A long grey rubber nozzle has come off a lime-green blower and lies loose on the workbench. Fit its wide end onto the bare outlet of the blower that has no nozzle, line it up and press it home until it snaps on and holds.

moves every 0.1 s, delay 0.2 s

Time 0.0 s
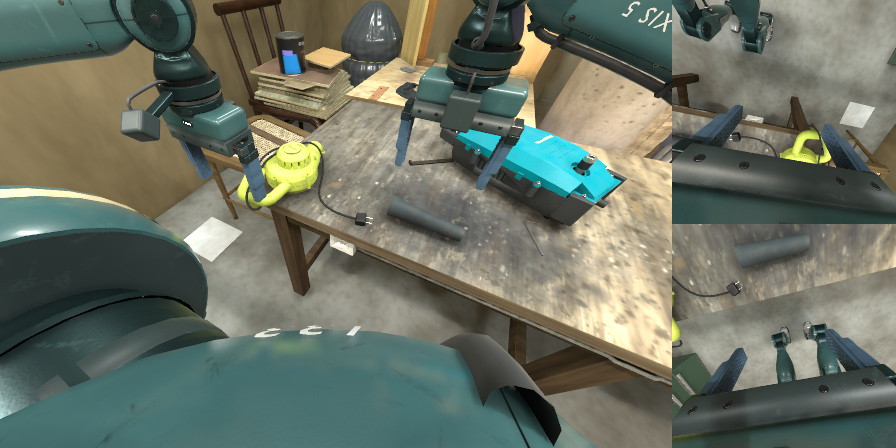C548 R540551327500600499588500453110e591514275 L458560328500600499412501547110e389510298

hold
L500500501
L501500503501500499500
L502500508503499498500
L504500513505498496500
L505500519508498495500e498504499
L506499524510498494500e499503499
L507497529512498493500e498505499
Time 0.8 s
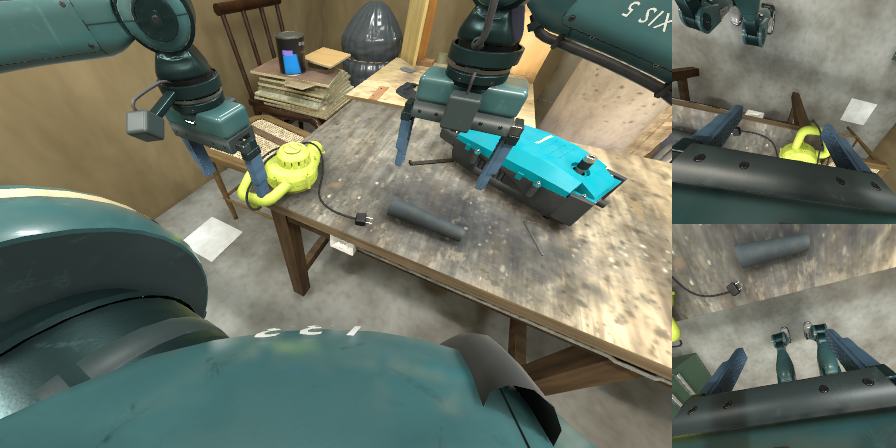C548 R540551327500600499588500453110e591515275 L459560331504600504411502545110e389512298

L508495535514498492500e497508500
L508493539516498491500e498510501
L507490543518498490500e497512500
L507486547520498490500e497512501
L506482549522499490500e499512502
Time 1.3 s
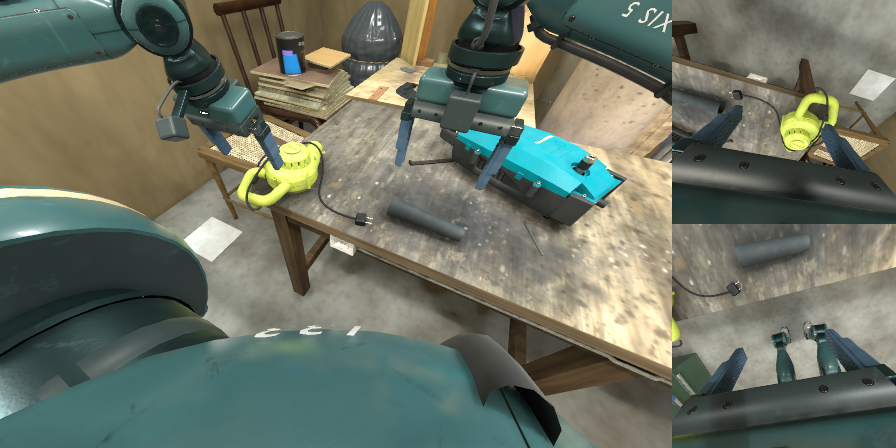C548 R540551327500600499588500453110e591515275 L463558348517595528410504542110e388515298

L506478550524500490500e498515502
L505473550526501490500
L504469549527502492500
L504465546529503493500
L505463542530504494500e501514505
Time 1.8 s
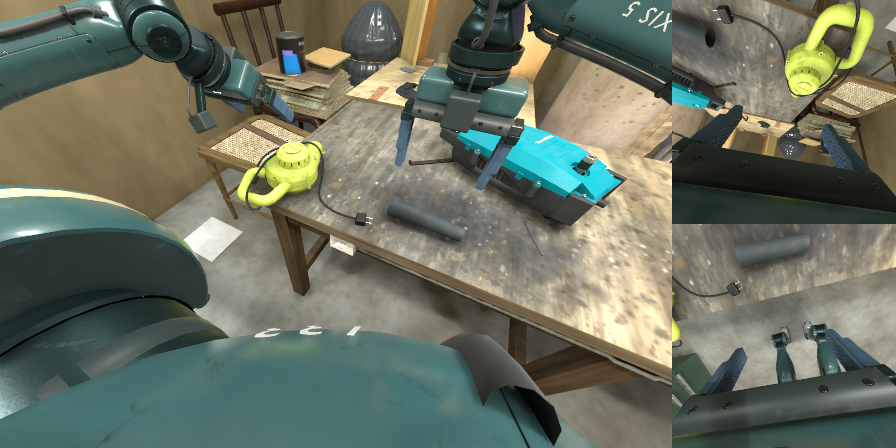C548 R540551327500600499588500453110e591514275 L466548375532570564410503543110e386522299

L506461536531506496500e501517507
L508461529532508499500
L512461522532509501500
L516465514531511504500
Re500501500 L521470507532513506500e507514510
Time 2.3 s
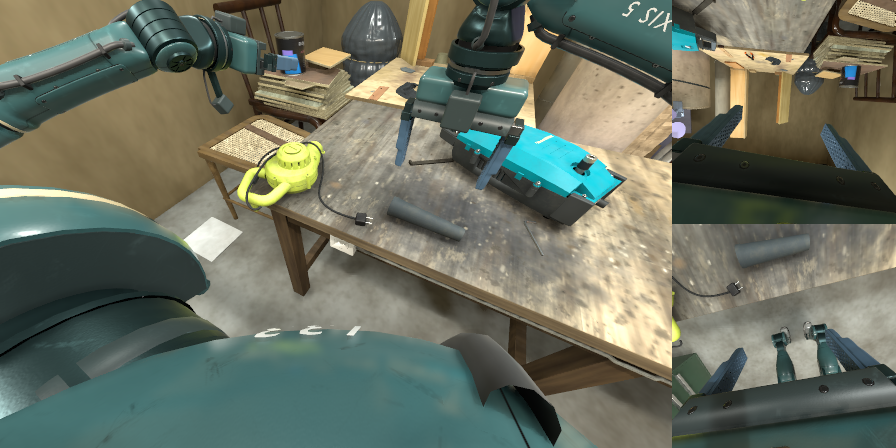C548 R540551327500600500588500453110e591515275 L469528397545523586414483549110e387530302

L526476499531514509500e507510511
L532483491530516513500e509511512
L535493485529517516500
L538502480528518518500
L540511475527520521500e512507513
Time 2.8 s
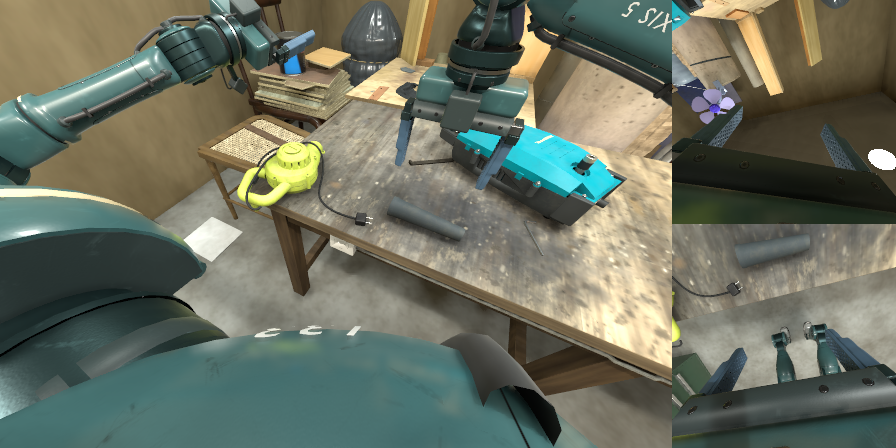C548 R540551327500600500588500453110e591515275 L481513399566483573433442547110e391538308

L538520472527521525500e512505513
L534532470527520530500e511500512
L527537470527520532500e509493511
L517540474525519532500e508492509
L505541480523517531500e506491507
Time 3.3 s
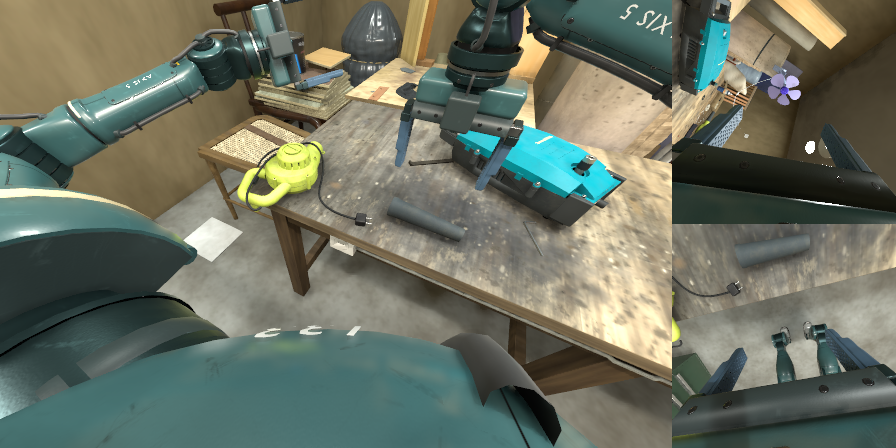C548 R540551327500600499588500453110e591515275 L502522385594491533483404522110e397541315

L496541485519516531500e504487506
L488538491517514530500e504486506
L481536497516512529500e503489505
Re500500500 L474534501514510529500e503489503
L469530504512508529500e503489502
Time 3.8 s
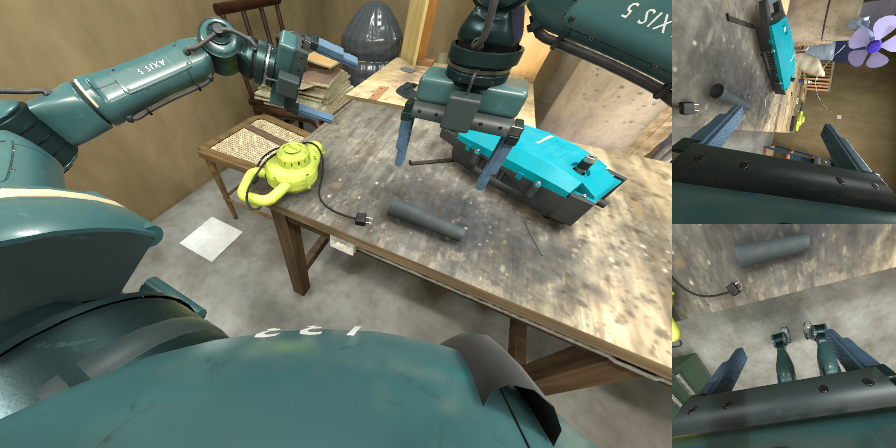C548 R540551327500600499588500453110e591515275 L504543375591541508541412477110e400534319

L466524506510507527500e502489501
L464519508508506526500e502489501
L463515509507504524500e502487500
L463511508506503523500e501490500
L464506508505502521500e501493500
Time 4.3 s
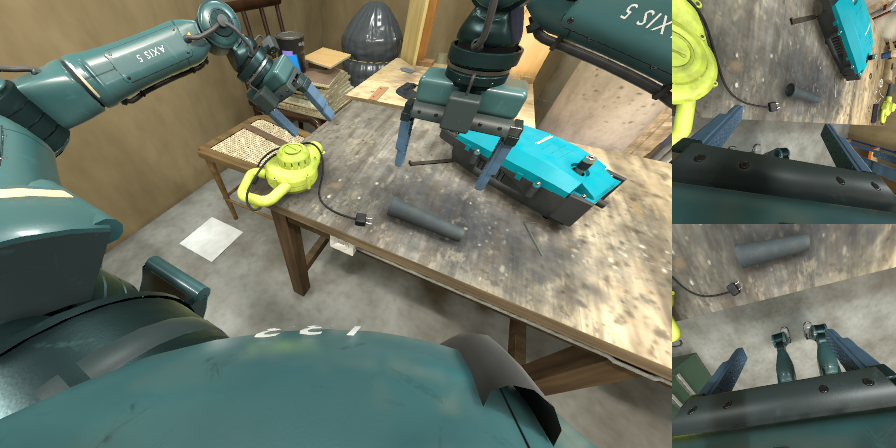C548 R540551327500600499588500453110e591515276 L486559377559580509573451452110e402529320

L467504507504501518500e501492500
L470502506503500516500e500493499
L474500505502499514500e501494500
L478499504502499511500e501495500
L483499503501500509500e500496499
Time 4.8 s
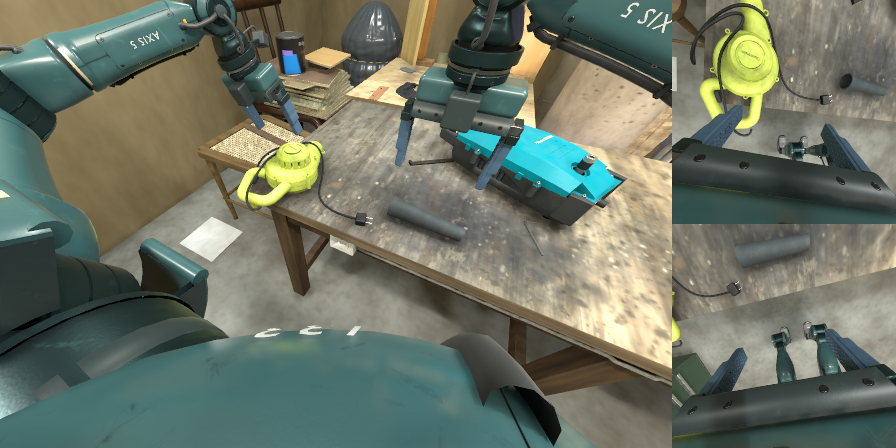C548 R540551327500600499588500453110e591515275 L467562381526595515583486446110e402524319

L488499502501500506500
L493499502501500503500
hold
hold
hold
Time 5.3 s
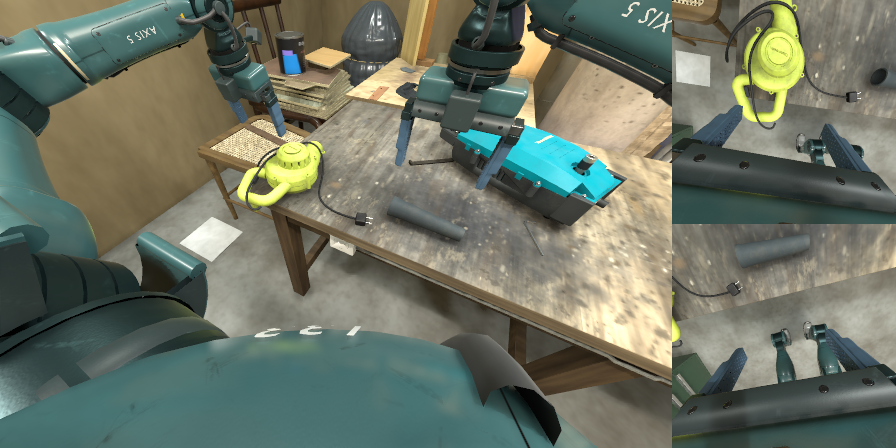C548 R540551327500600500588500453110e591515275 L458562383512598518585500447110e401522319

R500501500 L500501500
R500505500e500504500 L500505500e501504500
R500512500e500511500 L500512500e501511500
R500519500e500518500 L500519500e501518501
R500524500e501522500 L500524500e500521500
R500525500e501523500 L500525500e500522500
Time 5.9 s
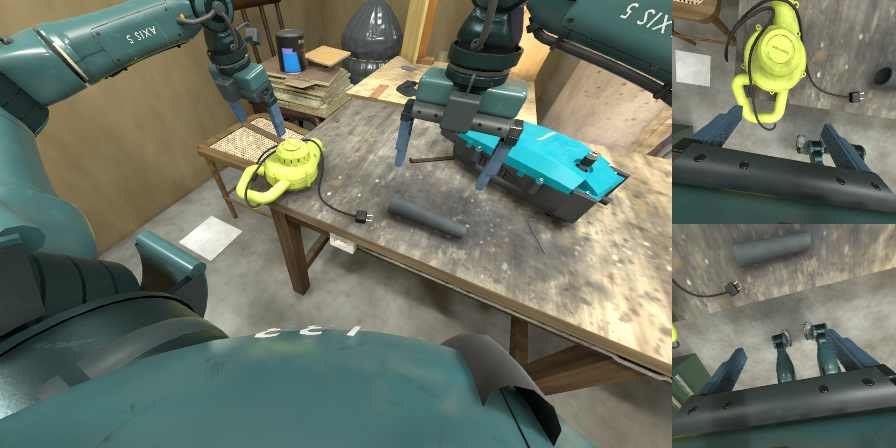C548 R540551327500600499588500453110e591514275 L458562383512598518585500447110e401521319

R500523500e501522500 L500523500e500522500
R500521500e500521500 L500521500e500521501
R500519500e500520500 L500520500e501519501
R500519500e500519500 L500519500e501519501
R500519500e500519500 L500518500e501519501
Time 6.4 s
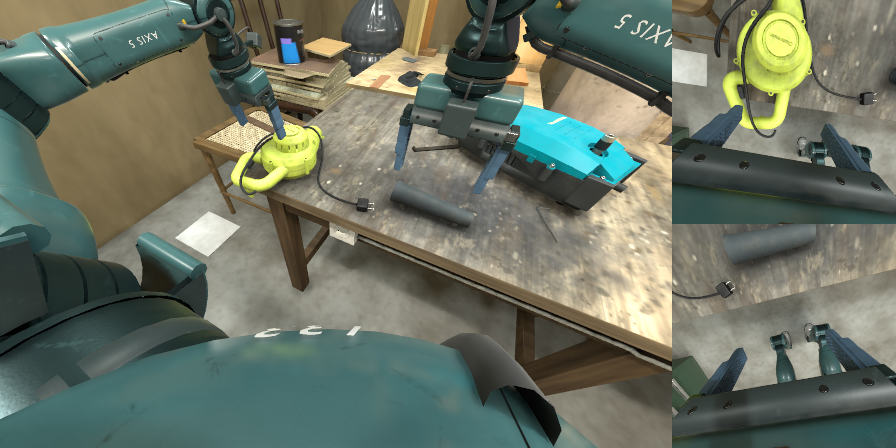C548 R540553327500600499588500453110e592514275 L458564383512598518585500447110e401522318

R500518500e500519500 L500518500e501519501
R500518500e500519500 L500518500e501518501
R500518500e500518500 L500518500e501518500
R500518500e500518500 L500518500e501519500
R500514500e499517500 L500515500e501518501
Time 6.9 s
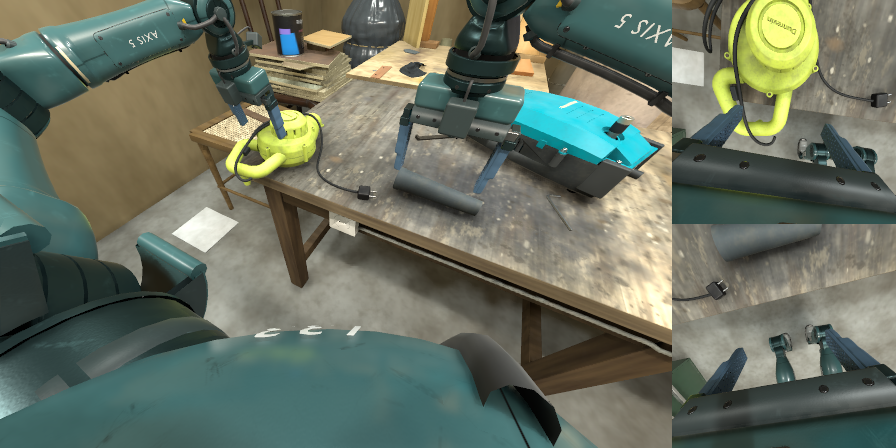C548 R540552327500600499588500453110e592515276 L458563383512598518585500447110e401522319

R500508500e499511500 L500509500e501512501
L500502499500500501500
hold
hold
hold
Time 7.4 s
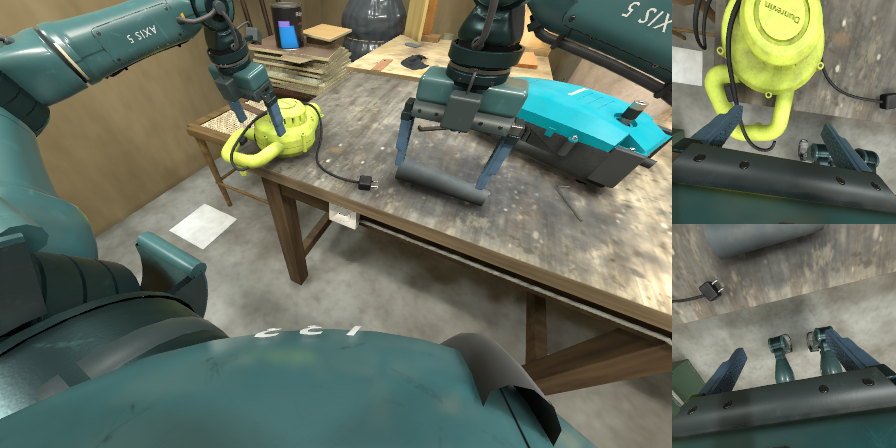C548 R540551327500600500588500453110e591515275 L458562383511598518585500447110e402522319

hold
L499511500500500500460
L499522500500500500460
L499531499499500499460
L499534499500500499460
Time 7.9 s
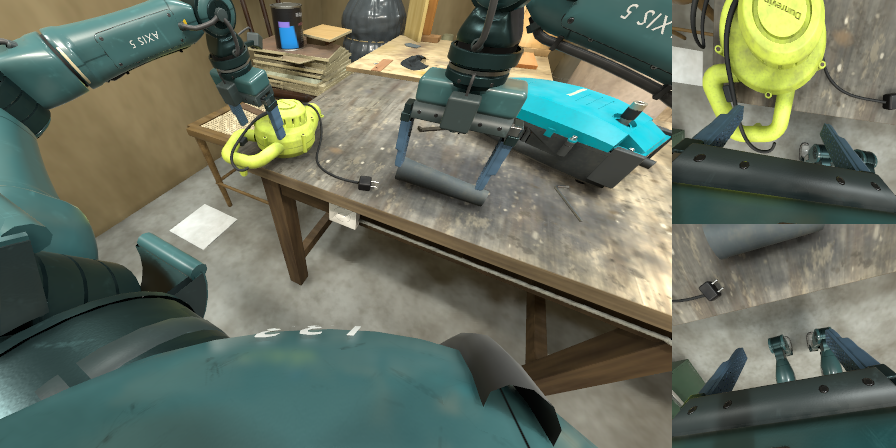C548 R540551327500600500588500453110e591515275 L458565383511598518585500447103e401523319

L499532500500500500465
L499527500
L500522500
L500517499500500500460
L500510500500500500460
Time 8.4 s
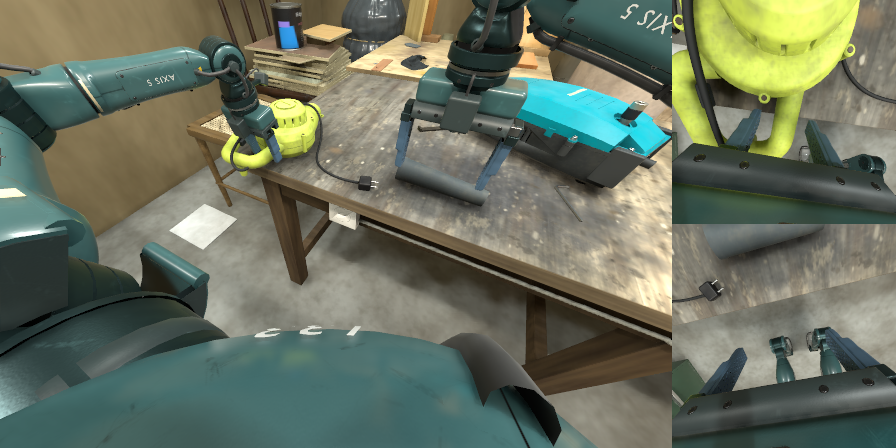C548 R540551327500600499588500453110e591515275 L458581382511598517585499447058e400527318

L500503500501500500460
L500500500501500500463
L500500500500500500500
hold
L500500499
L499500496
L499500491
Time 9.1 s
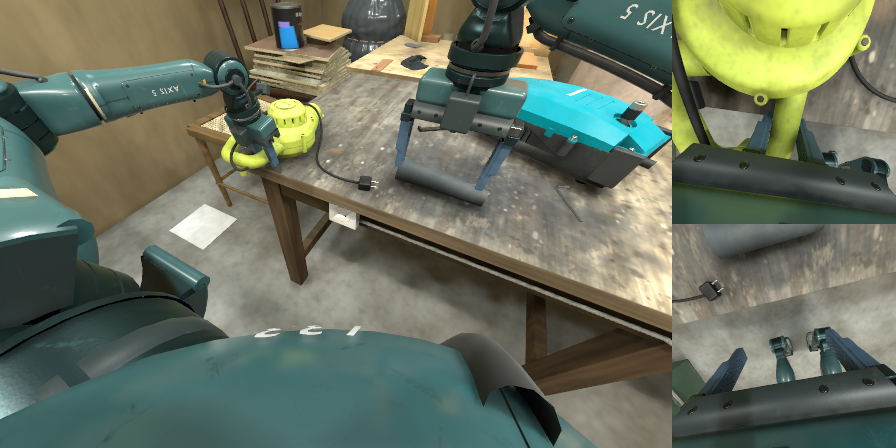C548 R540551327500600499588500453110e591515275 L458585382511598518585500447032e400528318

L498500488
L498500488
L498500489
L499500490
L499500493
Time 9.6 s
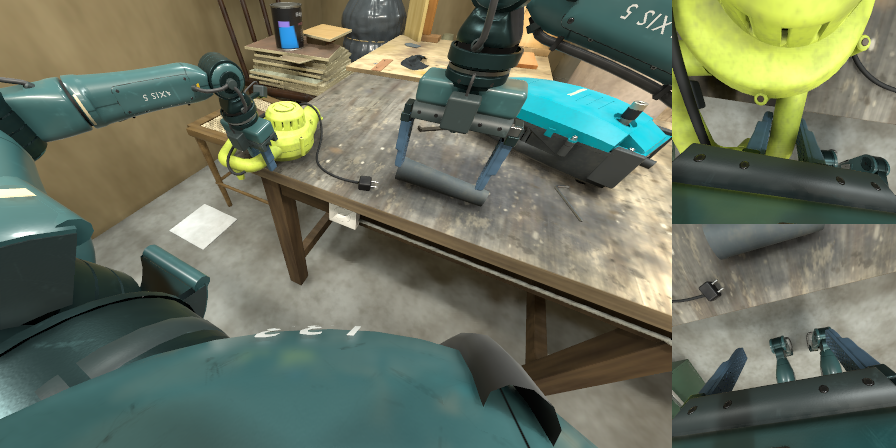C548 R540551327500600499588500453110e591515275 L457585378511598518585500447032e397529315

L500500497500501500523
hold
hold
hold
hold
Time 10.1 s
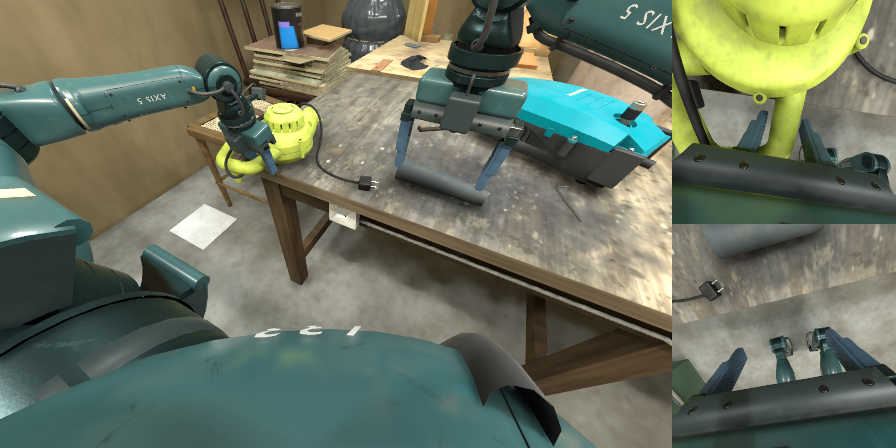C548 R540551327500600499588500453110e591515275 L457585375512598518584500446050e396530314

hold
L500498500
L500489500
L500478500
L500465500
L500455500
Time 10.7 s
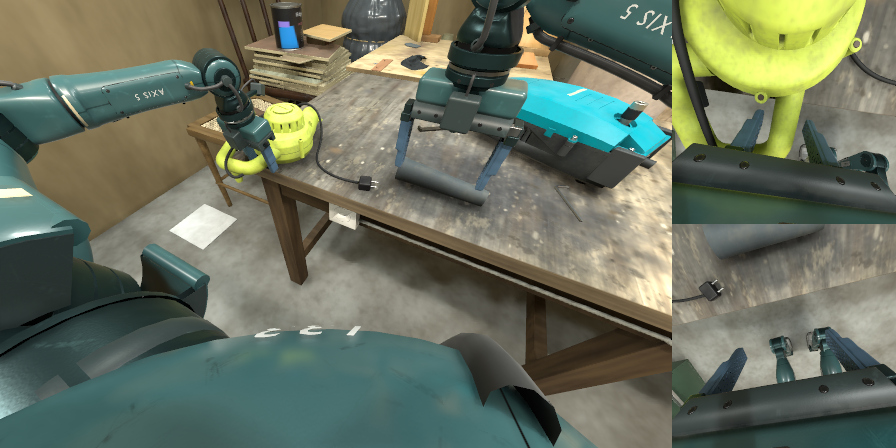C548 R540551327500600499588500453110e591515275 L457582375512598518584500446055e396529314

L503450500499501500500e506485504
L508451500500503499530
L520465500502510498500
L534481500502517497500
L545493501503522496500
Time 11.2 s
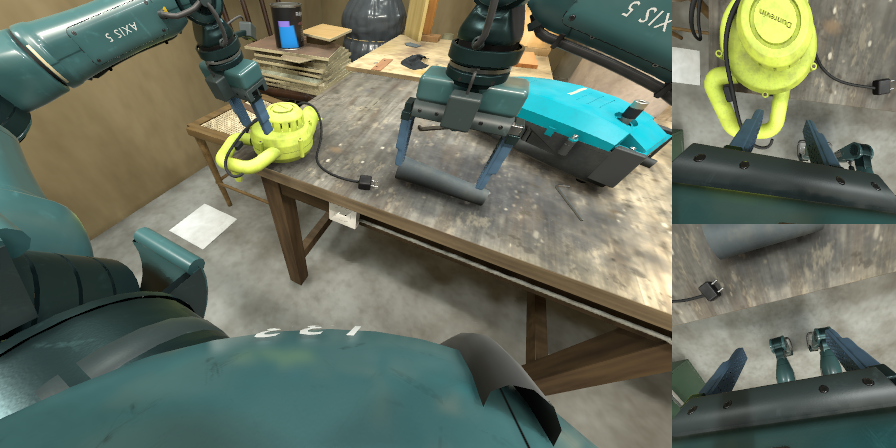C548 R540550327500600499588500453110e591515275 L459557375514597518582499443061e398523315

L552499500504526494500
L555501499505527494500
L556501500505528494500
L556501499504528494500
L556501499503528493500
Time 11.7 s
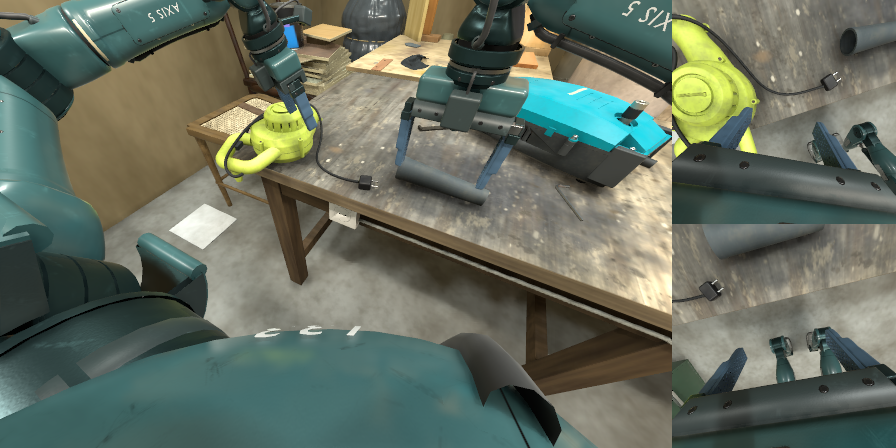C548 R540550327500600500588500453110e591515275 L486554376530594514548498412085e408519324

L556501498501528493500e536498517
L555501497500528493500e540499516
L555501497500528492500
L554501497499527492500
L550502497499525493500
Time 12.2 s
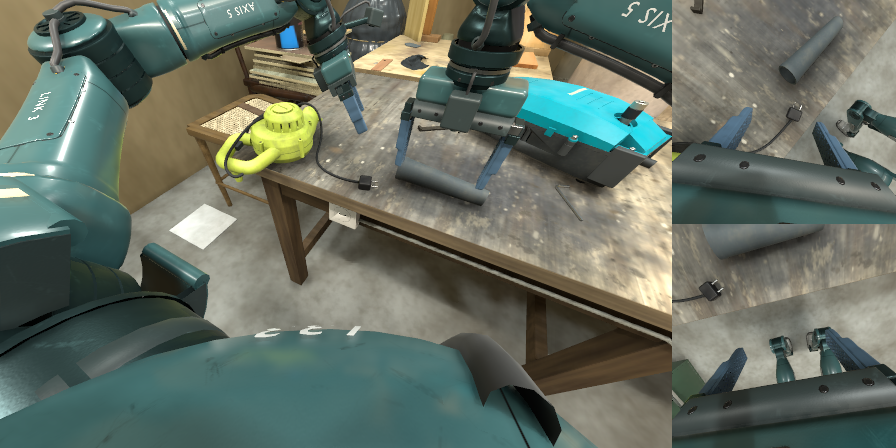C548 R540551327500600500588500453110e591515275 L517554375545589496495498400085e428518334

L544504497500523494500
L534515498500518495500
L523527499500512497500
L511527500500506498500
L504520500
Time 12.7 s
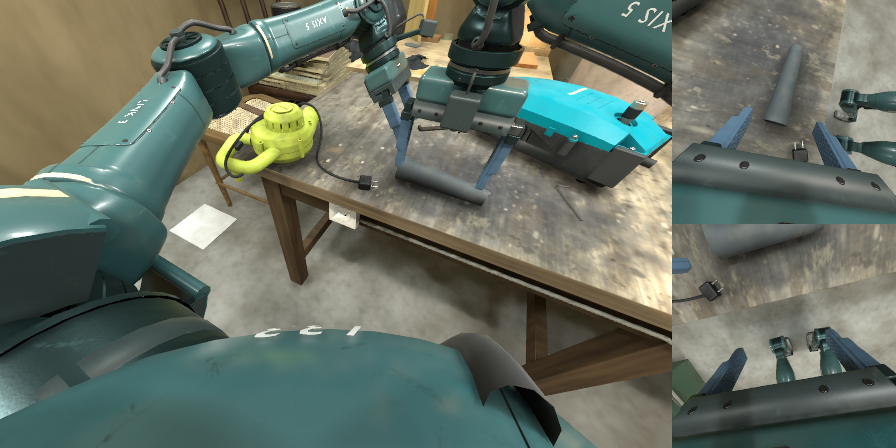C548 R540551327500600500588500453110e591515275 L541559373549583473454499411085e455523340

L500512500
L500505501501500500500
hold
hold
L503509498500500500489
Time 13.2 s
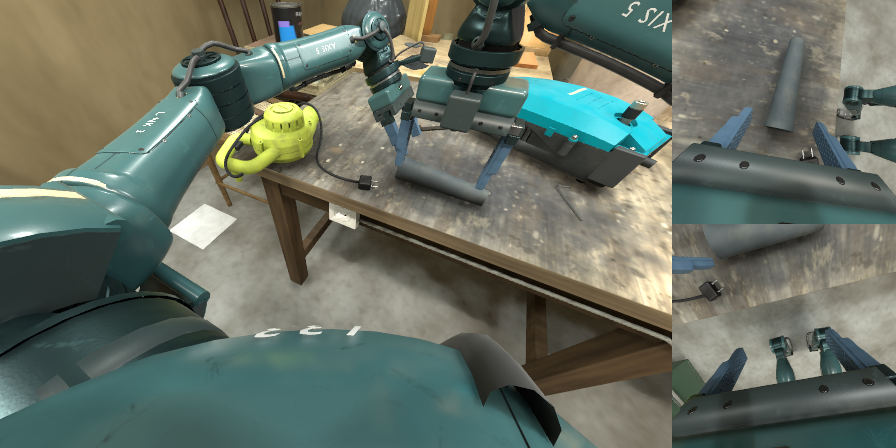C548 R540551327500600499588500453110e591515275 L543567373549583472451500413085e459528340

L506517497500501500500
L507524496
L507527496500501500500
L505527496
L503522499
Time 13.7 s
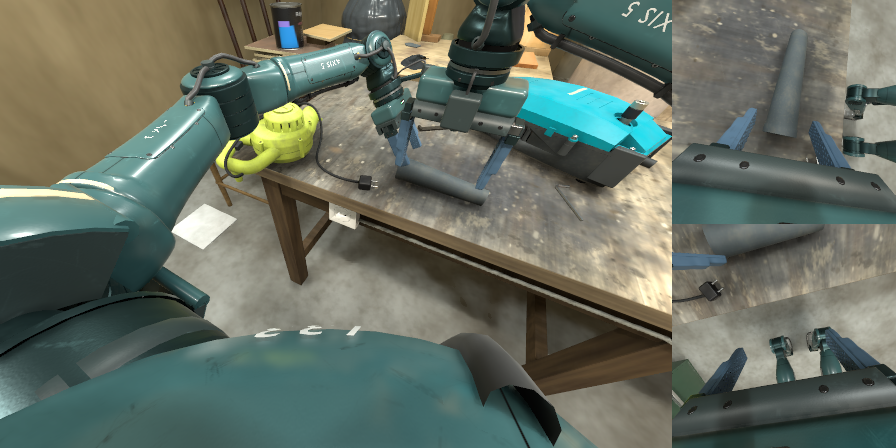C548 R540551327500600499588500453110e591515275 L545575372548583472450500414074e460531340

L501518500
L500516500500500500460
L499509500500500500460
L499503500500500500460
L500500501500500500460
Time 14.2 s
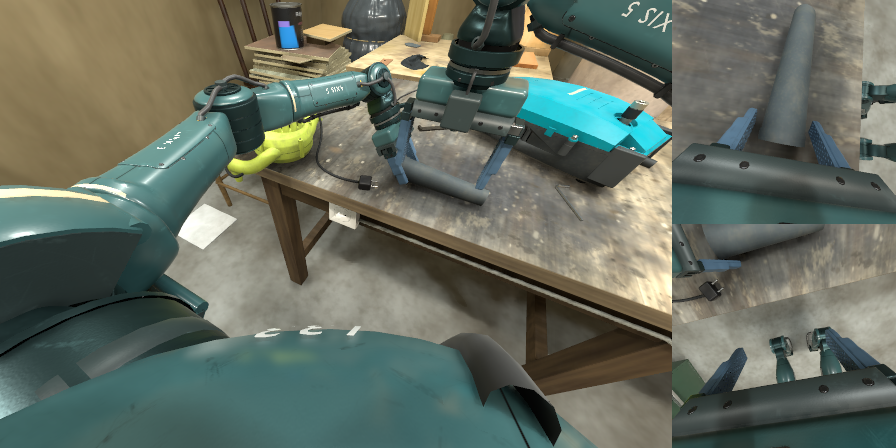C548 R540551327500600499588500453110e591515275 L546586371548583471449499414069e461537340

L500500500500500500460
L500500500500500500490
L500498500500500500490
L500489500500500500490
L500478500
Re500500500 L499466502500497500500e497480501
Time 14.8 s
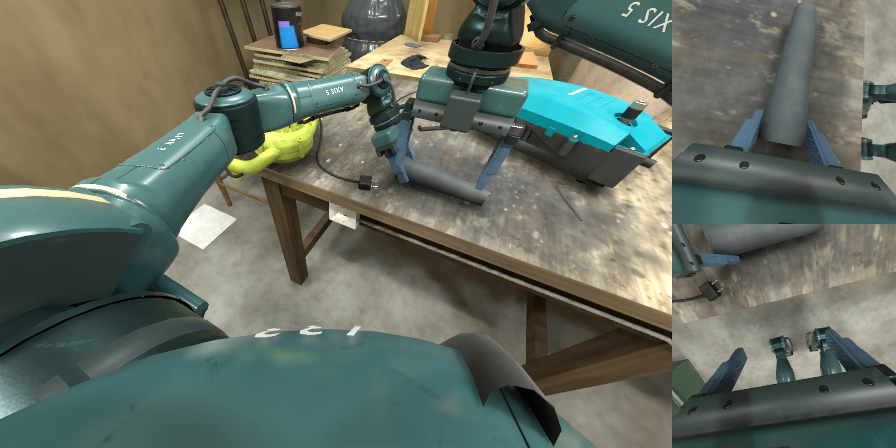C548 R540551327500600499588500453110e591515275 L546586371548583471449499414056e461537340

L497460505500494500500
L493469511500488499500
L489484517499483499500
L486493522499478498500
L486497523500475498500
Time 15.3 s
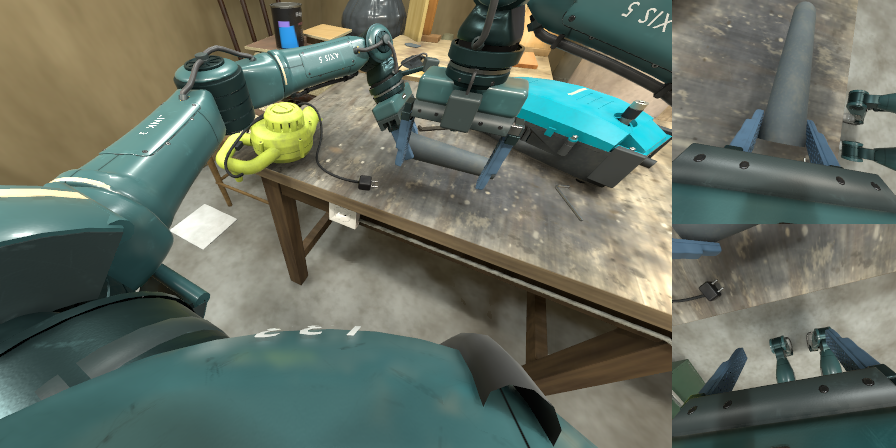C548 R540551327500600500588500453110e591515276 L545570374551583477458500409056e458529340

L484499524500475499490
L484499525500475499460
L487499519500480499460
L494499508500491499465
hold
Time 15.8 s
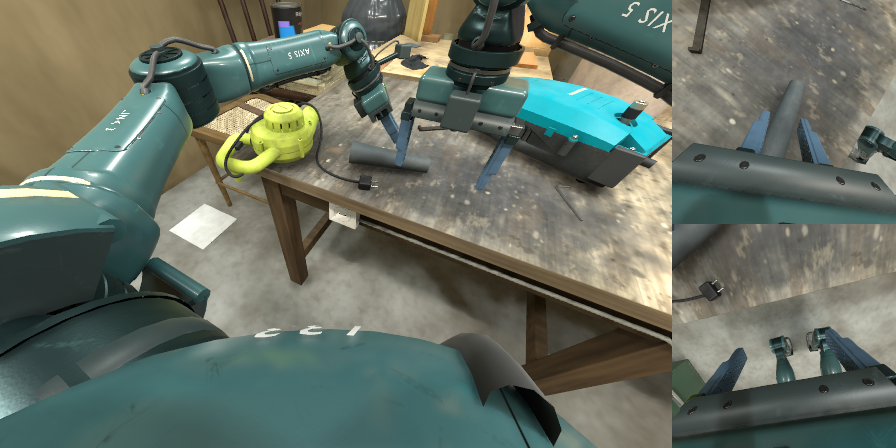C548 R540551327500600499588500453110e591515275 L536568387558582502503500400035e445526339

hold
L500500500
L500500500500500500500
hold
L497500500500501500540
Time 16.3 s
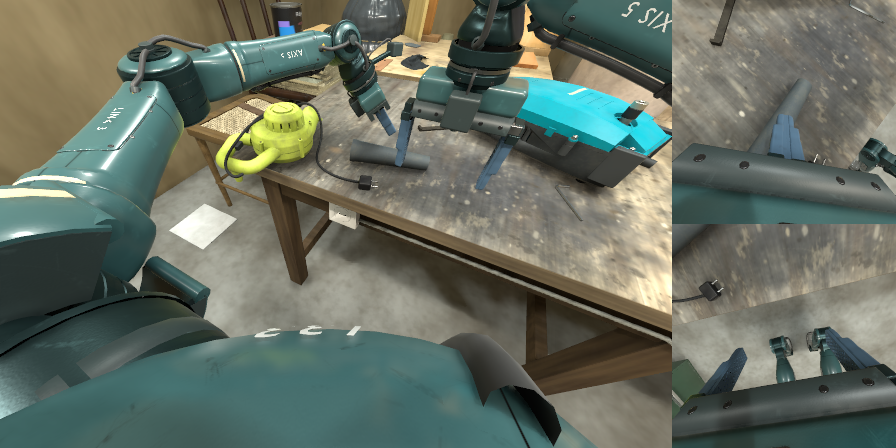C548 R540551327500600499588500453110e591515275 L535568389558581506511500401000e443526339

L489500502500504500540
L481500504500508501540
L474501505500511502540
L471501505500512501540
L471501505500512501540
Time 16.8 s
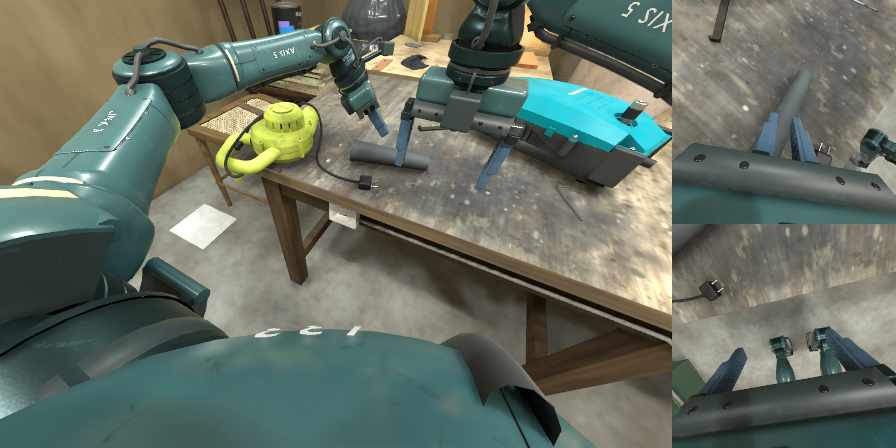C548 R540551327500600499588500453110e591515275 L529568390558582501503500400024e441527339

L473501504500511501540
L480501503500508501539
L487501502500505501500
L494500502500503501500
L497500501
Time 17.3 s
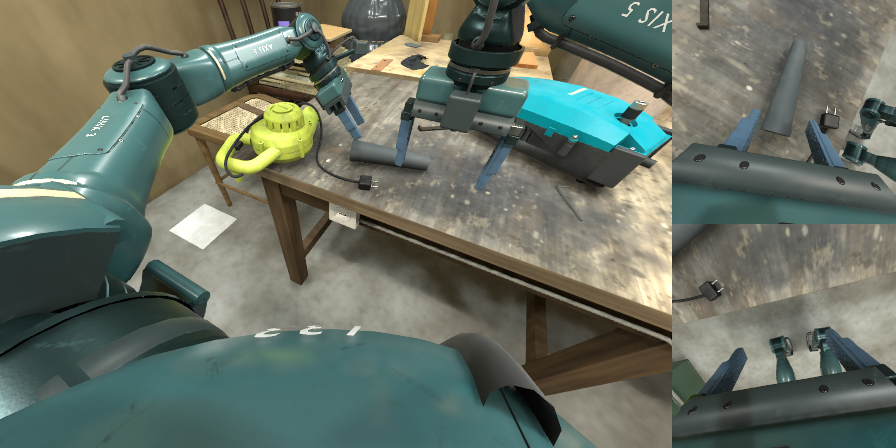C548 R540551327500600499588500453110e591515275 L515568392556582491483500401069e438529338

hold
hold
L502506501497500501491
L505512502493500501500
L508517503489499502500
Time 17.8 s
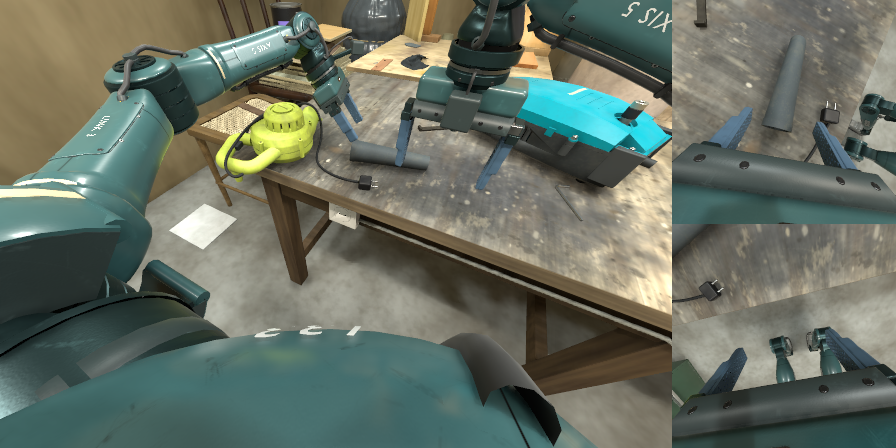C548 R540551327500600500588500453110e591515275 L514568392555583489482499402085e438529338

L509520502488499503500
L508523500491500502500
L504525498494500501500
L501522497
L500517497
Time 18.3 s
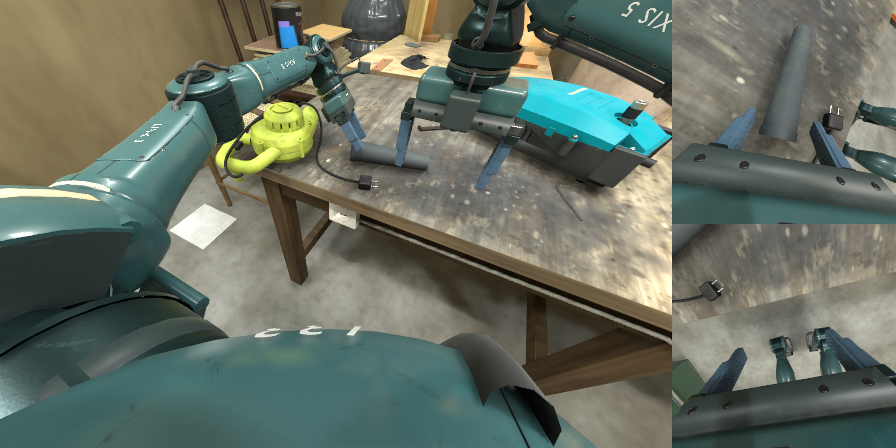C548 R540551327500600499588500453110e591515275 L518579393552581474483481403076e454533340

L499510498
hold
hold
L500500500500500500460
L500500500500500500460
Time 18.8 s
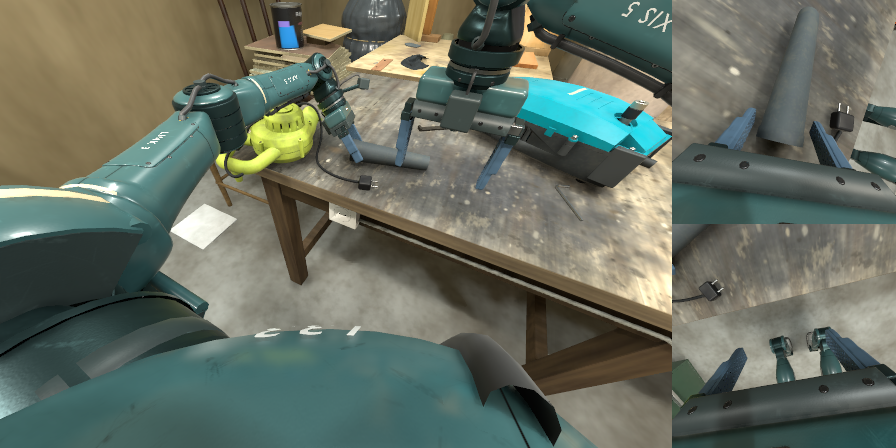C548 R540551327500600499588500453110e591515275 L518586392552581474483480404076e454537340

L500500500500500500460
L500500500500500500460
L500500500500500500460
L500500500500500500490
L500500500500500500490
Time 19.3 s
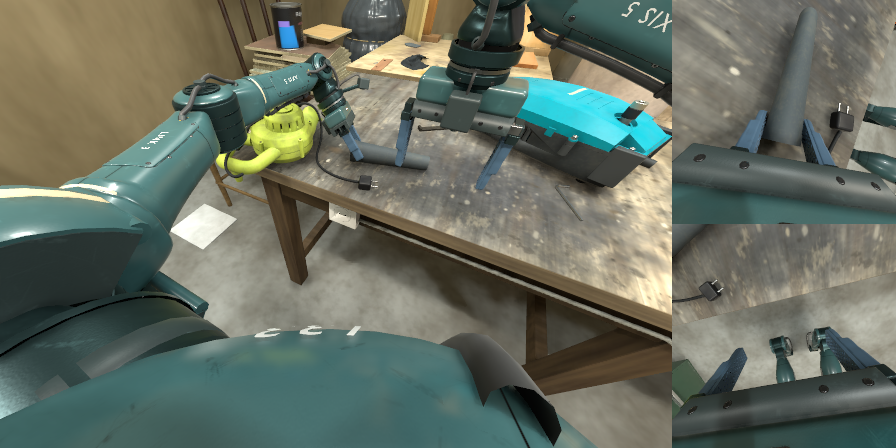C548 R540551327500600499588500453110e591515275 L518585392552581474483480404043e454537340

L500500500500500500490
L500500500500500500490
L500501500500500501490
L500501500500500501490
L500500500500500500490
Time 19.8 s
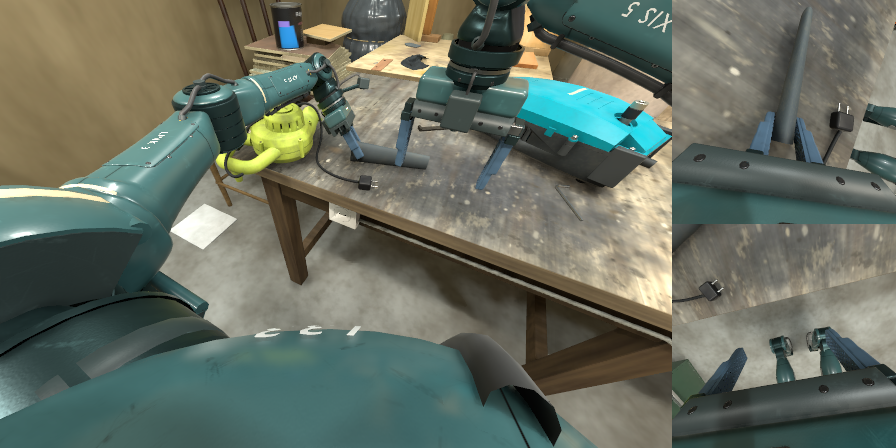C548 R540551327500600499588500453110e591515275 L518585392552581474483480404026e454537340

L500500500500500500490
L501496501503499500490
L502493501506497499500
L503493500510496498500
L504495500513495498500
L504496500515495498500
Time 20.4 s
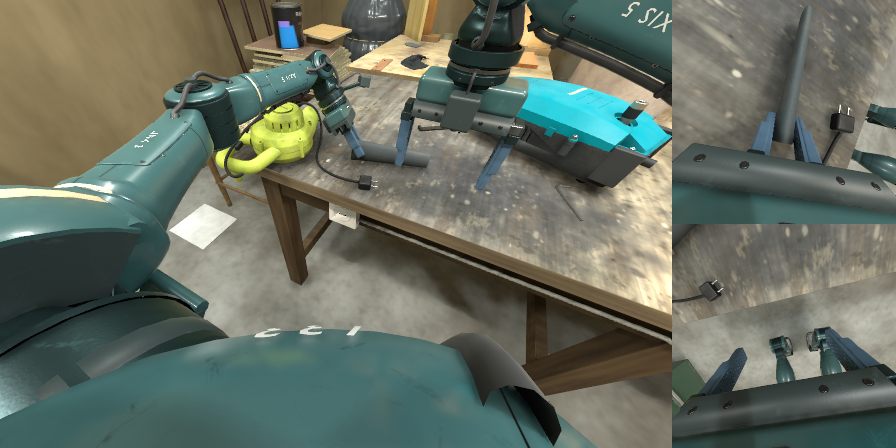C548 R540551327500600499588500453110e591515275 L518584392553582478485484402025e450536340

L504498500515495498500
L504500500515494498500e477493496
L505501500515494498500
L505501499514495499500
L504503499512496500500
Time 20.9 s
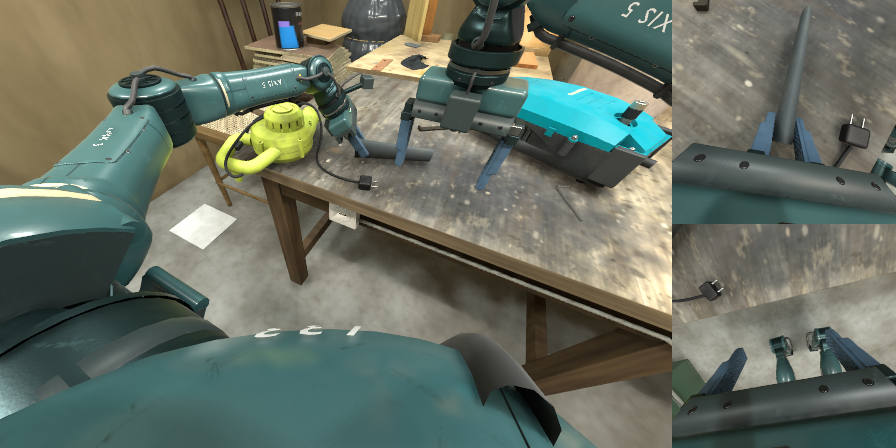C548 R540551327500600499588500453110e591515275 L521583392556583507495512401025e434533338

L502504500509497500500
L501506500506498499540
L501504500503499499540
L500502500501500500540
L500500500500500500534
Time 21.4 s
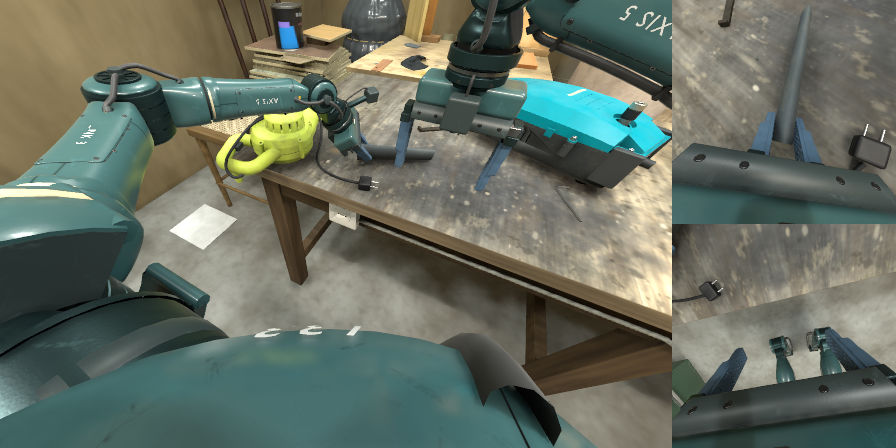C548 R540551327500600499588500453110e591515275 L522585392555579528502532405028e429532336

hold
hold
hold
hold
hold
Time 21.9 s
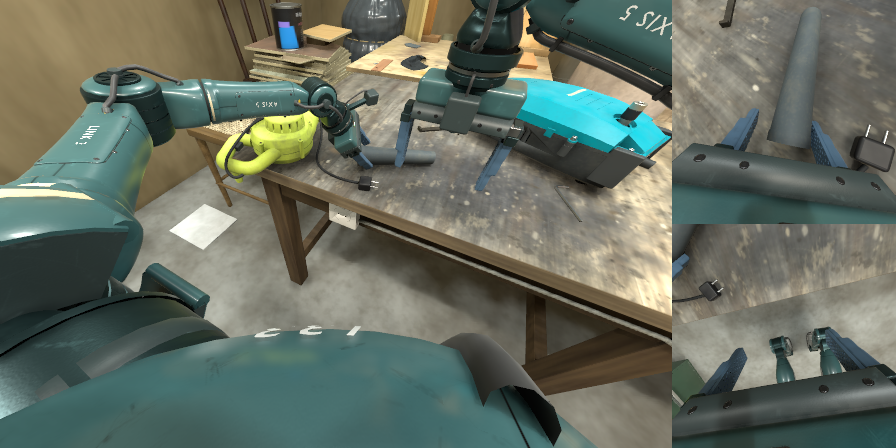C548 R540551327500600499588500453110e591515275 L522586392556578529503533406071e429532336

L500500500496500500500
L500499500492500500500
L500499500489500500500
L500498500486499500500
L500498499483499500500
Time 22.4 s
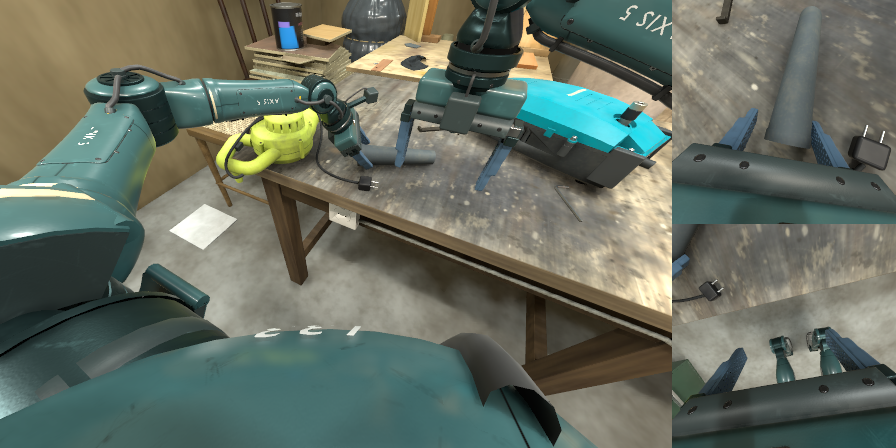C548 R540551327500600499588500453110e591515275 L522586392555580524503527404071e430533336

L500498499482499499500
L500498500482499499500
L500498500483499500500
L501498500484499500500
L500499500486499499500
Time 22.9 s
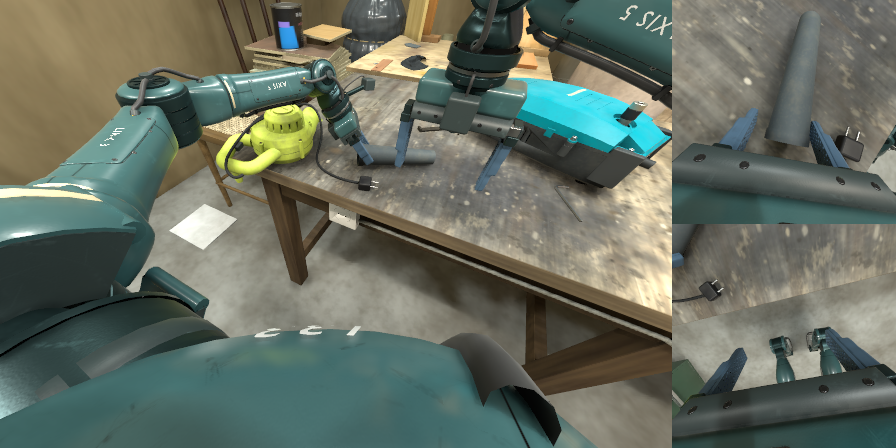C548 R540551327500600500588500453110e591515275 L522585392556583502504499400071e439534339

L500499501489500499500
L500499501493500500500
L501500500497500500500
L500500500499500500500
hold
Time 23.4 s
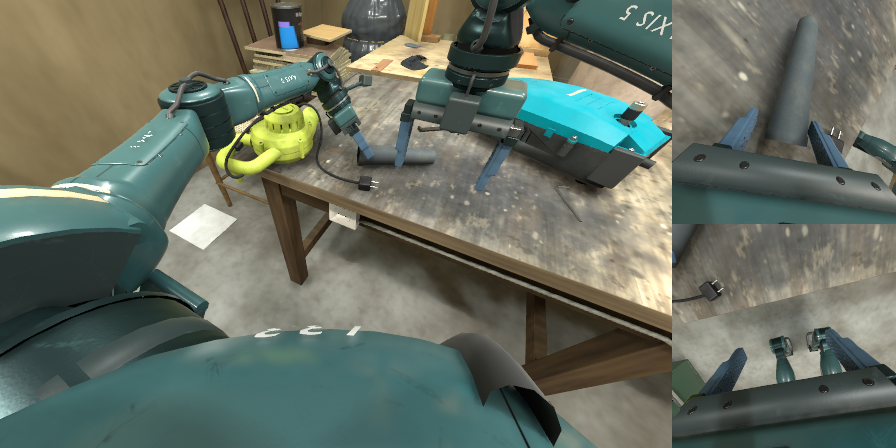C548 R540551327500600499588500453110e591515275 L522584392557580480505472404071e450536340

hold
L501504495500501500497
L501508491500502500460
L500507493500502500460
L499503497500501500460
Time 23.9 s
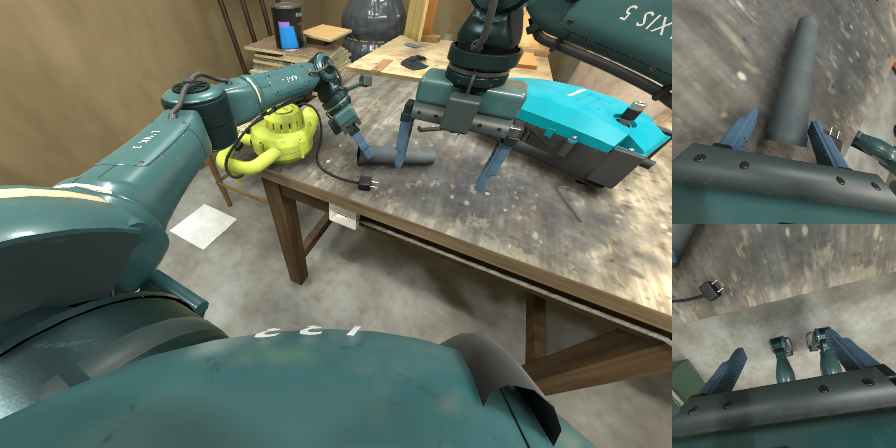C548 R540551327500600499588500453110e591515275 L523584391557579479504471404070e450537340

L499501500500500500490
L499500500500500501490
L500490500500500501490
L500477500
L500464502500497499500
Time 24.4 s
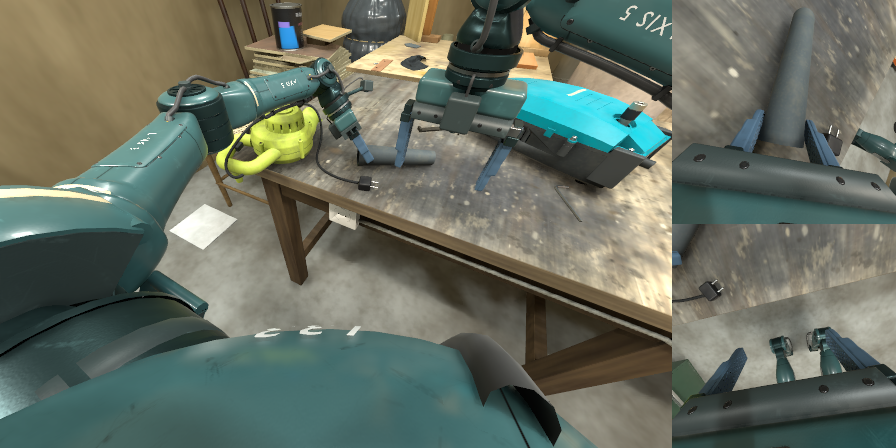C548 R540551327500600499588500453110e591515275 L523586389556579478503471404055e449537340

L499459506501493499500
L497470512503487500500
L495485517505482500500
L493495521506477500500e477491496
L492497522506475500500e478490495
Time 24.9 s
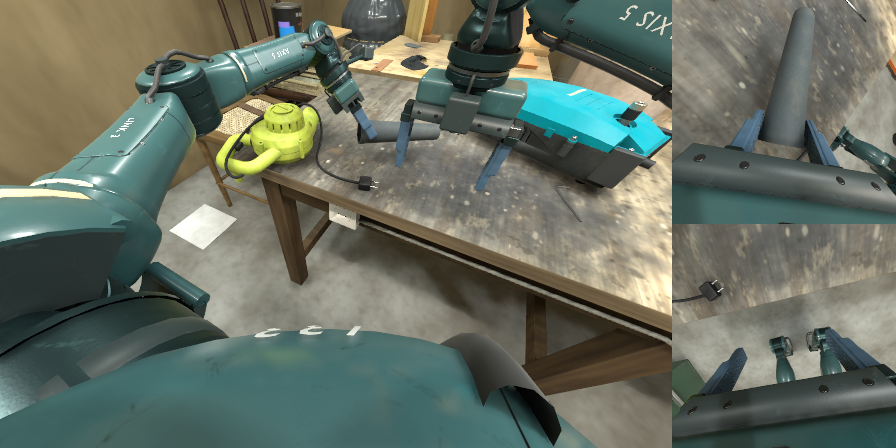C548 R540551327500600500588500453110e591515276 L522569392558580486514474405055e445530340

L492498522506475500500e483492496
L492498523506474500500e488489496
L491499523506474501500e493489497
L490498522506474503500e499489498
L490499522505474504500e507485499
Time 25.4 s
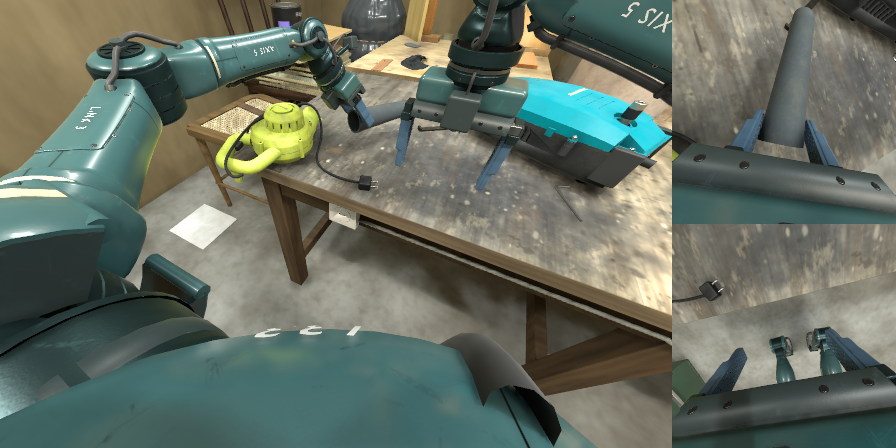C548 R540551327500600499588500453110e591515275 L518567404555580523557484419055e435524337

L490499521504474504500e512487500
L489498520504475504500e516488501
L489498518505477504500
L491498515504480503500
L493498512503484502500
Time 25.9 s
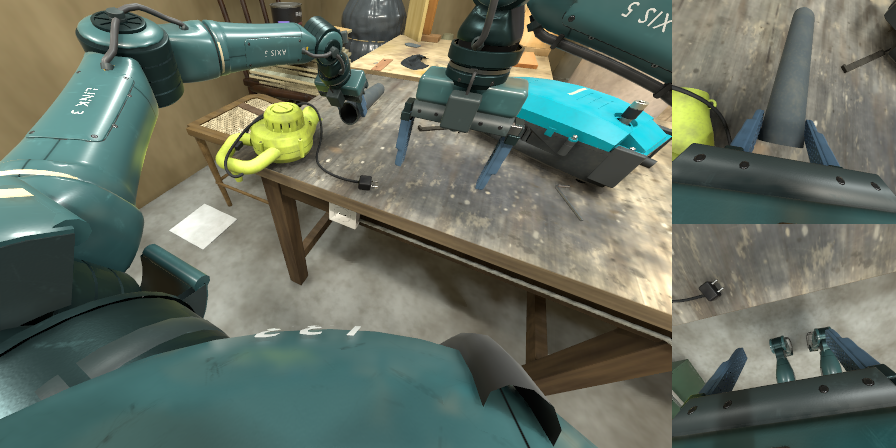C548 R540551327500600499588500453110e591515275 L512567416530580552589496455055e440517337

L494499508502488502500
L497499505501492501500
L498500503501496501500
L499501501
hold
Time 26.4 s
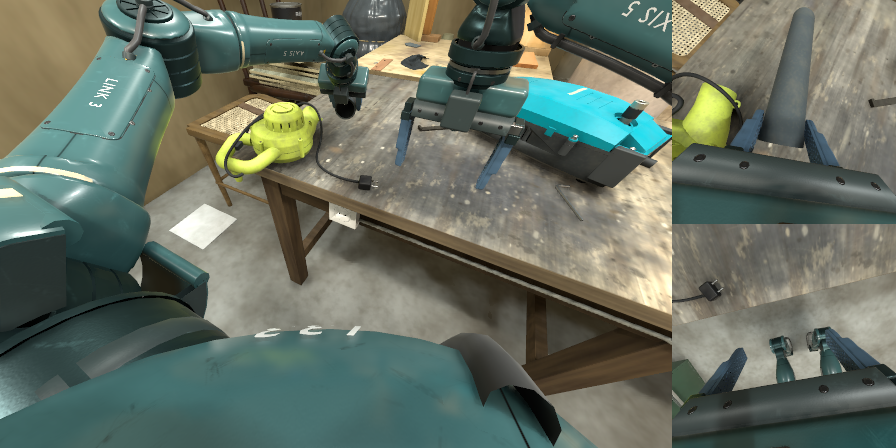C548 R540551327500600499588500453110e591515275 L508566422510578561598502481055e447515338

hold
L496502509501500499500
L491504520502500498500
L488505530503500497500
L486506535504501496500
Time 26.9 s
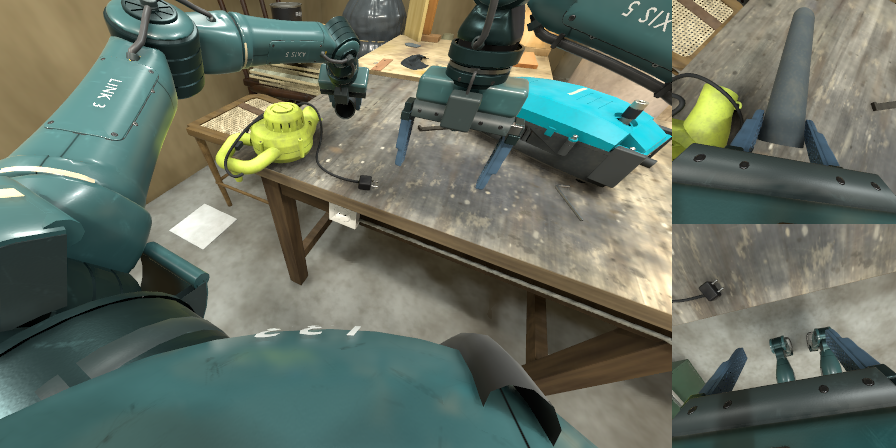C548 R540551327500600500588500453110e591515276 L507567424509578562598502482055e448515338

L484507538505501496500
L482508537505500496500
L480510530504500498500
L478512522503500499500
L478512515503500499500
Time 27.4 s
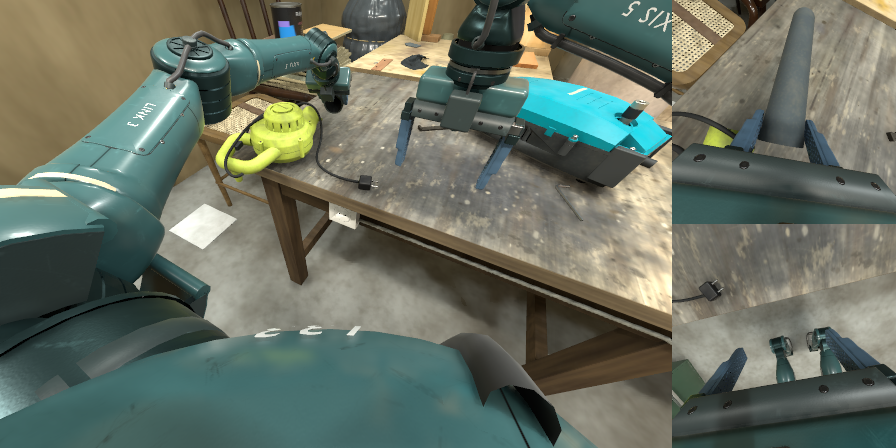C548 R540551327500600500588500453110e591515275 L499571442515573567598497481055e454526340

L479512509
L479511506
L481511504
L485508500498500500500
L489506496496500501500
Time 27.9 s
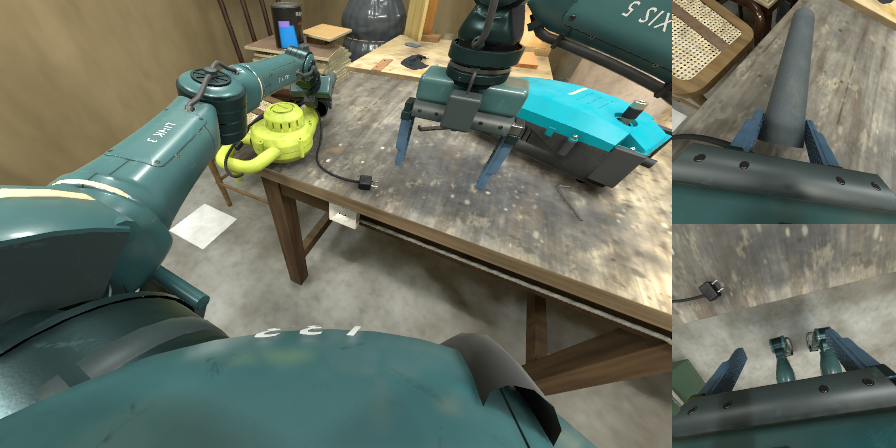C548 R540551327500600500588500453110e591515275 L488577450517570569598496481055e456533340

L494503493495500501500
L497502493494500501500
L499501495
L500501498
L499501500499500500500
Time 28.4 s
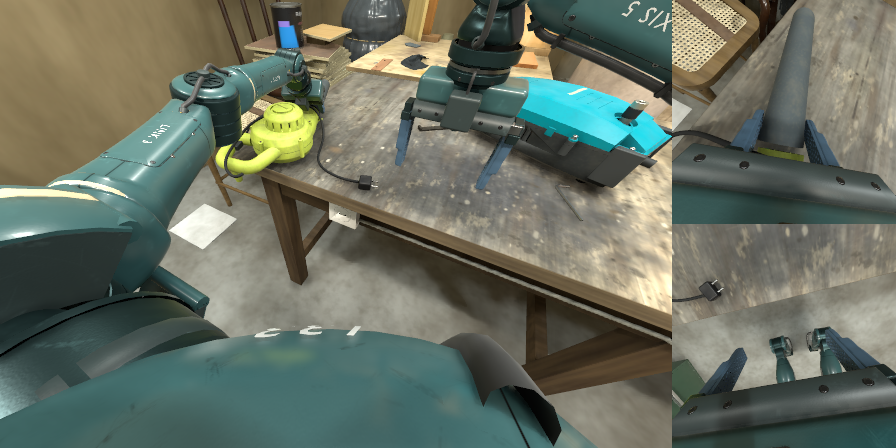C548 R540551327500600499588500453110e591515275 L482580448516575564598496481055e455534340

L500500500
hold
hold
L502502499500501500500
L503503498499502500500
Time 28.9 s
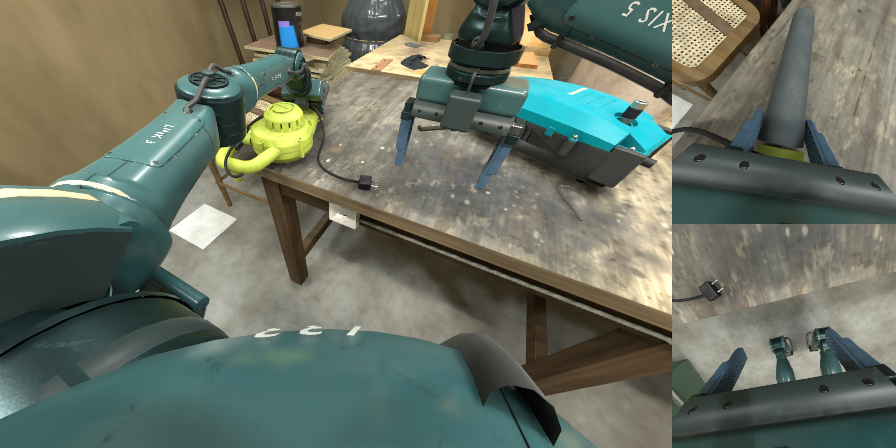C548 R540551327500600499588500453110e591515275 L482581447515577562598496481055e456534340

L502503496498502501500
L501501496498502501500
L500500497498500500500
L499499498498498500500
L499499499499498500500
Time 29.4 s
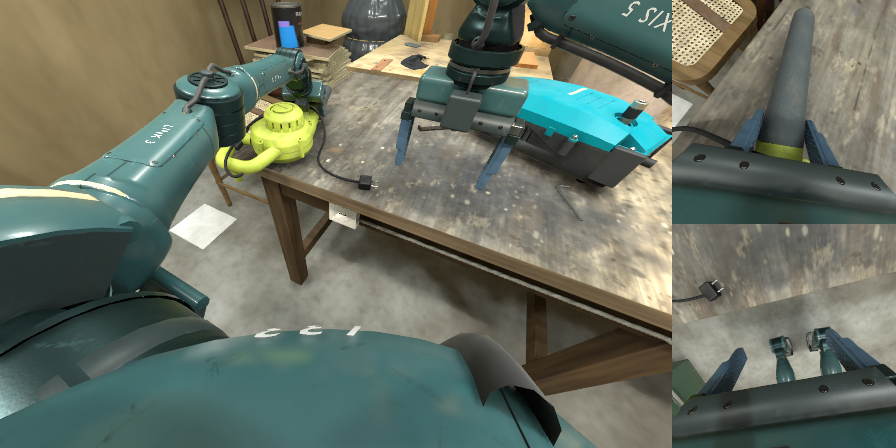C548 R540551327500600499588500453110e591515275 L483582446516578560598496478055e455534340

L499499499500497500500
L499499499500497500500
L499499499499497499500
L499499499499497499500
L499500499500497500500
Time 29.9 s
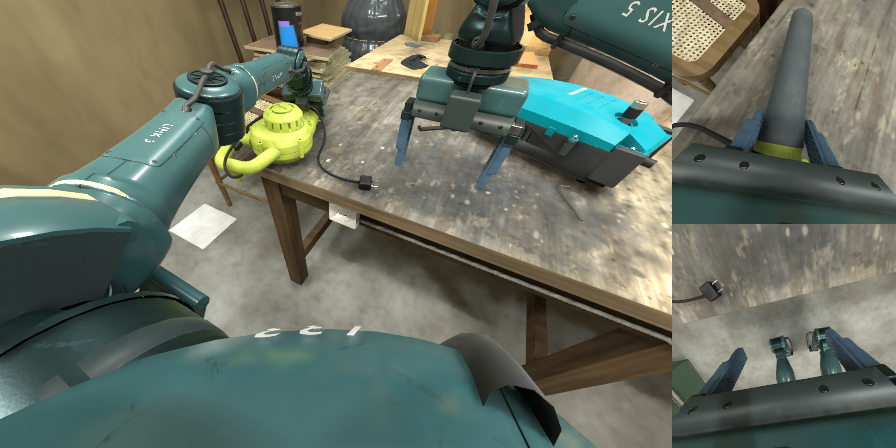C548 R540551327500600499588500453110e591515275 L482581445514579559598496481055e455533340

L499500499500499500500
L501500499500501500500
L501500501
L501500502501501499500
L501500504502501499500
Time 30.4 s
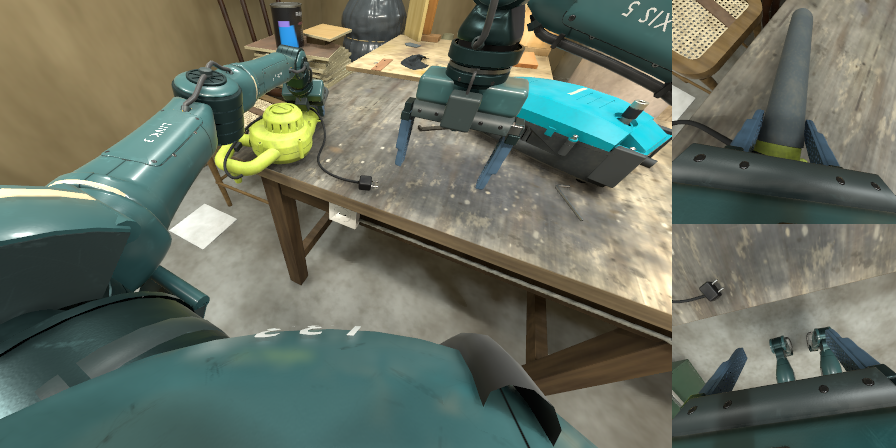C548 R540551327500600499588500453110e591515275 L482581445514580559598496482055e455533340

L501500505503501499500
hold
hold
hold
L501500502501500500521
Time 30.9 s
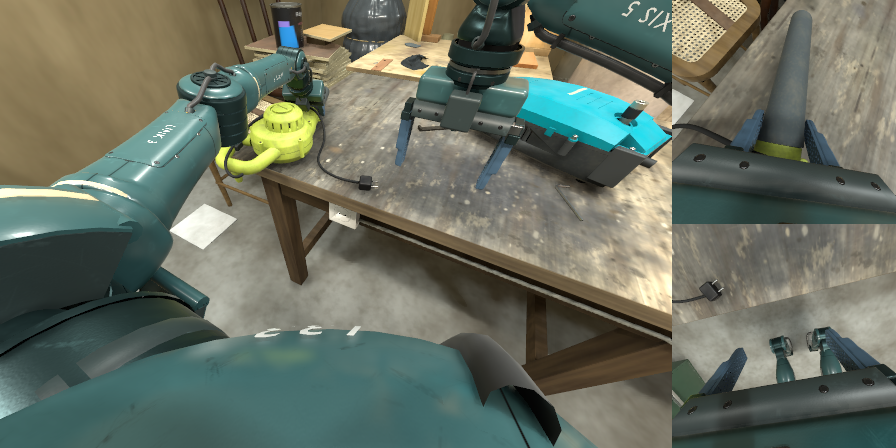C548 R540551327500600500588500453110e591515276 L482581446514579560598496482055e456534340

hold
hold
L499501501
hold
hold
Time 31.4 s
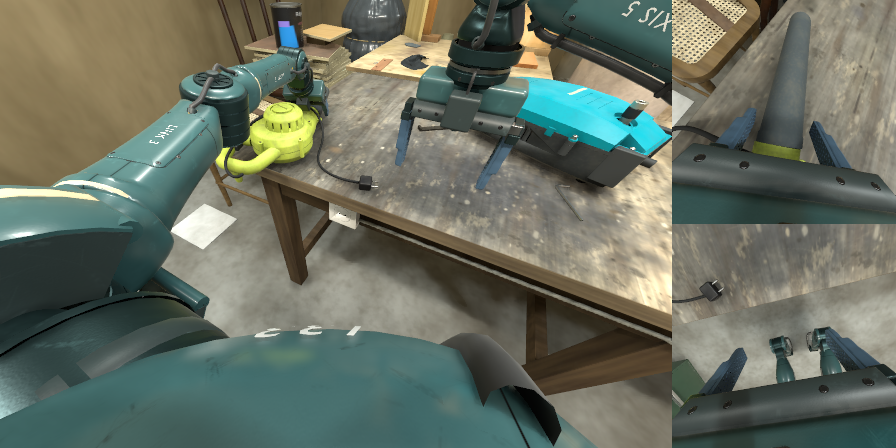C548 R540551327500600499588500453110e591515275 L483581446514578561598496482076e457534340

L500496498
L498490494
L497482490501501499500
L496475486
L496471483
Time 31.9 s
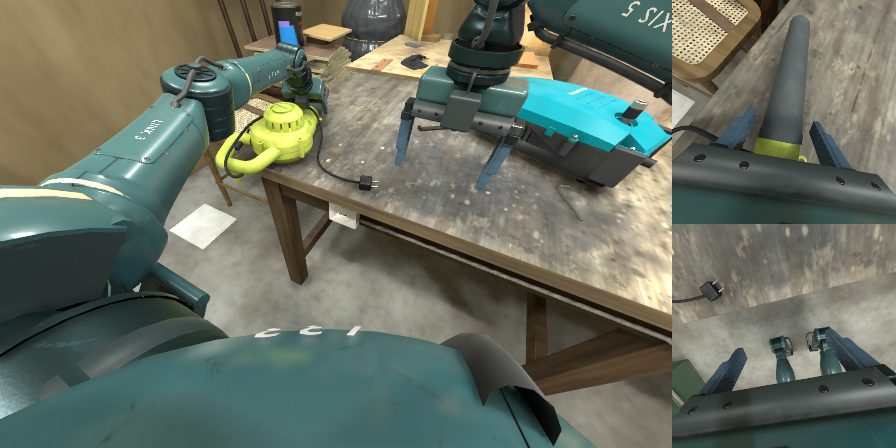C548 R540551327500600499588500453110e591515275 L482578445514578561598496482076e452532340

L496470481
L496471482
L495473484499500500500
L496476486
L498482489e490487494
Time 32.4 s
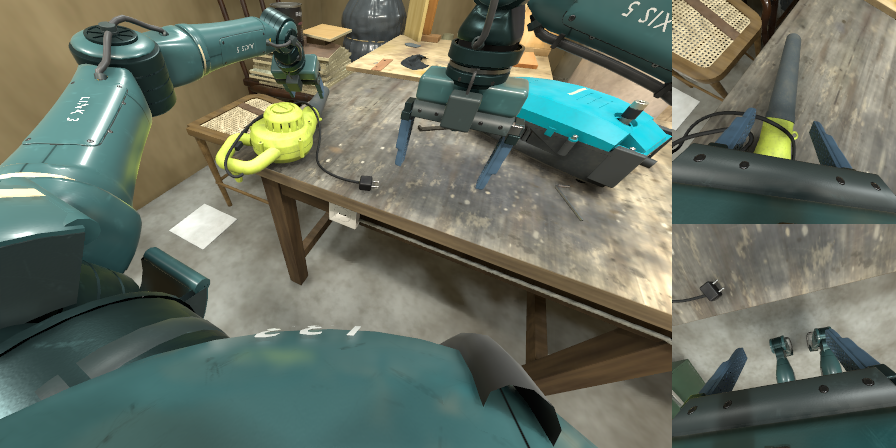C548 R540551327500600499588500453110e591515275 L480563435515577562598496481076e435521337

L499490494e496490497
L499496498e498498499
hold
hold
hold
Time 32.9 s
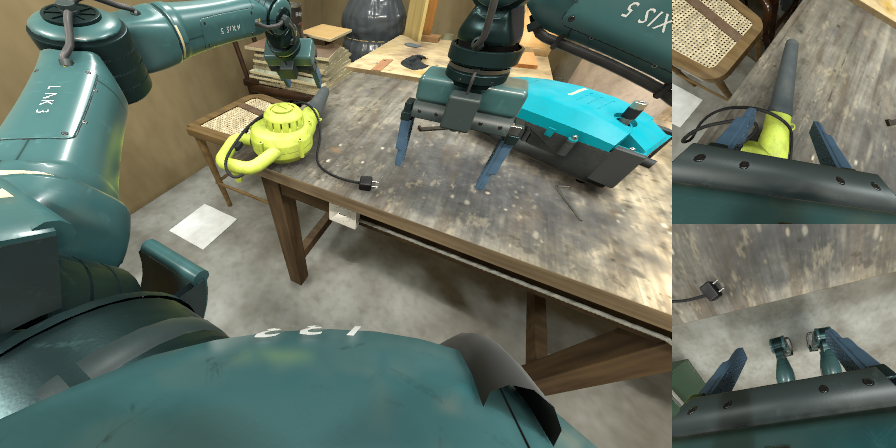C548 R540551327500600499588500453110e591515275 L479556431515578561598496481076e430516334

hold
hold
hold
hold
hold
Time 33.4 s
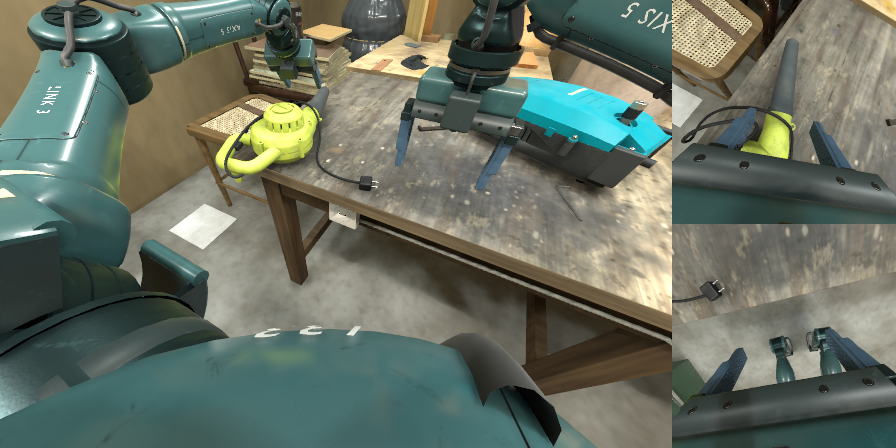C548 R540551327500600499588500453110e591515275 L479556431515578561598496481076e430516334

hold
hold
hold
hold
hold
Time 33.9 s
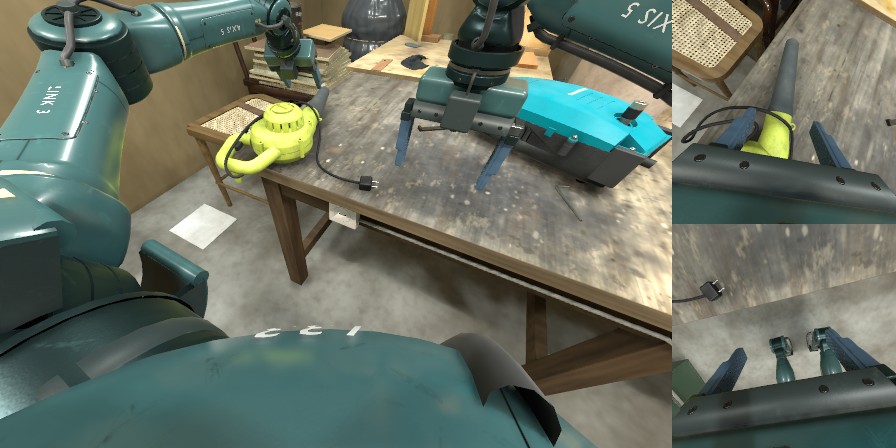C548 R540551327500600499588500453110e591515275 L479556431515578561598496481076e430516334

done
